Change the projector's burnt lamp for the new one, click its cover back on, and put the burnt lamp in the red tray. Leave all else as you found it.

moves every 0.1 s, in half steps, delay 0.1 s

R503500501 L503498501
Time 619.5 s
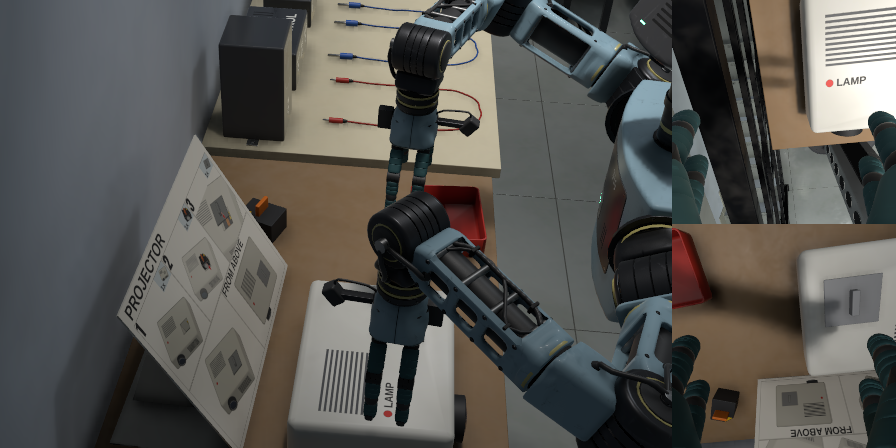C539 R533712543500600500481500402112t519434631i519566631m481566631r481434631e570669609 L524715450500600500520500598112t519566631i519434631m481434631r481566631e580682402

B500501505
B501502519
R503498501 B501503537
B501505553
B502506563
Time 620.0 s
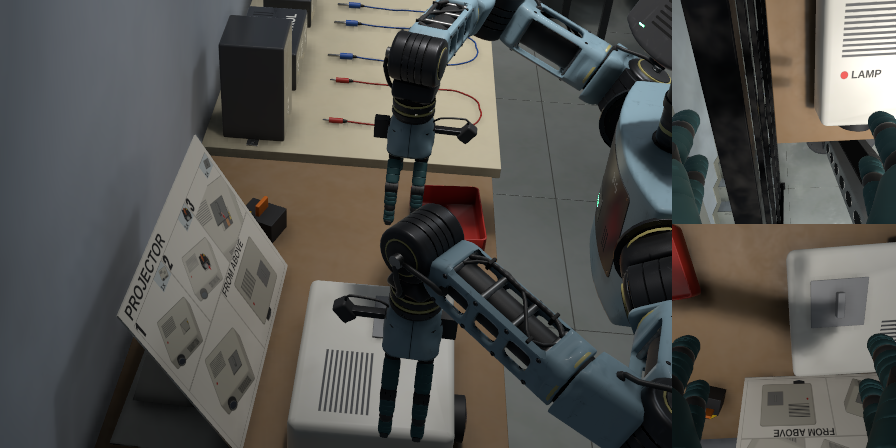C539 R531712535500600500488500401112t519434631i519566631m481566631r481434631e565669605 L529715442500600500513500599112t519566631i519434631m481434631r481566631e586682399

B502507567
B502506565
B501506556
B501504541
B501502522
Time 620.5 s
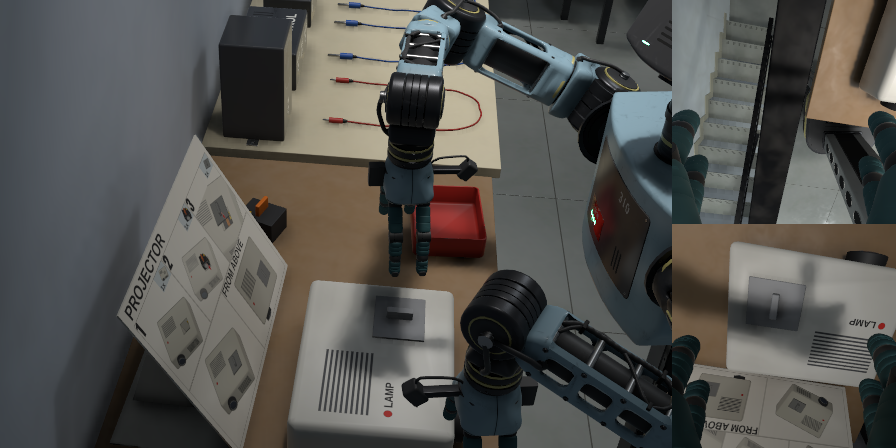C539 R529712508500600500511500401112t519434631i519566631m481566631r481434631e545669582 L548715416500600500490500599112t519566631i519434631m481434631r481566631e615682388

L501498506
hold
hold
hold
hold
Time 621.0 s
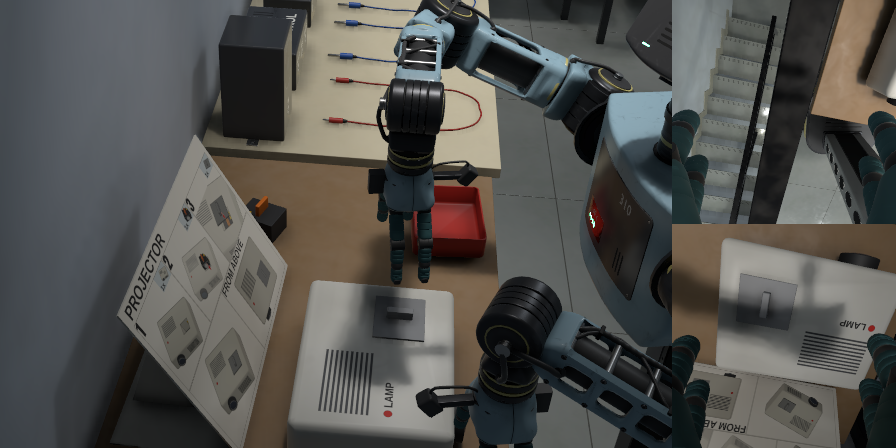C539 R529712507500600500512500401112t519434631i519566631m481566631r481434631e544669581 L549715416500600500488500599112t519566631i519434631m481434631r481566631e617682388

hold
hold
R500502504t500501500i500499500m500499500r500501500
R502516508500504500500t500512500i500488500m500488500r500512500
R503532512500508500500
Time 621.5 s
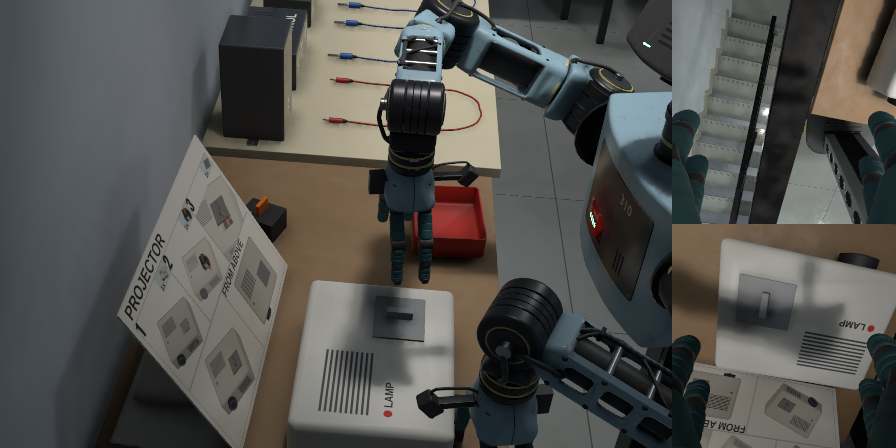C539 R529712507500600500512500401112t519435631i519565631m481565631r481435631e544669581 L549715416500600500488500599112t519566631i519434631m481434631r481566631e617682388

R503554517500512500500t500511499i500489499m500489499r500511499
R502568522500514500500t500511499i500490499m500490499r500510499
R501576525500516500500t500512500i500489500m500489500r500511500
R500580528500518500500t500513500i500488500m500488500r500512500
R500580528500518500500t500513500i500488500m500488500r500512500e497528527
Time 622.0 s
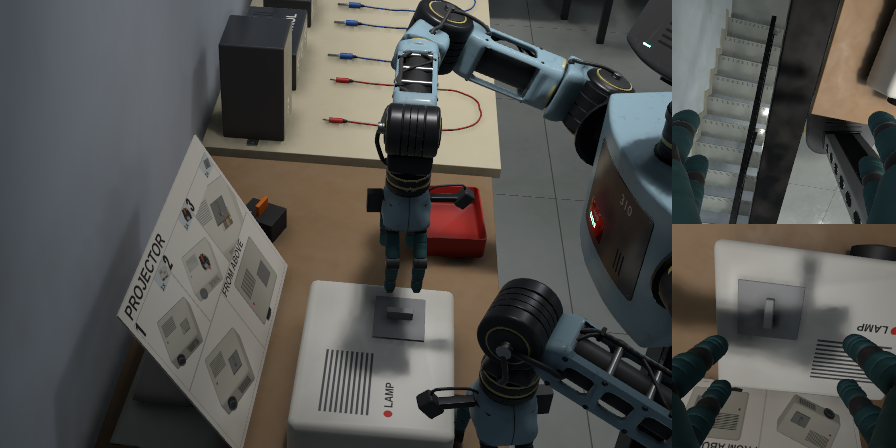C539 R529724510500600500503500400075t519456631i519547631m481547631r481453631e543673585 L549715416500600500488500599112t519566631i519434631m481434631r481566631e617682388

R502580527500518500500t500505500i500488500m500488500r500512500
R503570524498516501500t500505500i500495500m500495500r500505500
R502558520498512501500t500503500i500495500m500495500r500505500
R501536513500508500500t500505499i500494499m500494499r500506499
R502518508500504500500t500513498i500480496m500480496r500520496
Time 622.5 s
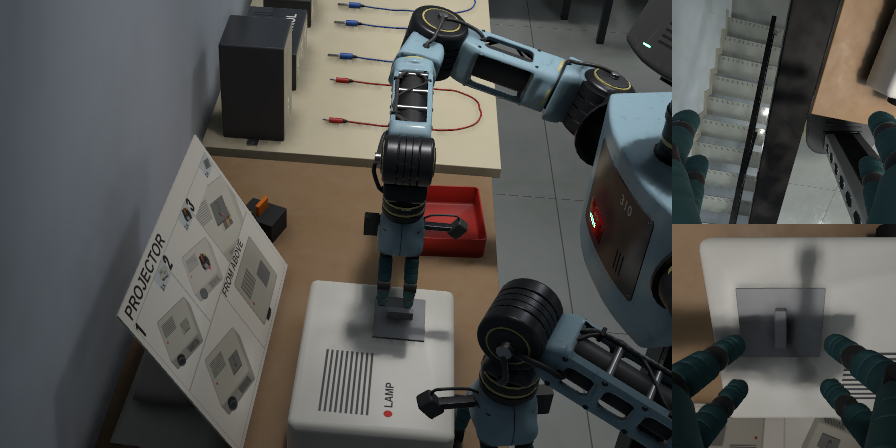C539 R529739515500600500491500400050t519467631i519534631m481534631r481466631e543680590 L549715416500600500488500599112t519566631i519434631m481434631r481566631e617682388

Rt500504499i500493499m500493499r500507499
Rt500497501i500504501m500504501r500496501
hold
hold
hold
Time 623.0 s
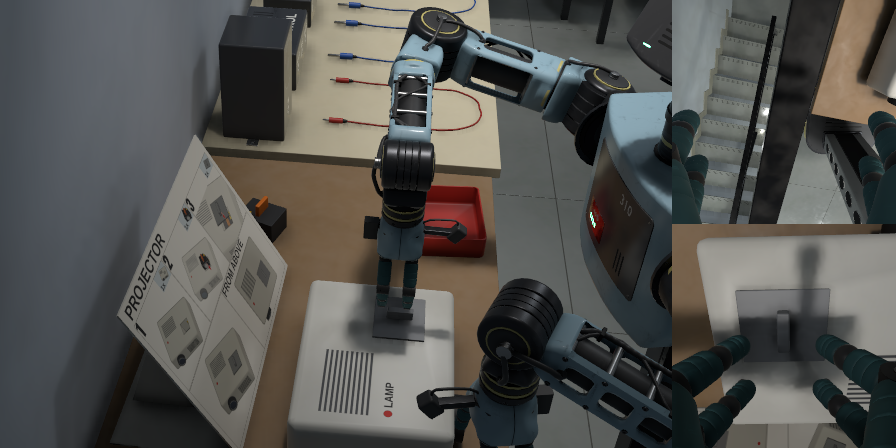C539 R529740515500600500491500400047t519468631i519531631m481531631r481469631e543680590 L549715416500600500488500599112t519566631i519434631m481434631r481566631e617682388

Ri500501500m500501500r500499500
R502498503
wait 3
R508514502t500506500i500494500m500494500r500506500
R512532500500498500500t500503499i500495499m500495499r500505499
R514548501t500514497i500479495m500479495r500521495
R514556501t500505500i500495500m500495500r500505500
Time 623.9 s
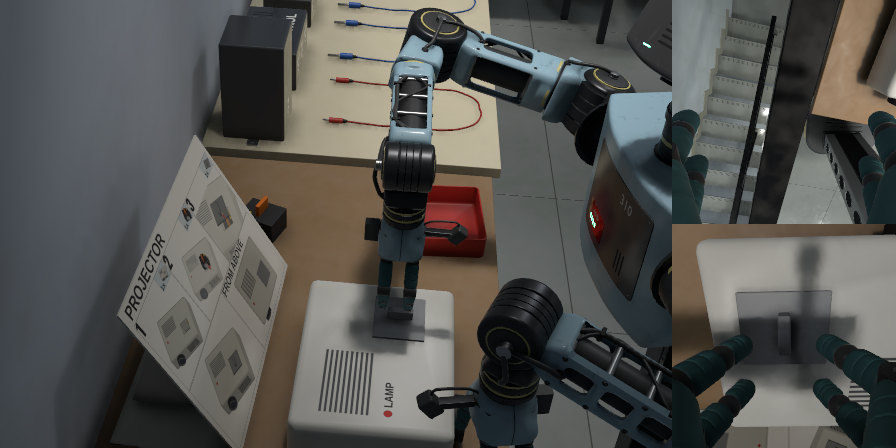C539 R530743515500600500491500400039t519472631i519528631m481528631r481472631e542682590 L549715416500600500488500599112t519566631i519434631m481434631r481566631e617682388

R510554501t500503501i500497501m500497501r500503501
R507546500t500502500i500497500m500497500r500503500
R504530502t500515495i500477491m500477491r500523491
Rt500504499i500493498m500493498r500507498
Rt500497502i500506502m500506502r500494502
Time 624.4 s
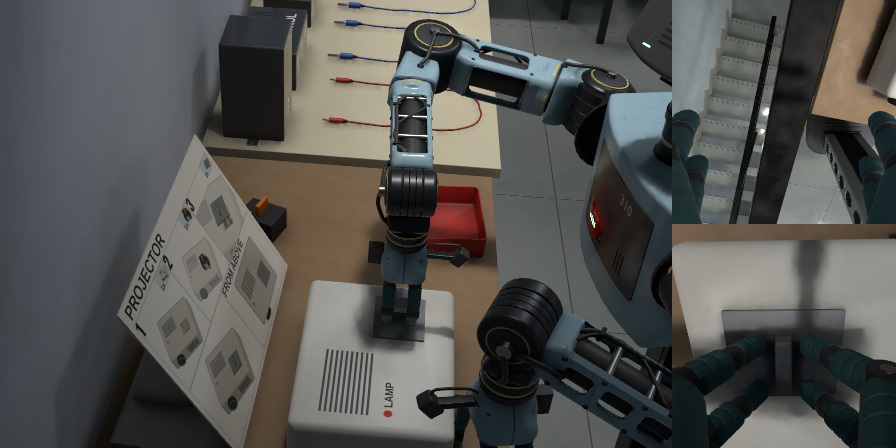C539 R531752515500600500492500400009t519486628i519511628m481512628r481488628e541685590 L549715416500600500488500599112t519566631i519434631m481434631r481566631e617682388

Rt500492504i500511504m500511504r500490504
Rt500496502i500509503m500509503r500491503
Ri500504501m500504501r500497501
R503500501t500505500i500495500m500495500r500505500
Ri500495500m500495500e500494496
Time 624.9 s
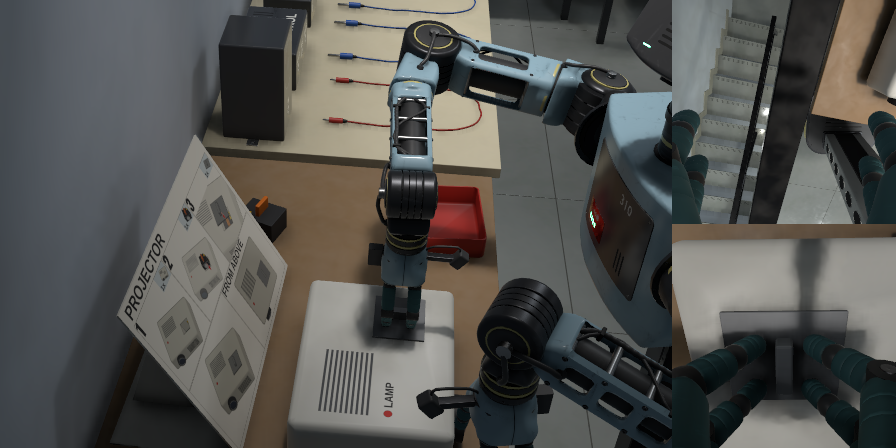C539 R531752515500600500491500400025t519480631i519521631m481521631r481479631e541686590 L549715416500600500488500599112t519566631i519434631m481434631r481566631e617682388

Rt500506500i500495500m500495500r500505500
Rt500506500i500495500m500495500r500505500
Rt500506500i500495500m500495500r500505500
Rt500506500i500495500m500495500r500505500
Rt500501500i500495500m500495500r500505500
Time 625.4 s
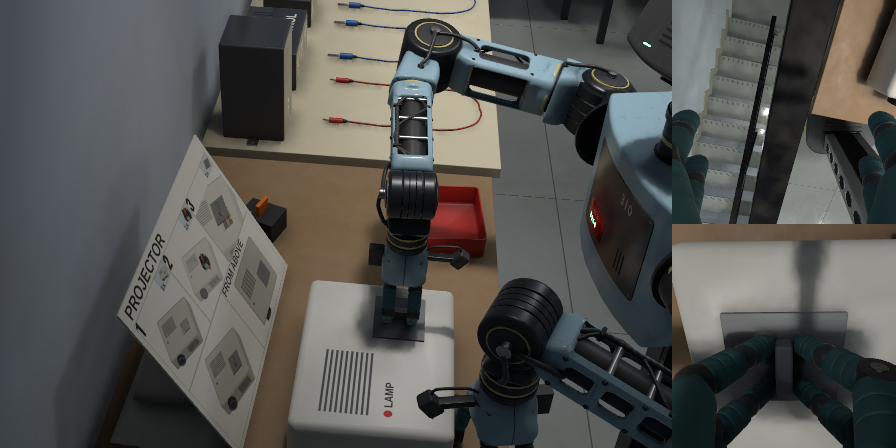C539 R531752515500600500492500400010t519487632i519514631m481514631r481487631e542685590 L549715416500600500488500599112t519566631i519434631m481434631r481566631e617682388

Rt500503499i500498499m500498499r500502499
Rt500514493i500481491m500481491r500519491
Rt500525485i500466478m500466478r500534477
Rt500531479i500458467m500458467r500542466
Rt500530480r500541467
R501494502t500529481
R501484502m500460468
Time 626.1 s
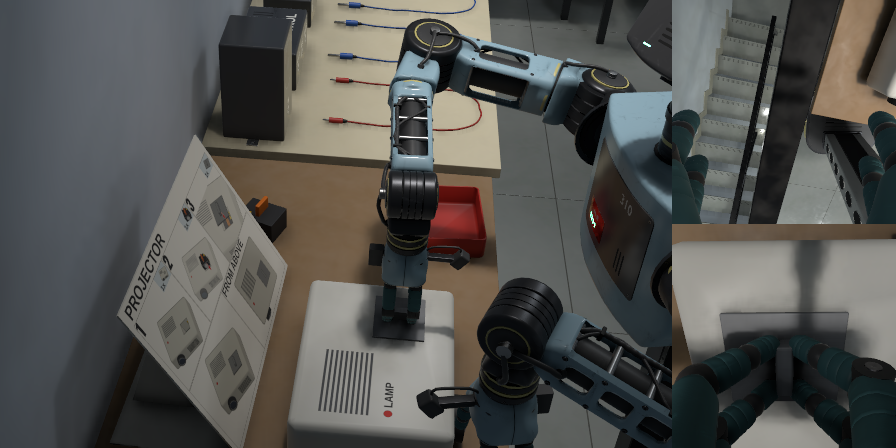C539 R531753515500600500492500400005t519490630i519511631m481511630r481490630e542685590 L549715416500600500488500599112t519566631i519434631m481434631r481566631e617682388

R501470495
R503452485
R506454455
R507466417
R509484388e487496387
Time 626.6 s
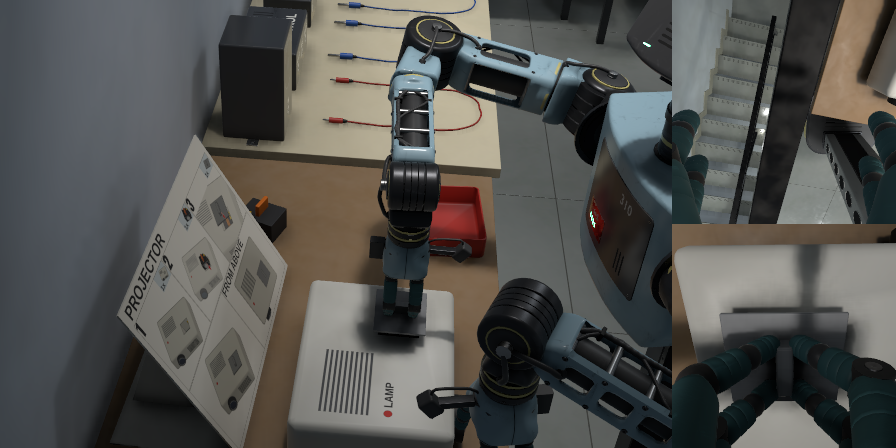C539 R531747512500600500492500400005t519490630i519511631m481511630r481490630e541683588 L549715416500600500488500599112t519566631i519434631m481434631r481566631e617682388

R510496376e493500377
R512508391e499504392
R511520419
R507530452
R503536477
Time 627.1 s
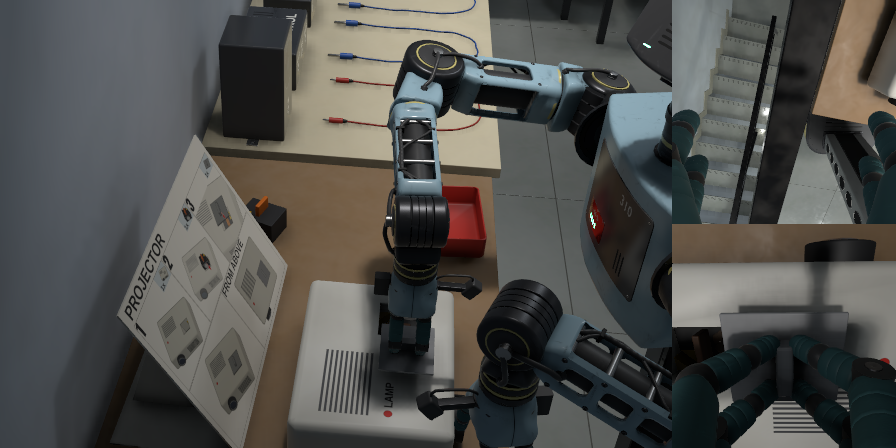C539 R533746491501600501492501400005t519490630i519511631m481511630r481490630e540682566 L549715416500600500488500599112t519566631i519434631m481434631r481566631e617682388

R502532492
hold
hold
hold
Rt500522488i500467478m500467478r500533478
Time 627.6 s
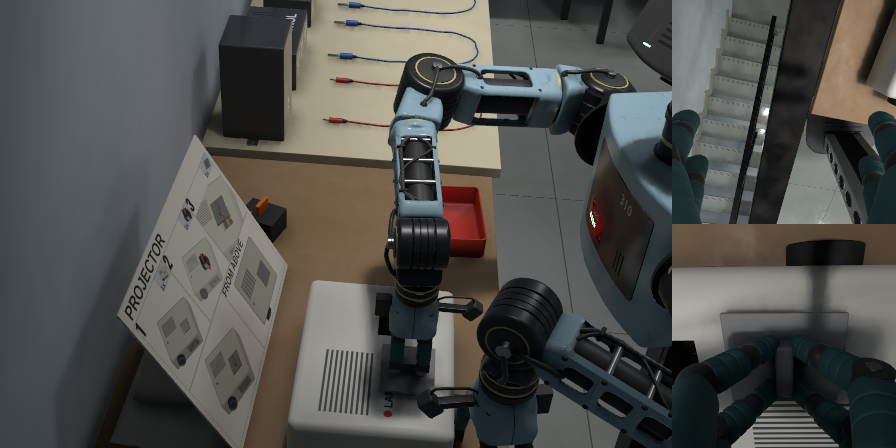C539 R533751488500600500491500400005t519490630i519511631m481511630r481490630e540685563 L549715416500600500488500599112t519566631i519434631m481434631r481566631e617682388

R501500502t500508497i500487495m500488495r500512495
Rt500499500i500501500m500501500r500499500
Rt500497500i500503500m500503500r500497500
Rt500496500i500505500m500505500r500495500
R501498502t500494500i500506500m500506500r500494500
R502486503i500506500m500506500r500494500
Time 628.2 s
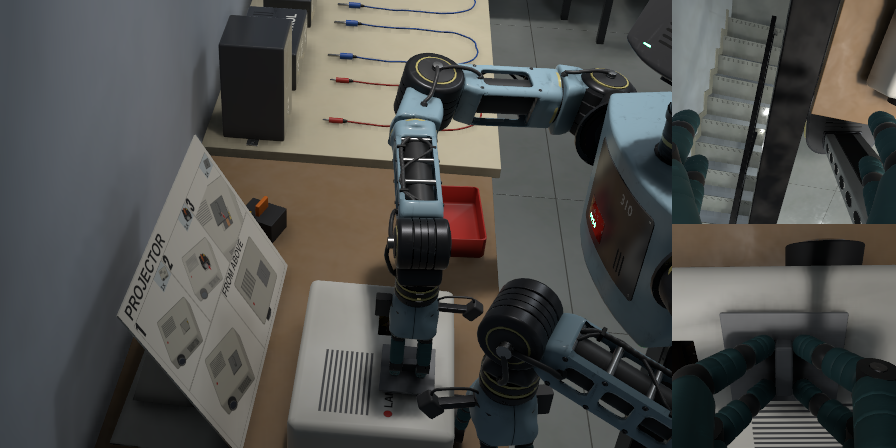C539 R533751487500600500491500400013t519486631i519514631m481515631r481486631e540685563 L549715416500600500488500599112t519566631i519434631m481434631r481566631e617682388

R501472506i500506500m500506500r500494500
R500462528i500502500m500501500r500498500
R498460552i500499500
R496474584r500501500e499484577
R495494605e502490598
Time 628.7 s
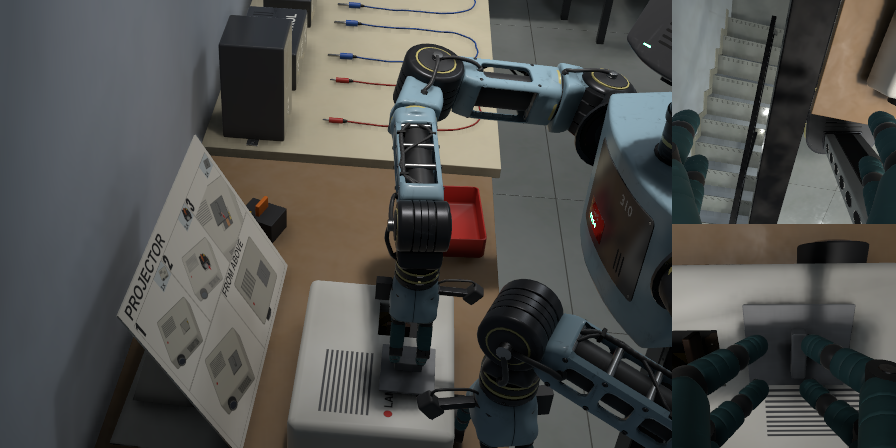C539 R533746492500600500492500400022t519481631i519519631m481519631r481481631e540683567 L549715416500600500488500599112t519566631i519434631m481434631r481566631e617682388

R494516612e506500605
R495528605e509508594
R497528585
R497524562
R499514538
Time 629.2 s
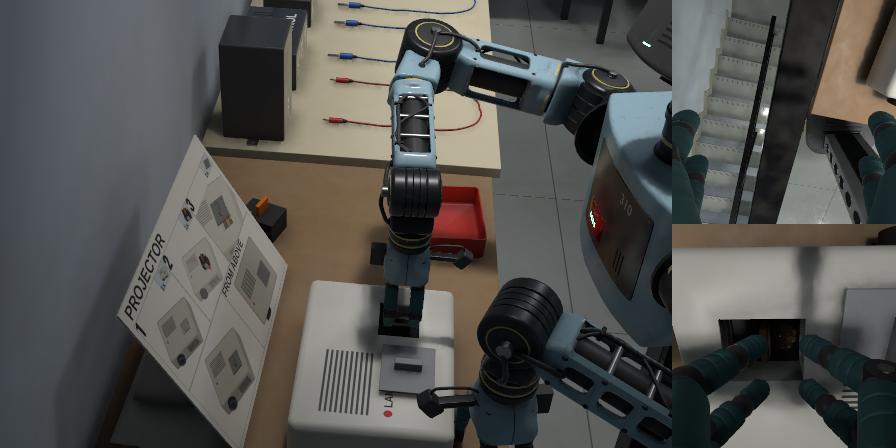C539 R531749513500600499492499400021t519481631i519518631m481519631r481481631e541683588 L549715416500600500488500599112t519566631i519434631m481434631r481566631e617682388

hold
hold
hold
hold
R501512502
R501526502500498500500t500507498i500490497m500490497r500510497
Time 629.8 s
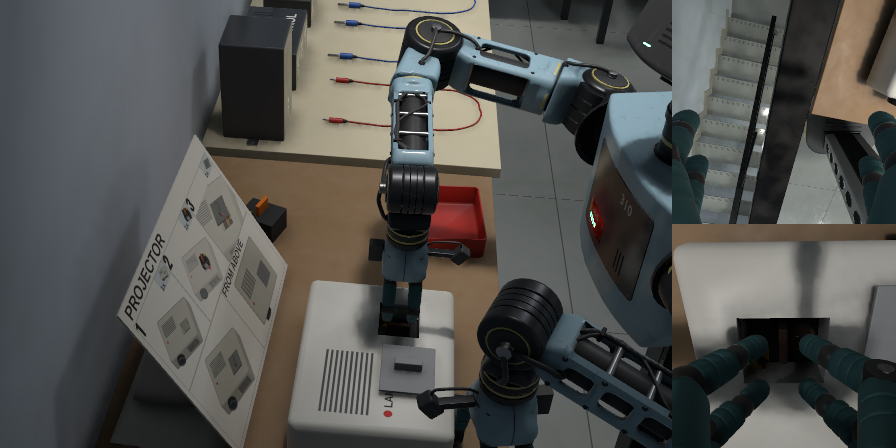C539 R531750515500600500492500400021t519481631i519518631m481519631r481481631e542684590 L549715416500600500488500599112t519566631i519434631m481434631r481566631e617682388

R501538502t500502500i500498500m500497500r500503500
R501540502t500509497i500486495m500486495r500514495
R502538503t500498501i500502501m500502501r500498501
R502534503t500498501i500504502m500504502r500496502
R502524503
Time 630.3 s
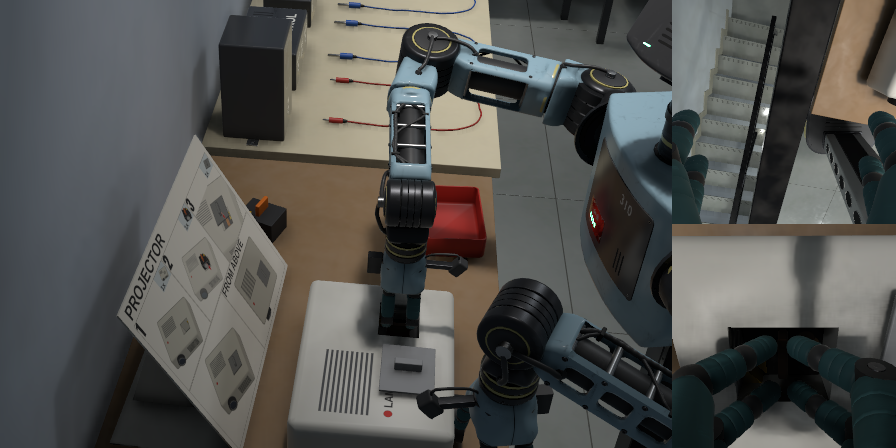C539 R531757515500600500492500400008t519486630i519511629m481511629r481489629e541688589 L549715416500600500488500599112t519566631i519434631m481434631r481566631e617682388

hold
hold
hold
hold
Rt500504500i500495500m500495500r500505500
hold
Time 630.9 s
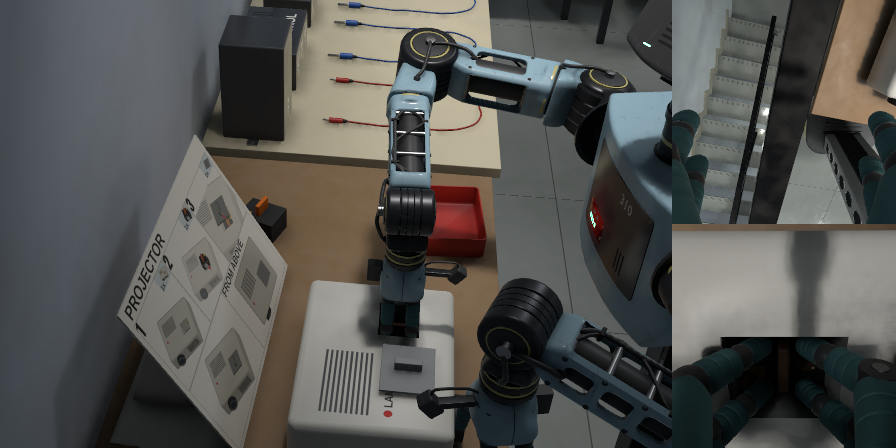C539 R531760515500600500492500400014t519485631i519515631m481515631r481485631e541688589 L549715416500600500488500599112t519566631i519434631m481434631r481566631e617682388

Rt500504500i500495500m500495500r500505500
Rt500504500i500495500m500495500r500505500
Rt500504500i500495500m500495500r500505500
Rt500501500i500498499m500499499r500502499
Rt500504498i500491496m500492496r500509496
Rt500509495i500484492m500485492r500516492
Rt500512494i500480490m500481490r500520490
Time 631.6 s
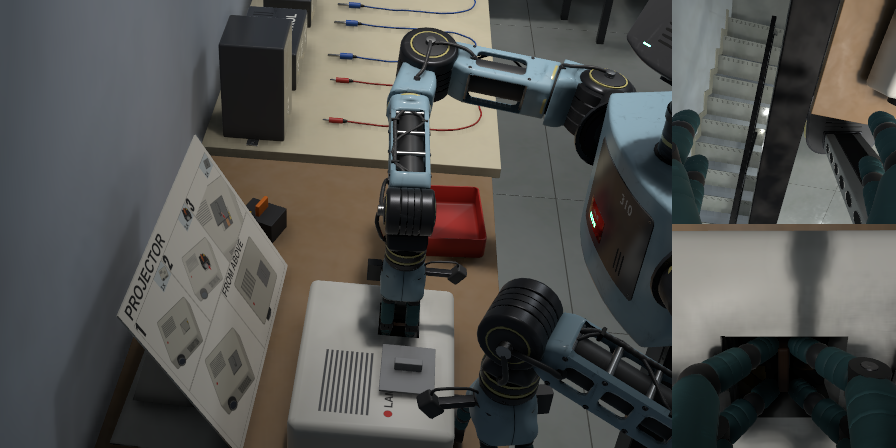C539 R531760515500600500492500400005t519489631i519510631m481510631r481490631e541688589 L549715416500600500488500599112t519566631i519434631m481434631r481566631e617682388

Ri500481490r500519490
R503488501
R503474501r500518491
R501450502
R501424502e506462503
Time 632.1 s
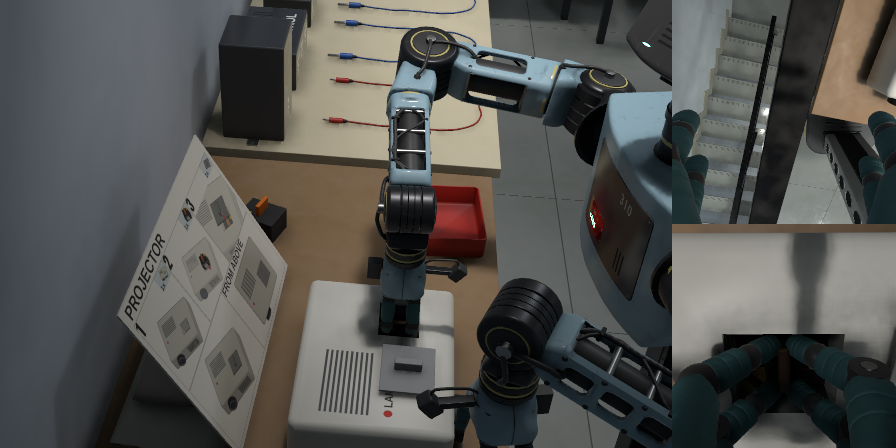C539 R531757515500600500492500400002t519490630i519509631m481509630r481491631e541687589 L549715416500600500488500599112t519566631i519434631m481434631r481566631e617682388

R502404503
R503394501
R504404502
R503422501
R501446502
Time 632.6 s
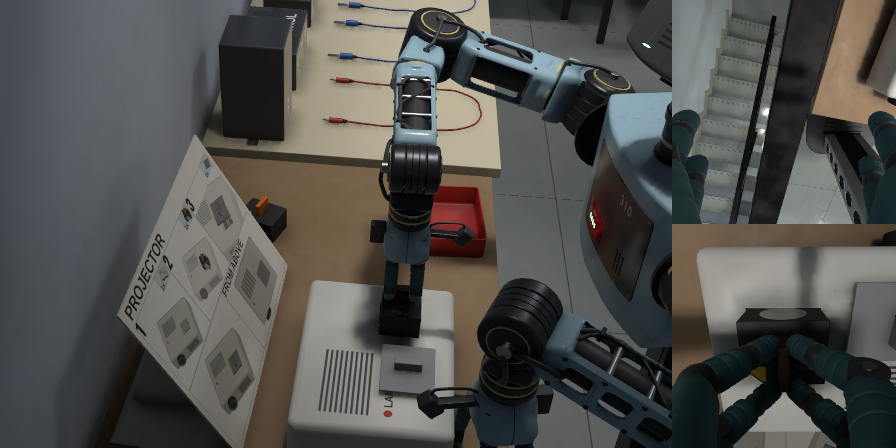C539 R531738515500600500492500400002t519490630i519509631m481509630r481491631e543679590 L549715416500600500488500599112t519566631i519434631m481434631r481566631e617682388

R501470502
hold
hold
hold
R508498521500496500500
R514500543500492500500
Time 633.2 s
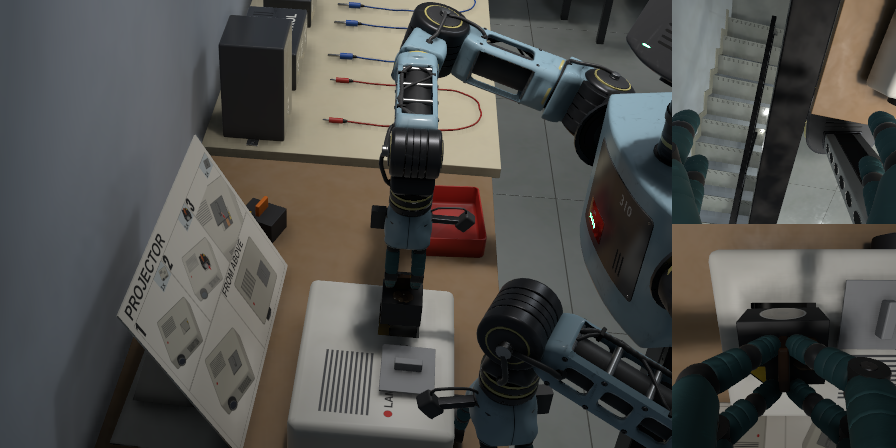C539 R531735515500600500492500400002t519490630i519509631m481509630r481491631e543678590 L549715416500600500488500599112t519566631i519434631m481434631r481566631e617682388

R525502578500486500500e526504575
R534504605500480500500e541506601
R541506629500476500500e558512619
R545508640502474499500e574520626
R547512644502472499500e589528624
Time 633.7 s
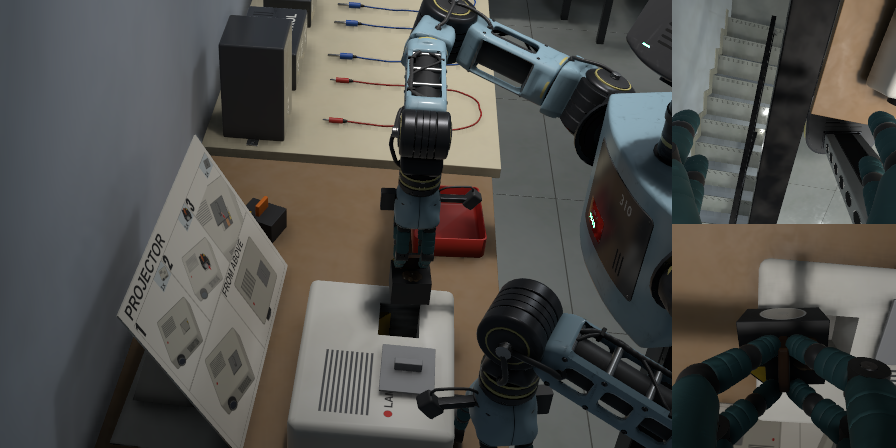C539 R535736529500600499502499400002t519490630i519509631m481509630r481491631e549679605 L549715416500600500488500599112t519566631i519434631m481434631r481566631e617682388

R547516644502472499500
R546522642502472499500
R546528642502472499500
R546532642503474498500
R535526619502478496500
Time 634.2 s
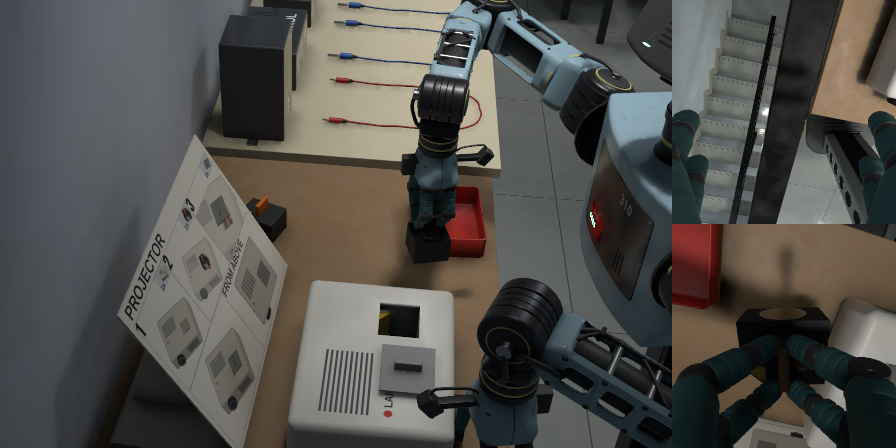C539 R545740561499600499523499403002t519490630i519509631m481509630r481491631e577689634 L549715416500600500488500599112t519566631i519434631m481434631r481566631e617682388

R524516576
hold
hold
hold
R501498502
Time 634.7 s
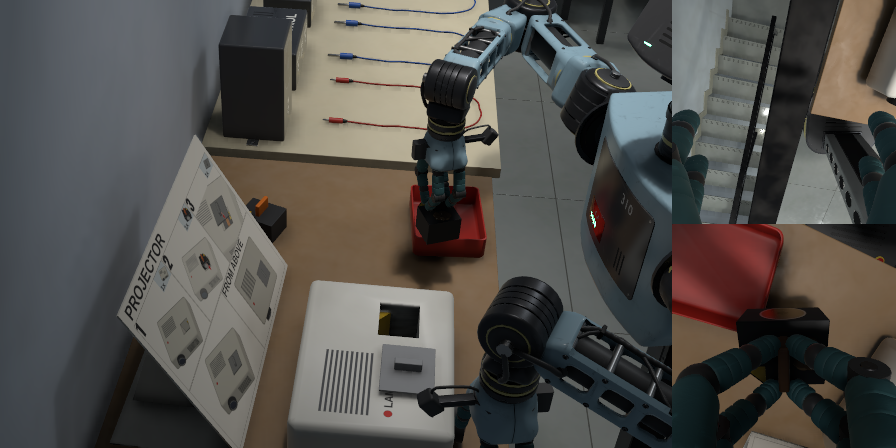C539 R549743573501600500531499405002t519490630i519509631m481509630r481491631e588693638 L549715416500600500488500599112t519566631i519434631m481434631r481566631e617682388

hold
R502500511501500502500
R500502523
R499506549
R499510577499500503500
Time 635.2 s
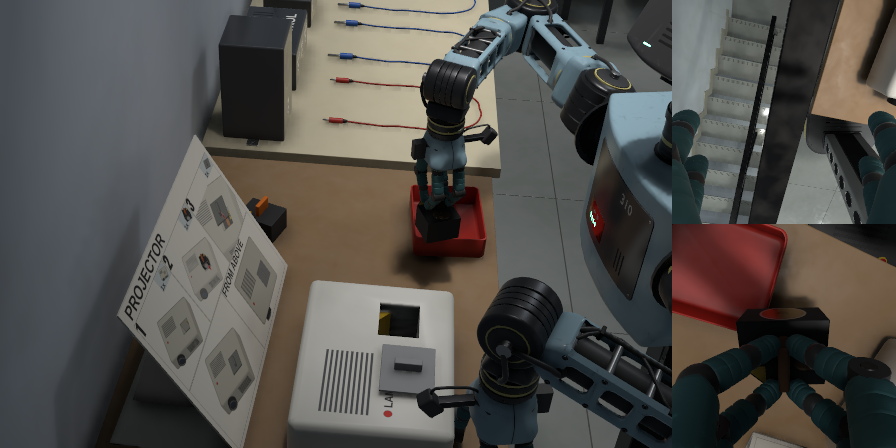C539 R549743575500600500531500405002t519490630i519509631m481509630r481491631e591694639 L549715416500600500488500599112t519566631i519434631m481434631r481566631e617682388

R509516602501502502500
R522522617501506502500e627540507
R537526618501510502500e634540495
R545530613500512500500
R543542589502510499500
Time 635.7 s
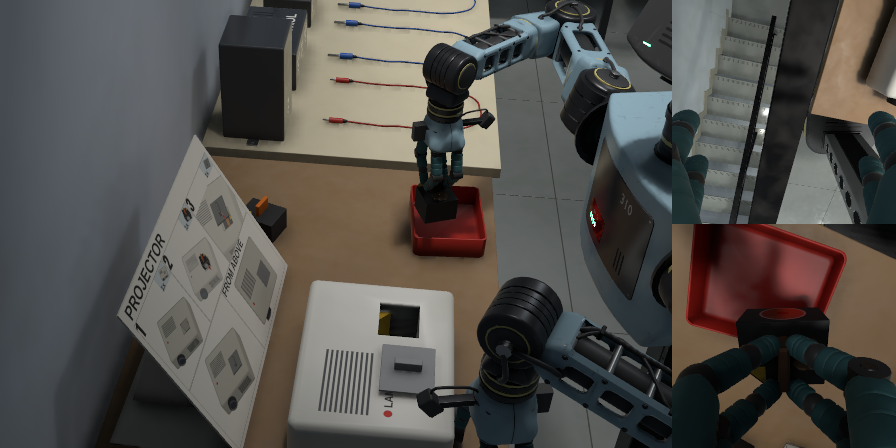C539 R551747593499600500529500404002t519490630i519509631m481509630r481491631e611699641 L549715416500600500488500599112t519566631i519434631m481434631r481566631e617682388

R531560556
R516568528
R508568509
R504556502
R503544501e498500501
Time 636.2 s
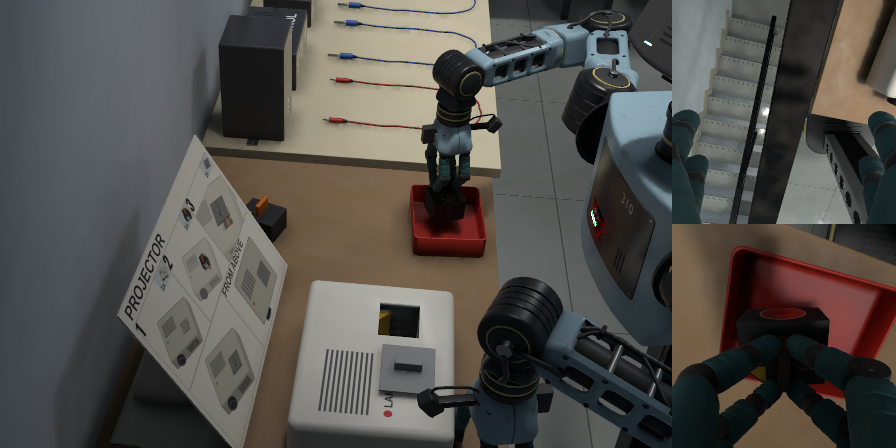C539 R556759605500600500524500403002t519490630i519509631m481509630r481491631e625701638 L549715416500600500488500599112t519566631i519434631m481434631r481566631e617682388

R503528501e500506500
Re503504501
hold
hold
hold
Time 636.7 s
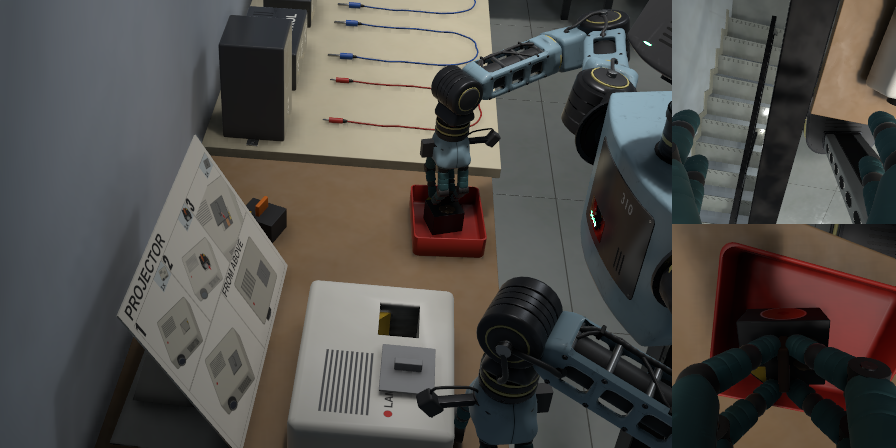C539 R556764605500600500524501403002t519490630i519509631m481509630r481491631e624701638 L549715416500600500488500599112t519566631i519434631m481434631r481566631e617682388

Rt500508497i500486493m500486494r500514494
Rt500503499i500495498m500495498r500505498
Rt500499500i500501500m500501500r500499500
Rt500497500i500503500m500503500r500497500
Rt500495500i500505500m500505500r500495500
R502496499t500490500i500511500m500511500r500489500
R502480499t500492500i500509500m500509500r500491500
R496464500m500506500
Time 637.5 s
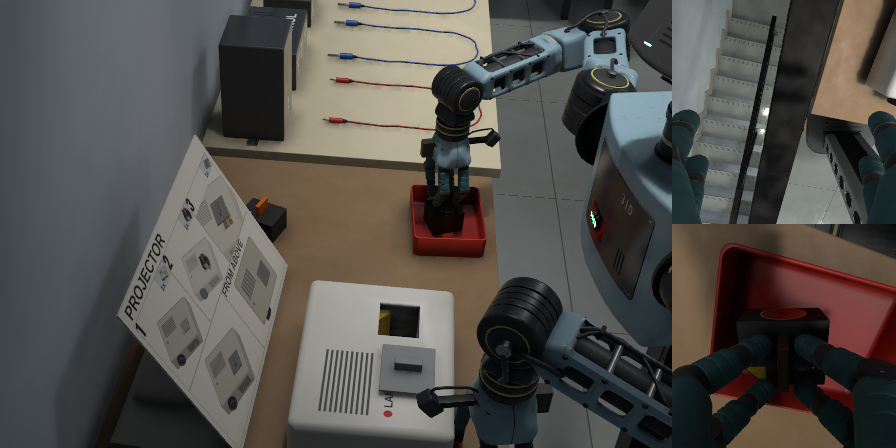C539 R556763605500600501524501403022t519480631i519519631m481519631r481481631e624701639 L549715416500600500488500599112t519566631i519434631m481434631r481566631e617682388

R468452498500490500500i500502500m500502500r500498500
R434448495500480500500
R397462491500468500500
R370478488500462500500
R356492485498458501500
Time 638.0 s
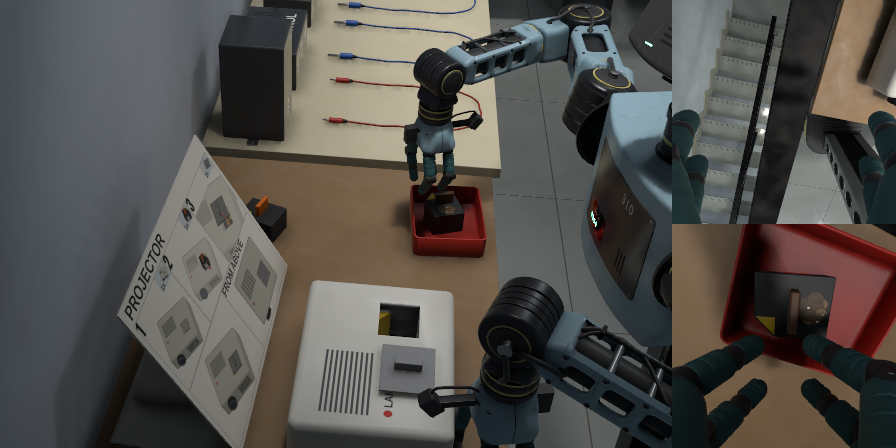C539 R545755604500600501535500406025t519479631i519521631m481521631r481479631e615699640 L549715416500600500488500599112t519566631i519434631m481434631r481566631e617682388

R352498485499456503500
R351500483499454503500
R351500483500454504500e364474457
R351500483502454503500e366474446
R350500486502454503500e372478436
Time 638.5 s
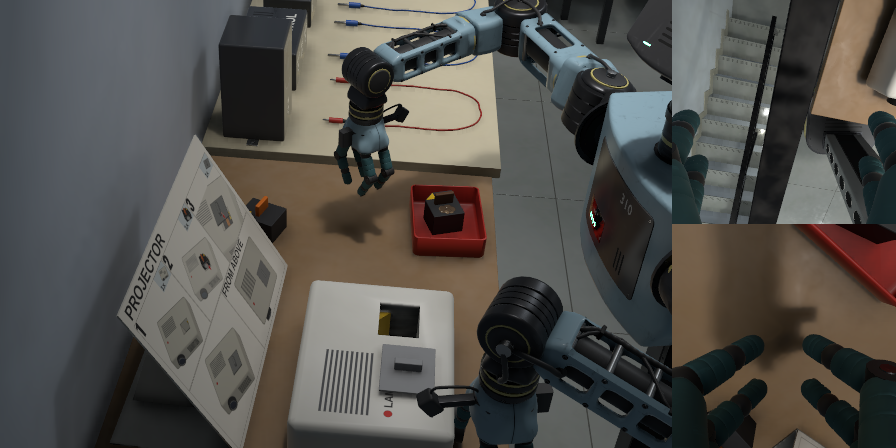C539 R515755601501600500562499422025t519479631i519521631m481521631r481479631e585694637 L549715416500600500488500599112t519566631i519434631m481434631r481566631e617682388

R350500486502454503500e377484424
R350498486500456504500e381490412
R355500486500456504500e391496402
R365500487500460504500
R390500490500466504500
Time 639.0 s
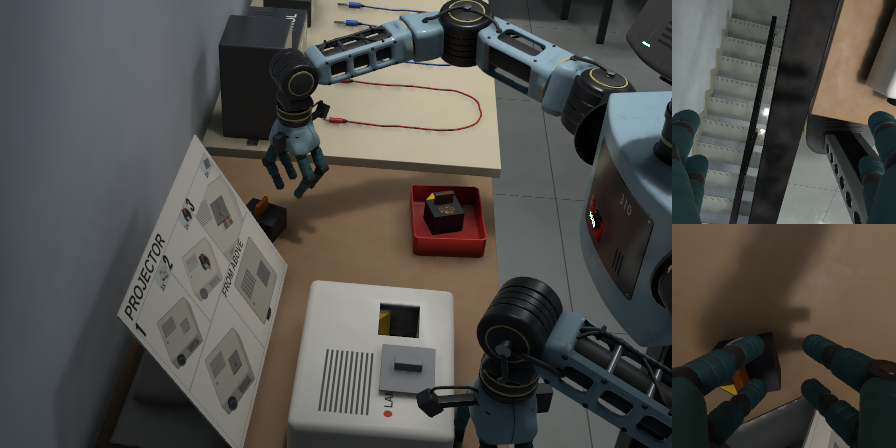C539 R485755598501600500583499444025t519479631i519521631m481521631r481479631e560690622 L549715416500600500488500599112t519566631i519434631m481434631r481566631e617682388

R419500492502476503500
R454500497502484503500
hold
R495500503
hold
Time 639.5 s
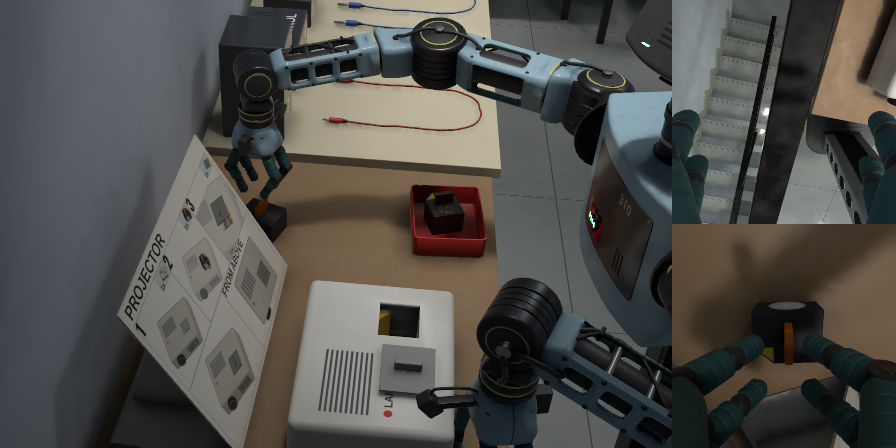C539 R472755597500600500590500457025t519479631i519521631m481521631r481479631e548692606 L549715416500600500488500599112t519566631i519434631m481434631r481566631e617682387

hold
hold
R505512497i500497499m500498499r500503499
R509524495t500505499i500491497m500492498r500509497
R510536494t500501500i500497499m500498499r500503499
R507540496499500503500t500505499i500492498m500492498r500508498
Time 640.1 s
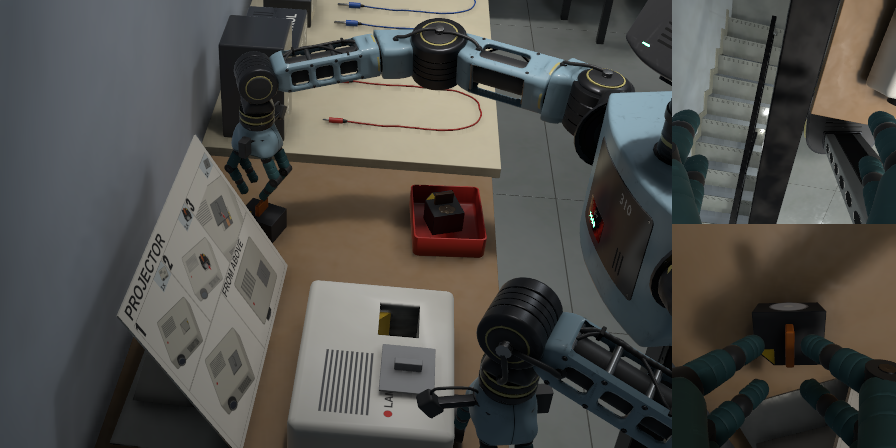C539 R472757597500600500590500457022t519480630i519518630m481518630r481482630e548693607 L549715416500600500488500599112t519566631i519434631m481434631r481566631e617682387

R505540497t500500501i500500501m500499500r500500501
R503536498t500505499i500493498m500492498r500507498
R503524501t500501501i500500501m500500501r500500501
R503512501t500499501i500505502m500505502r500495502
hold
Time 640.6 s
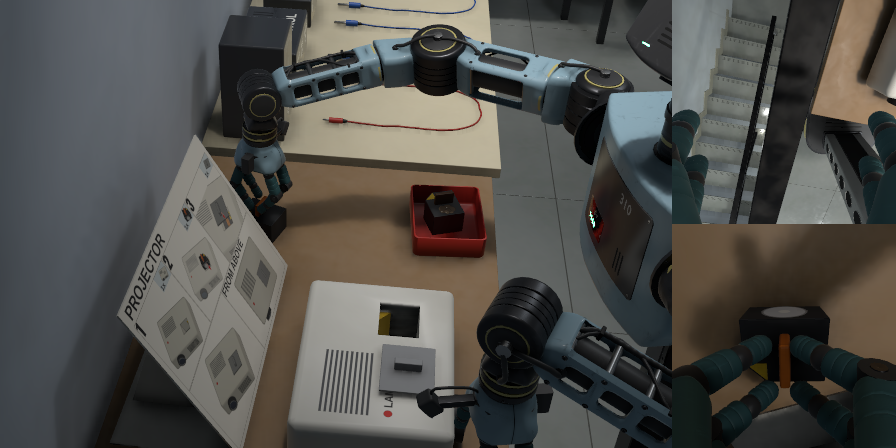C539 R473765596499600500590501457011t519484630i519512629m481512629r481488629e548697607 L549715416500600500488500599112t519566631i519434631m481434631r481566631e617682387

Rr500495501
hold
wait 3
R503498498
hold
hold
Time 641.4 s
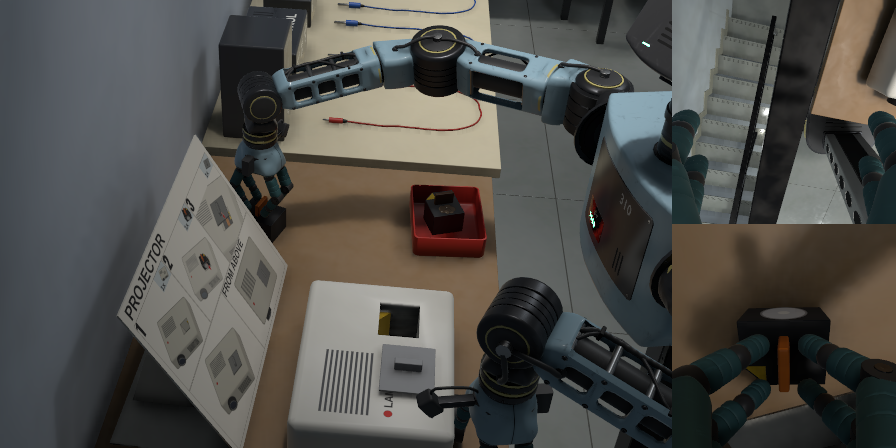C539 R473765596499600500590501457019t519482631i519518631m481518631r481482631e548697607 L549715416500600500488500599112t519566631i519434631m481434631r481566631e617682387

hold
Rt500505500i500495500m500495500r500505500
hold
Rt500506500i500495500r500505500
Rt500506500i500494500m500495500r500505500
Rt500506500i500495500m500495500r500505500
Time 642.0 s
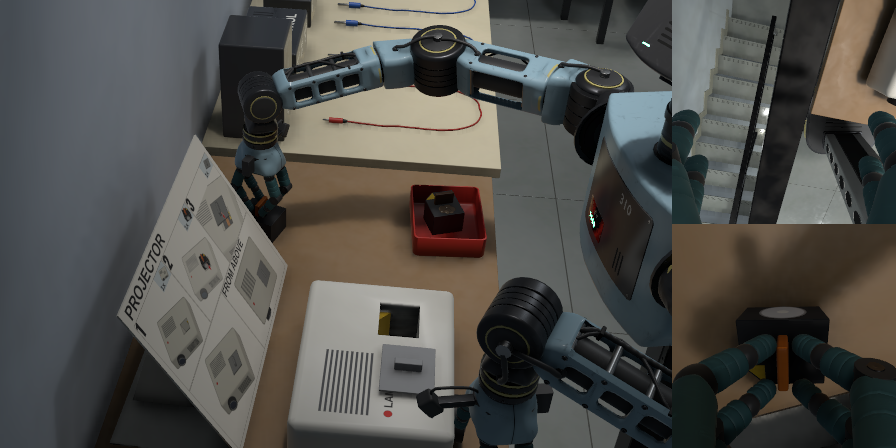C539 R473765596499600500590501457009t519488631i519513631m481513631r481487631e548696607 L549715416500600500488500599112t519566631i519434631m481434631r481566631e617682387

Rt500500499i500494500m500495500r500505500
Rt500499499i500500499m500495500r500505500
Rt500505498i500494497m500496498r500504498
Rt500511496i500488494m500490495r500511495
Rt500512496i500485494m500487494r500514493
R503496501i500485494m500487494r500513494
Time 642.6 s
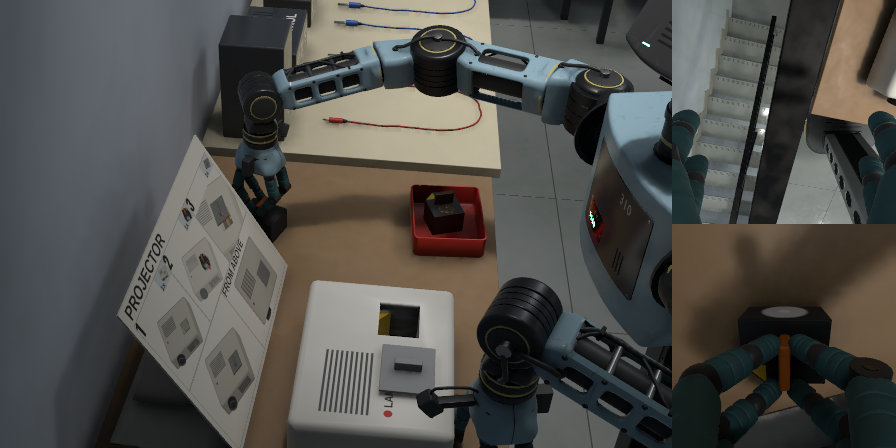C539 R473765596499600500590501457003t519491631i519510631m481509631r481491631e548696607 L549715416500600500488500599112t519566631i519434631m481434631r481566631e617682387

R503484501501500497500i500485493r500512494
R503468501
R502446499i500484493
R503432501e499470498
R503432501m500487494r500512494e499468498
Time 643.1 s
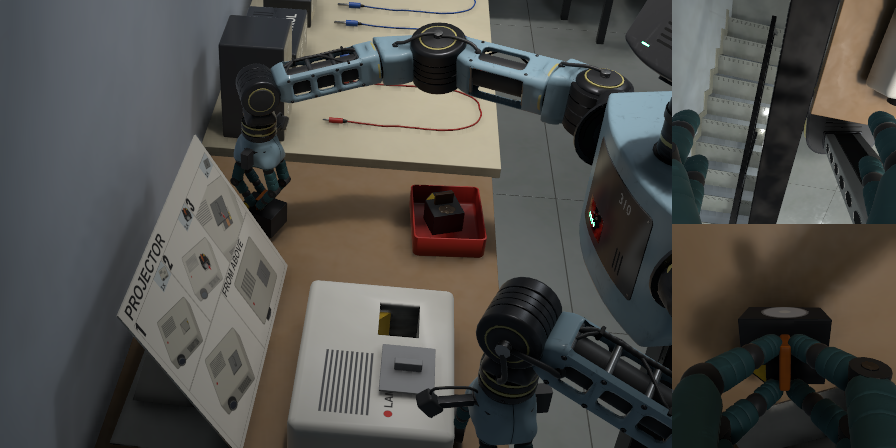C539 R473760596500600500590500457003t519491631i519510631m481509631r481492631e548695607 L549715416500600500488500599112t519566631i519434631m481434631r481566631e617682387

R503444501t500511495i500481491m500485492r500514493
R502464499t500513494i500480490m500483491r500516492
Ri500479489m500482491r500517491
R503492501m500483491
hold
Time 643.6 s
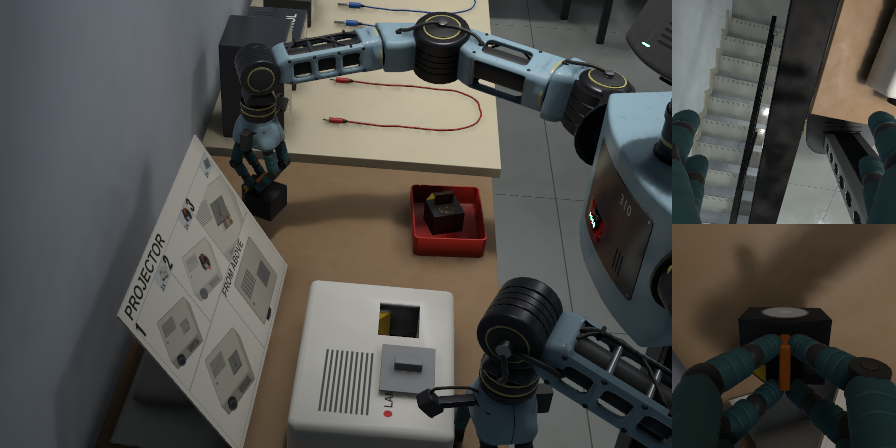C539 R473751596500600500590500457002t519492631i519510631m481508630r481492630e548690607 L549715416500600500488500599112t519566631i519434631m481434631r481566631e617682388

R503496501
hold
R510494494500502500500
R524490486498508501500
R547482470498520501500
R572474449498532501500
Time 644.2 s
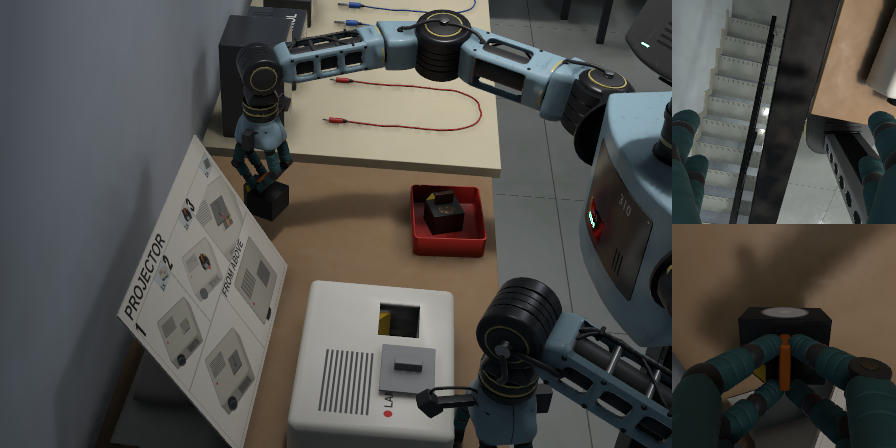C539 R474751595500600500589500455002t519492631i519510631m481508630r481492630e549690609 L549715416500600500488500599112t519566631i519434631m481434631r481566631e617682387

R588466425499540498500
R593462406499546498500
R589460392499548498500e516476516
R584460383499550498500e505474501
R582458380499550498500e496472489
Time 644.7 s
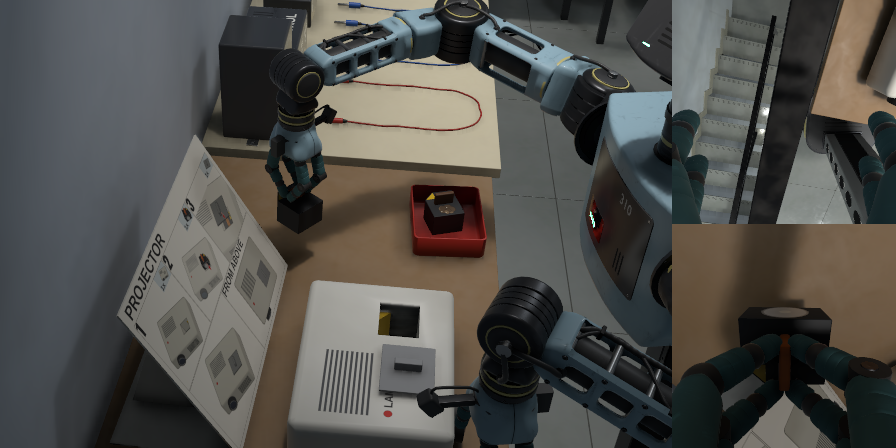C539 R490744578499600500573501432002t519492631i519510631m481508630r481492630e556687618 L549715416500600500488500599112t519566631i519434631m481434631r481566631e617682388

R581458378498550497500e488474479
R581460378498552497500e484474472
R581464378498552497500e480472466
R581472378499552498500
R582480375499550498500
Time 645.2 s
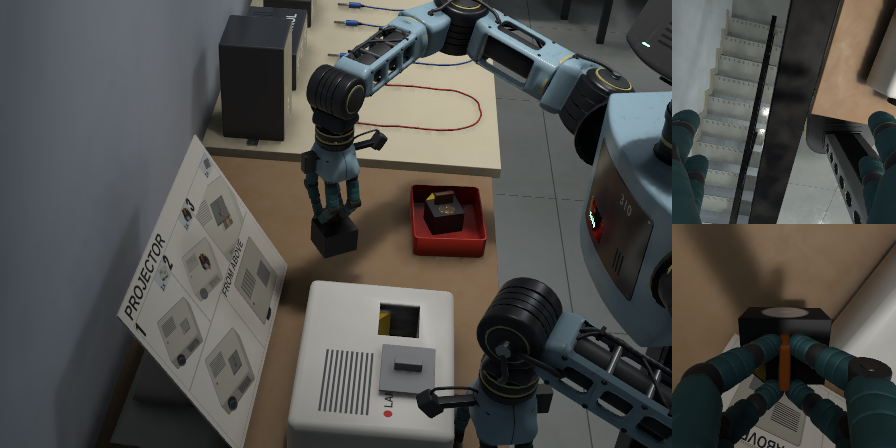C539 R507736551500600500541500409002t519492631i519510631m481508630r481492630e554680612 L549715416500600500488500599112t519566631i519434631m481434631r481566631e617682388

R582488375499552498500
R582494375499552498500
R581496378497550499500e467476424
R579498382497548499500e470474418
R569498397497542499500
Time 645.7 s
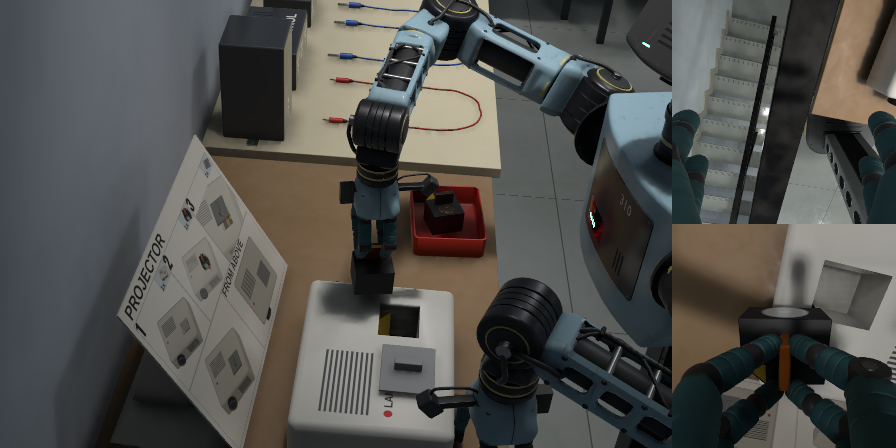C539 R523735526499600500508500400002t519492631i519510631m481508630r481492630e547675599 L549715416500600500488500599112t519566631i519434631m481434631r481566631e617682388

R555498419499534498500
R539498447497524499500
R522498473
hold
hold
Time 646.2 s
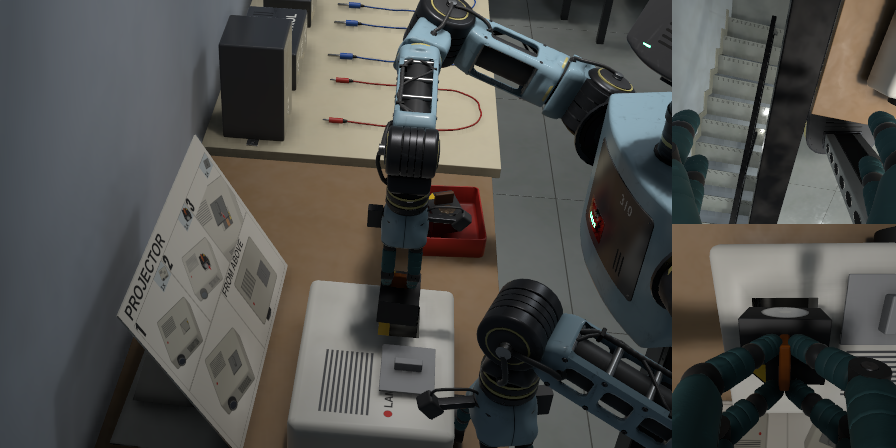C539 R530735515500600500491500400002t519492631i519510631m481508630r481492630e545673590 L549715416500600500488500599112t519566631i519434631m481434631r481566631e617682388

hold
hold
R504512500500496500500
R507524500500494500500
R507532500500492500500
R506530503
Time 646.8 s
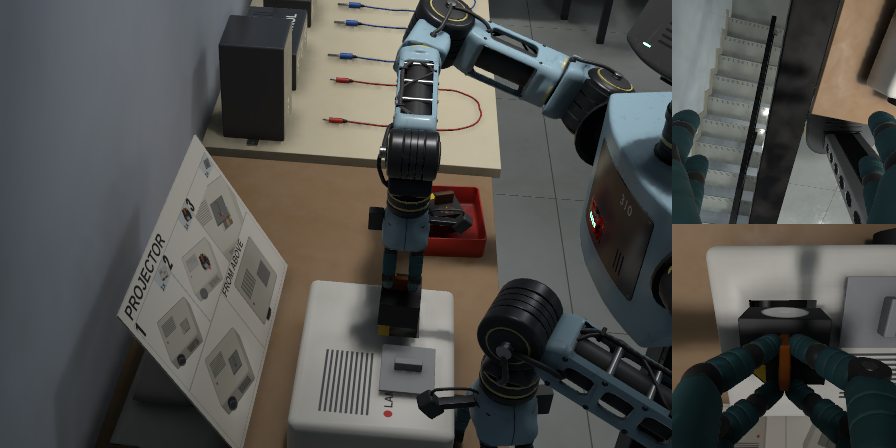C539 R530736515500600500493500400002t519492631i519510631m481508630r481492630e544674590 L549715416500600500488500599112t519566631i519434631m481434631r481566631e617682388

R504530502
R502532503500500500500
R501544502
R499556503e493520492
R499566503
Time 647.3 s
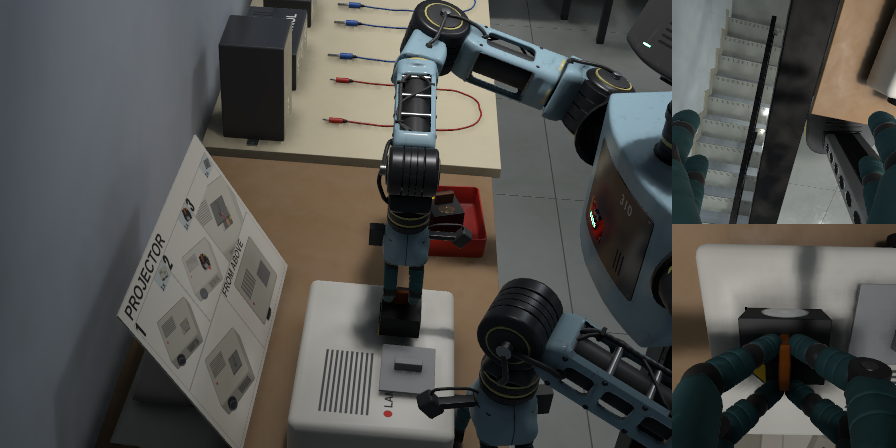C539 R531745515500600500495500400002t519492631i519510631m481508630r481492630e543678589 L549715416500600500488500599112t519566631i519434631m481434631r481566631e617682388

R501568502t499513494i501478488m501484492
R502560503
R502550503
R502538503
R501530502
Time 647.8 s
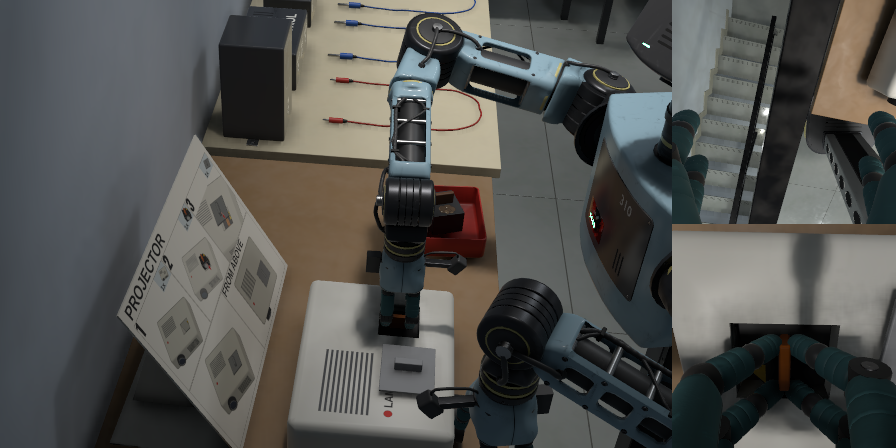C539 R531756515500600500495500400002t519492631i519510631m481508630r481492630e542682588 L549715416500600500488500599112t519566631i519434631m481434631r481566631e617682388

R501518502
R501508502
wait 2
Rt500506497i500489495m500492496r500508496
Rt500499500i500500501m500499500r500499500
R504500502t500498500i500502500m500502500r500498500
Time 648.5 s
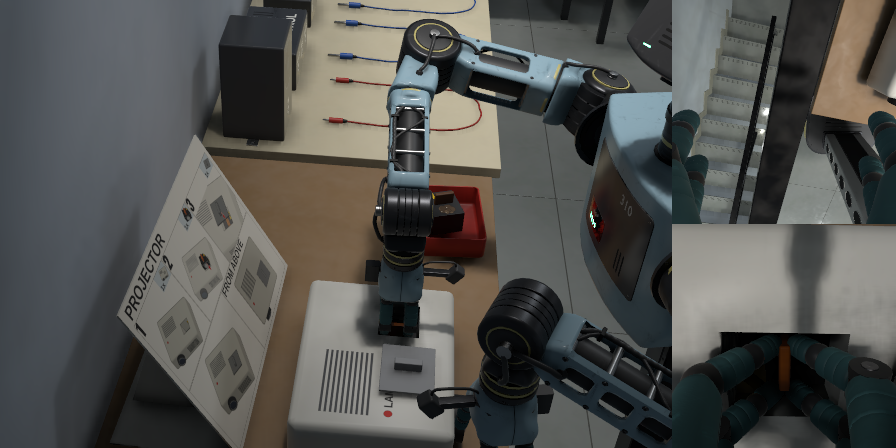C539 R530760515500600500495500400003t519491631i519510631m481509630r481492630e541684588 L549715416500600500488500599112t519566631i519434631m481434631r481566631e617682388

Rt500496500i500504500m500504500r500496500
Rt500494500i500506499m500507500r500494500
R501496502t500494500m500507500r500493500
R501482502t500497500i500502500m500504501
R501462502i500501500r500498501
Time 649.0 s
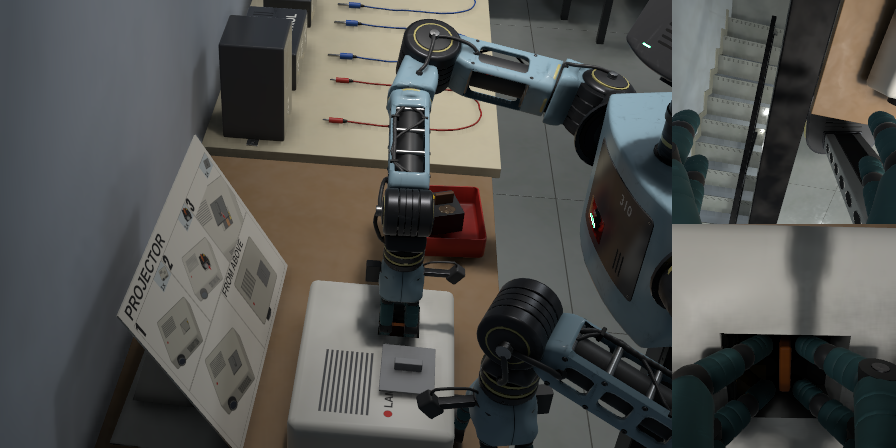C539 R531760515500600500495500400015t519484631i519516631m481515630r481485631e541684588 L549715416500600500488500599112t519566631i519434631m481434631r481566631e617682388

R501430495e506464499
R503406482
R507414445500502500500
R513440407
R513470381500504500500
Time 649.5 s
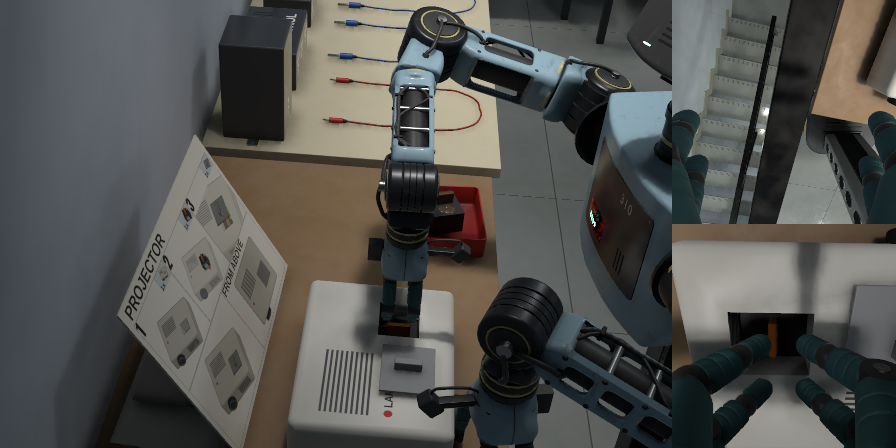C539 R531746510500600500494500400016t519484631i519516631m481516631r481483631e542678587 L549715416500600500488500599112t519566631i519434631m481434631r481566631e617682387

R515488375500504500500e496500375
R513496395e503500394
R513500423
R509500455498502501500
hold
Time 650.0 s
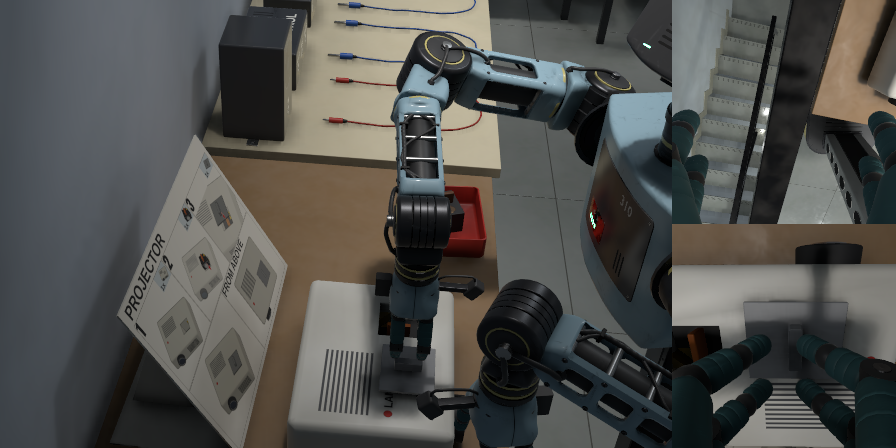C539 R533744489501600501492501400016t519484631i519517631m481516631r481483631e541677565 L549715416500600500488500599112t519566631i519434631m481434631r481566631e617682388

hold
hold
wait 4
R500498504
hold
hold
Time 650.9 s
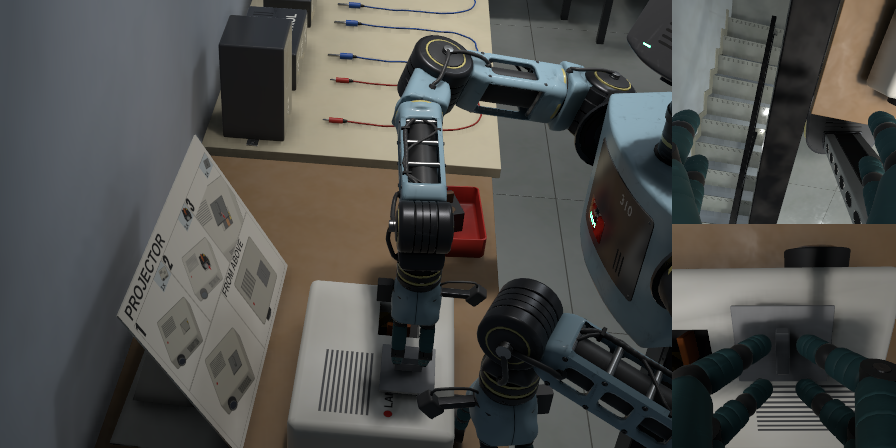C539 R533744487500600500491500400016t519484631i519517631m481516631r481483631e541678563 L549715416500600500488500599112t519566631i519434631m481434631r481566631e617682388

hold
R499514503t500495500i500505500m500505500r500495500
R499530503498500501500
R499540503
R501540502
R504528502
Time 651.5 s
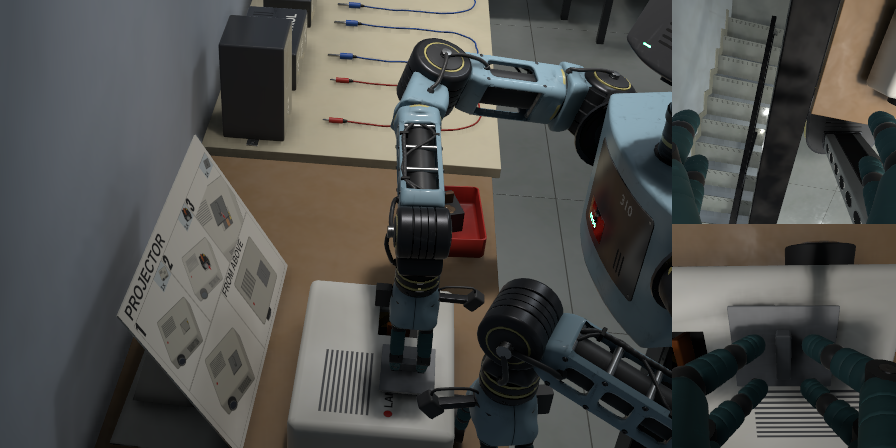C539 R533748487500600500491500400026t519479631i519521631m481521631r481479632e541680562 L549715416500600500488500599112t519566631i519434631m481434631r481566631e617682388

R504516502
hold
hold
Rt500505500i500495500m500494500r500506500
hold
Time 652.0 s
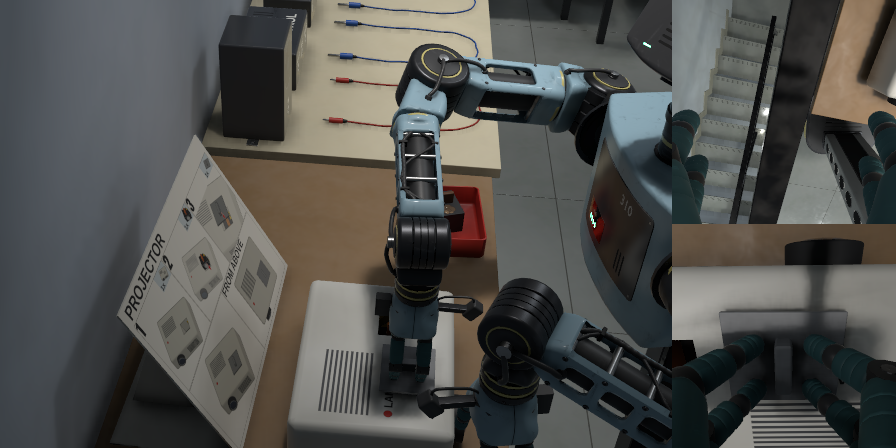C539 R533751487500600500491500400024t519480631i519521631m481521631r481479631e541681562 L549715416500600500488500599112t519566631i519434631m481434631r481566631e617682388

Rt500505500i500495500m500494500
Rt500505500i500495500m500494500r500506500
Rt500505500i500495500m500494500r500506500
Rt500505500i500495500m500494500r500506500
Rt500505500i500495500m500499499r500507499
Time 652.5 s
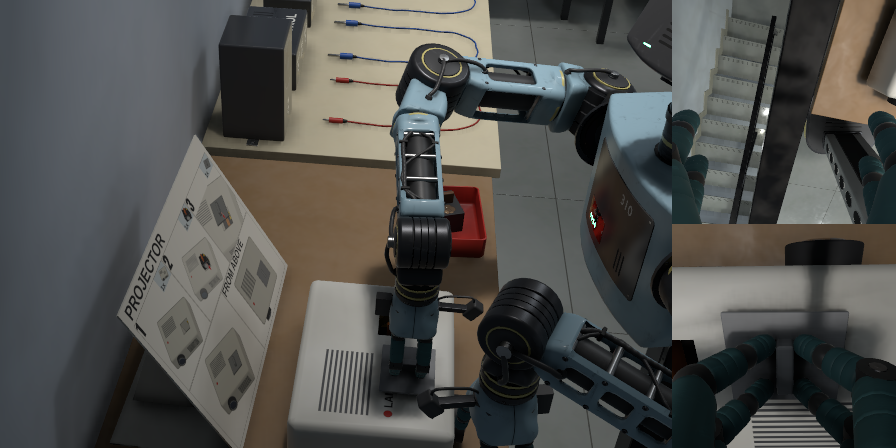C539 R533751487500600500491500400010t519487631i519514631m481513632r481485632e541681562 L549715416500600500488500599112t519566631i519434631m481434631r481566631e617682388

Rt500500499i500500499r500507499
Rt500512494i500483492m500481491r500518491
Rt500522487i500466479m500464478r500532479
R501498502t500529481i500457466m500455465r500541467
R501482506
R499468519i500459467
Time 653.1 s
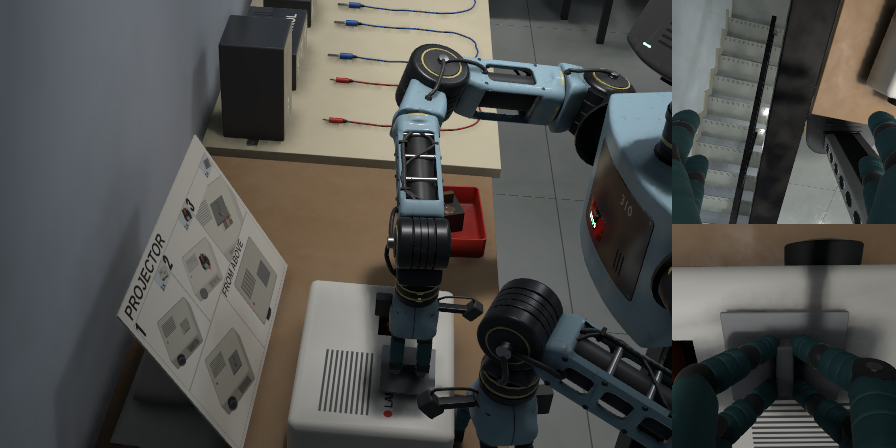C539 R533751487500600500491500400005t519490630i519511631m481511631r481490631e541681562 L549715416500600500488500599112t519566631i519434631m481434631r481566631e617682388

R497468555
R495480594e500480586
R493496622e503486612
R493504630e510490615
R496506611
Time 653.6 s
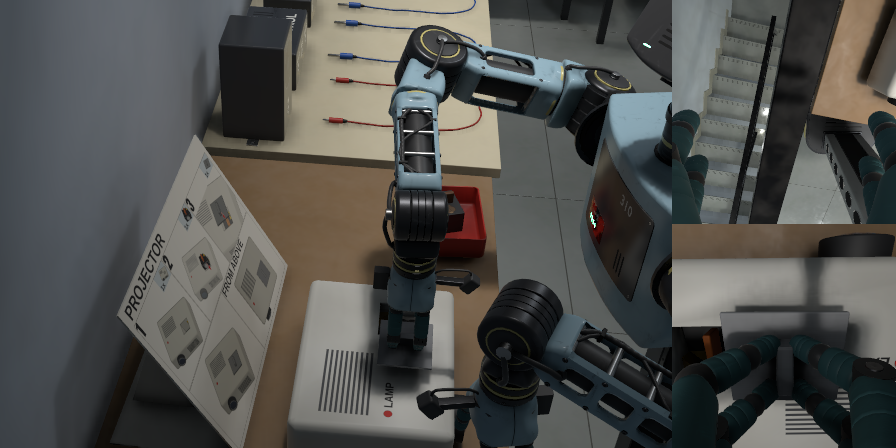C539 R532747501499600499491499400005t519490630i519511630m481511631r481490631e541678579 L549715416500600500488500599112t519566631i519434631m481434631r481566631e617682388

R499506584
R500504551
hold
hold
R502500503503498501500
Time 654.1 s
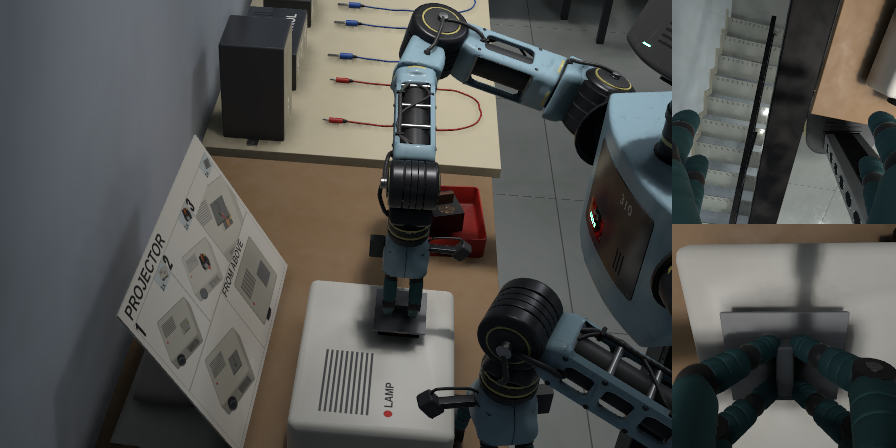C539 R531748514500600499491499400005t519490630i519511630m481511631r481490631e543678589 L549715416500600500488500599112t519566631i519434631m481434631r481566631e617682388

hold
hold
R502498503500500500500
R502502503t500527483r500540467
R500512504
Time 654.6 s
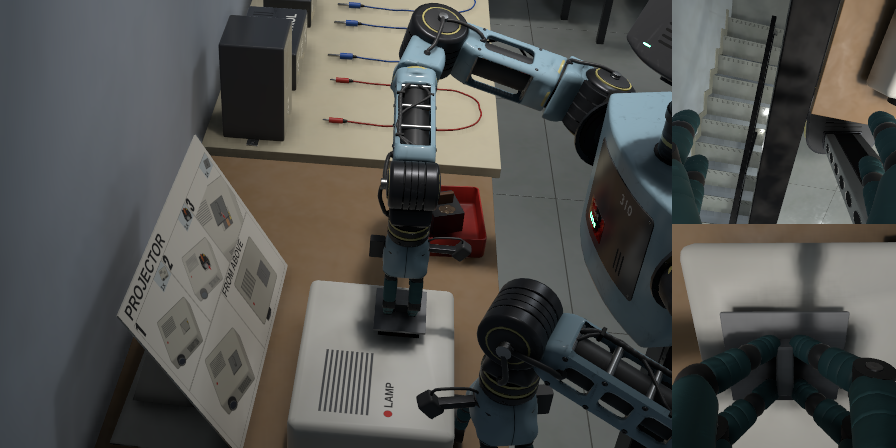C539 R531748515500600500492500400005t519490630i519511630m481511631r481490631e543678589 L549715416500600500488500599112t519566631i519434631m481434631r481566631e617682388

R500520504
R500524504
R502524503
R502522503
R501520502
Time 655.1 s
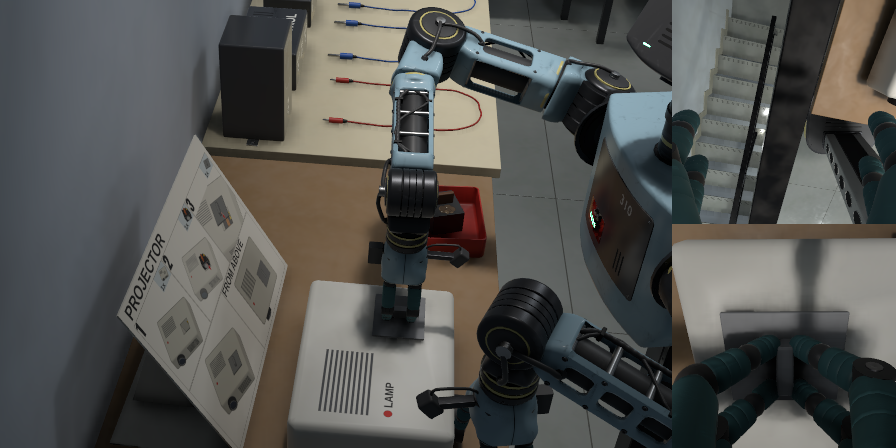C539 R531752515500600500492500400005t519490630i519511630m481511631r481490631e542680589 L549715416500600500488500599112t519566631i519434631m481434631r481566631e617682388

R501522502
R501524502499498498500
Rt500528482i500459468m500458466
hold
hold
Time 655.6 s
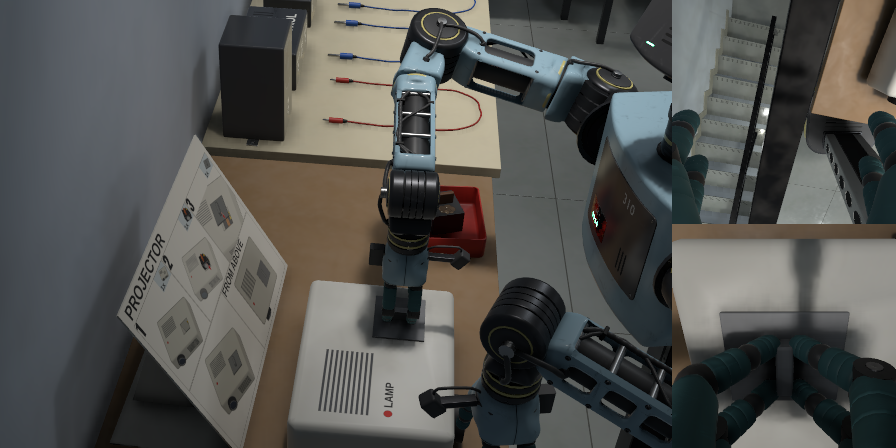C539 R531753515499600499493499400005t519490630i519511630m481511631r481490630e542680589 L550715416500600500488500599112t519566631i519434631m481434631r481566631e617682388

hold
R499514503
R499508503
R499500503
R499494503
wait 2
R501494502
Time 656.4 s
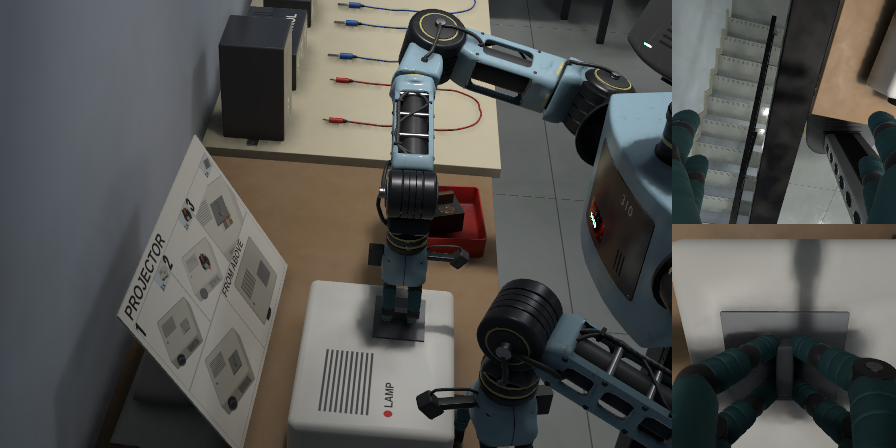C539 R531753515500600500493500400005t519490630i519511630m481511631r481490630e542680589 L549715416500600500488500599112t519566631i519434631m481434631r481566631e617682388

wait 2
R501496502t500515493i500476487m500475487r500524487
Rt500501500i500501500m500501500r500501500
Rt500498500i500502500m500502500r500498500
R501498502t500496500i500504500m500504500r500496500
Rt500489500i500509500m500510500r500489500
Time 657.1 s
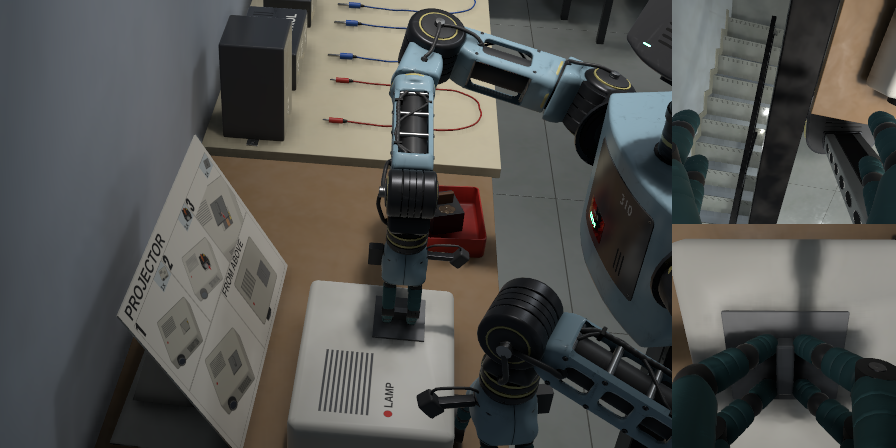C539 R531752515500600500493500400010t519488630i519514631m481514631r481487631e542680589 L549715416500600500488500599112t519566631i519434631m481434631r481566631e617682388

R501498502t500475500i500522499m500523499r500476499
R502484503i500520500m500521500r500478500
R502466503t499487500r500485500
R509438504r500494500e509470504
R515418503e513460506
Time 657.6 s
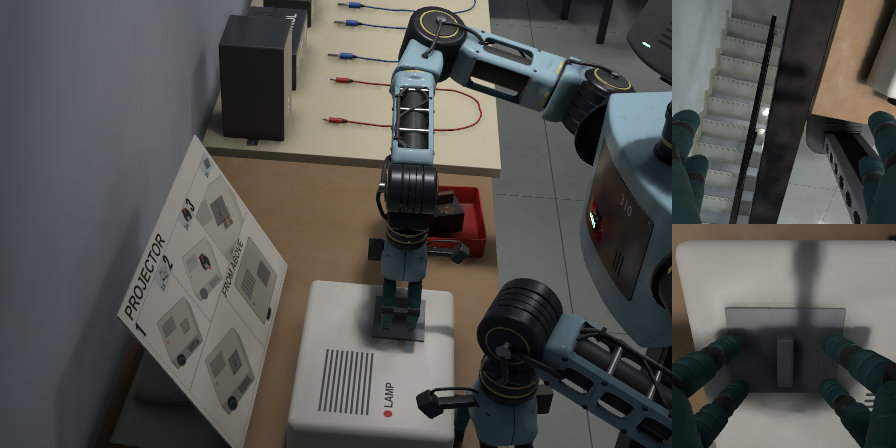C539 R531749515500600500493500400055t519464631i519535631m481536631r481464631e542680590 L549715416500600500488500599112t519566631i519434631m481434631r481566631e617682388

R532410502e516456507
R545414501i500501500e515460505
R548432502e513468506
R539450503
R525472504
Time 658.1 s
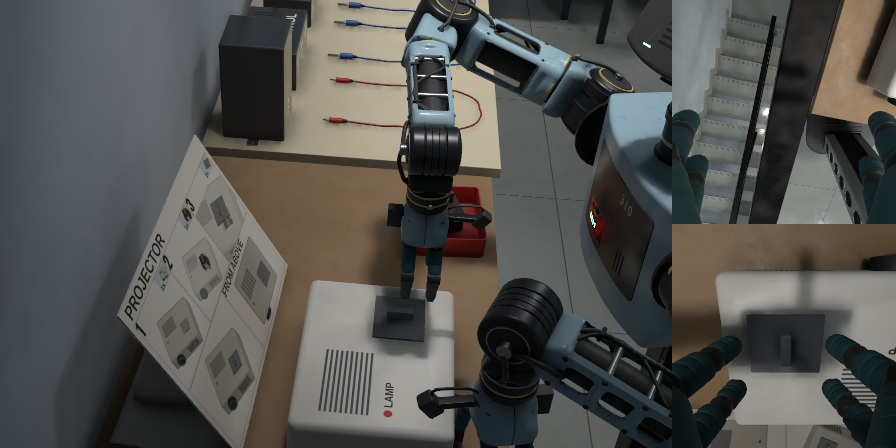C539 R538733515499600499493499400057t518463631i519537631m481537631r481463631e545672591 L549715416500600500488500599112t519566631i519434631m481434631r481566631e617682388

hold
hold
hold
hold
hold
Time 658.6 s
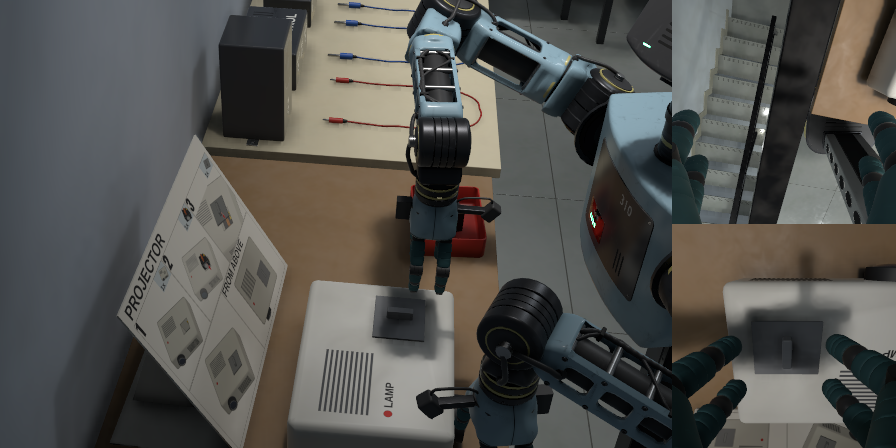C539 R540731515500600500493500400057t518463631i519537631m481537631r481463631e546670592 L549715416500600500488500599112t519566631i519434631m481434631r481566631e617682388

hold
hold
hold
hold
hold
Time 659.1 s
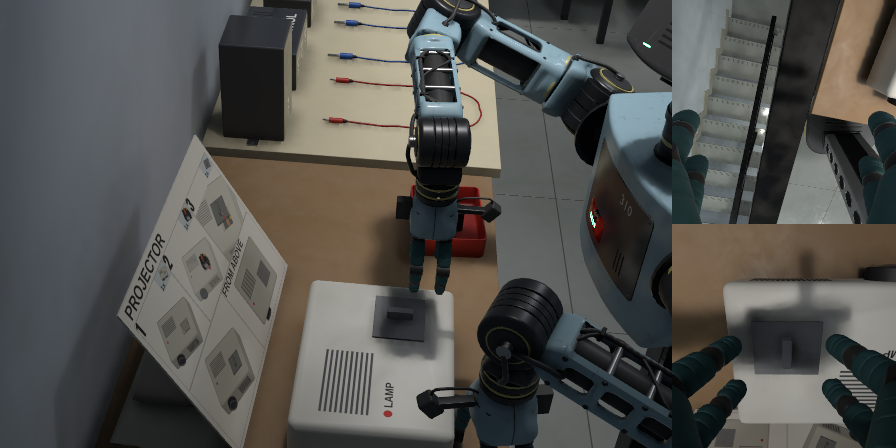C539 R540731515500600500493500400057t518463631i519537631m481537631r481463631e546670592 L549715416500600500488500599112t519566631i519434631m481434631r481566631e617682388

done
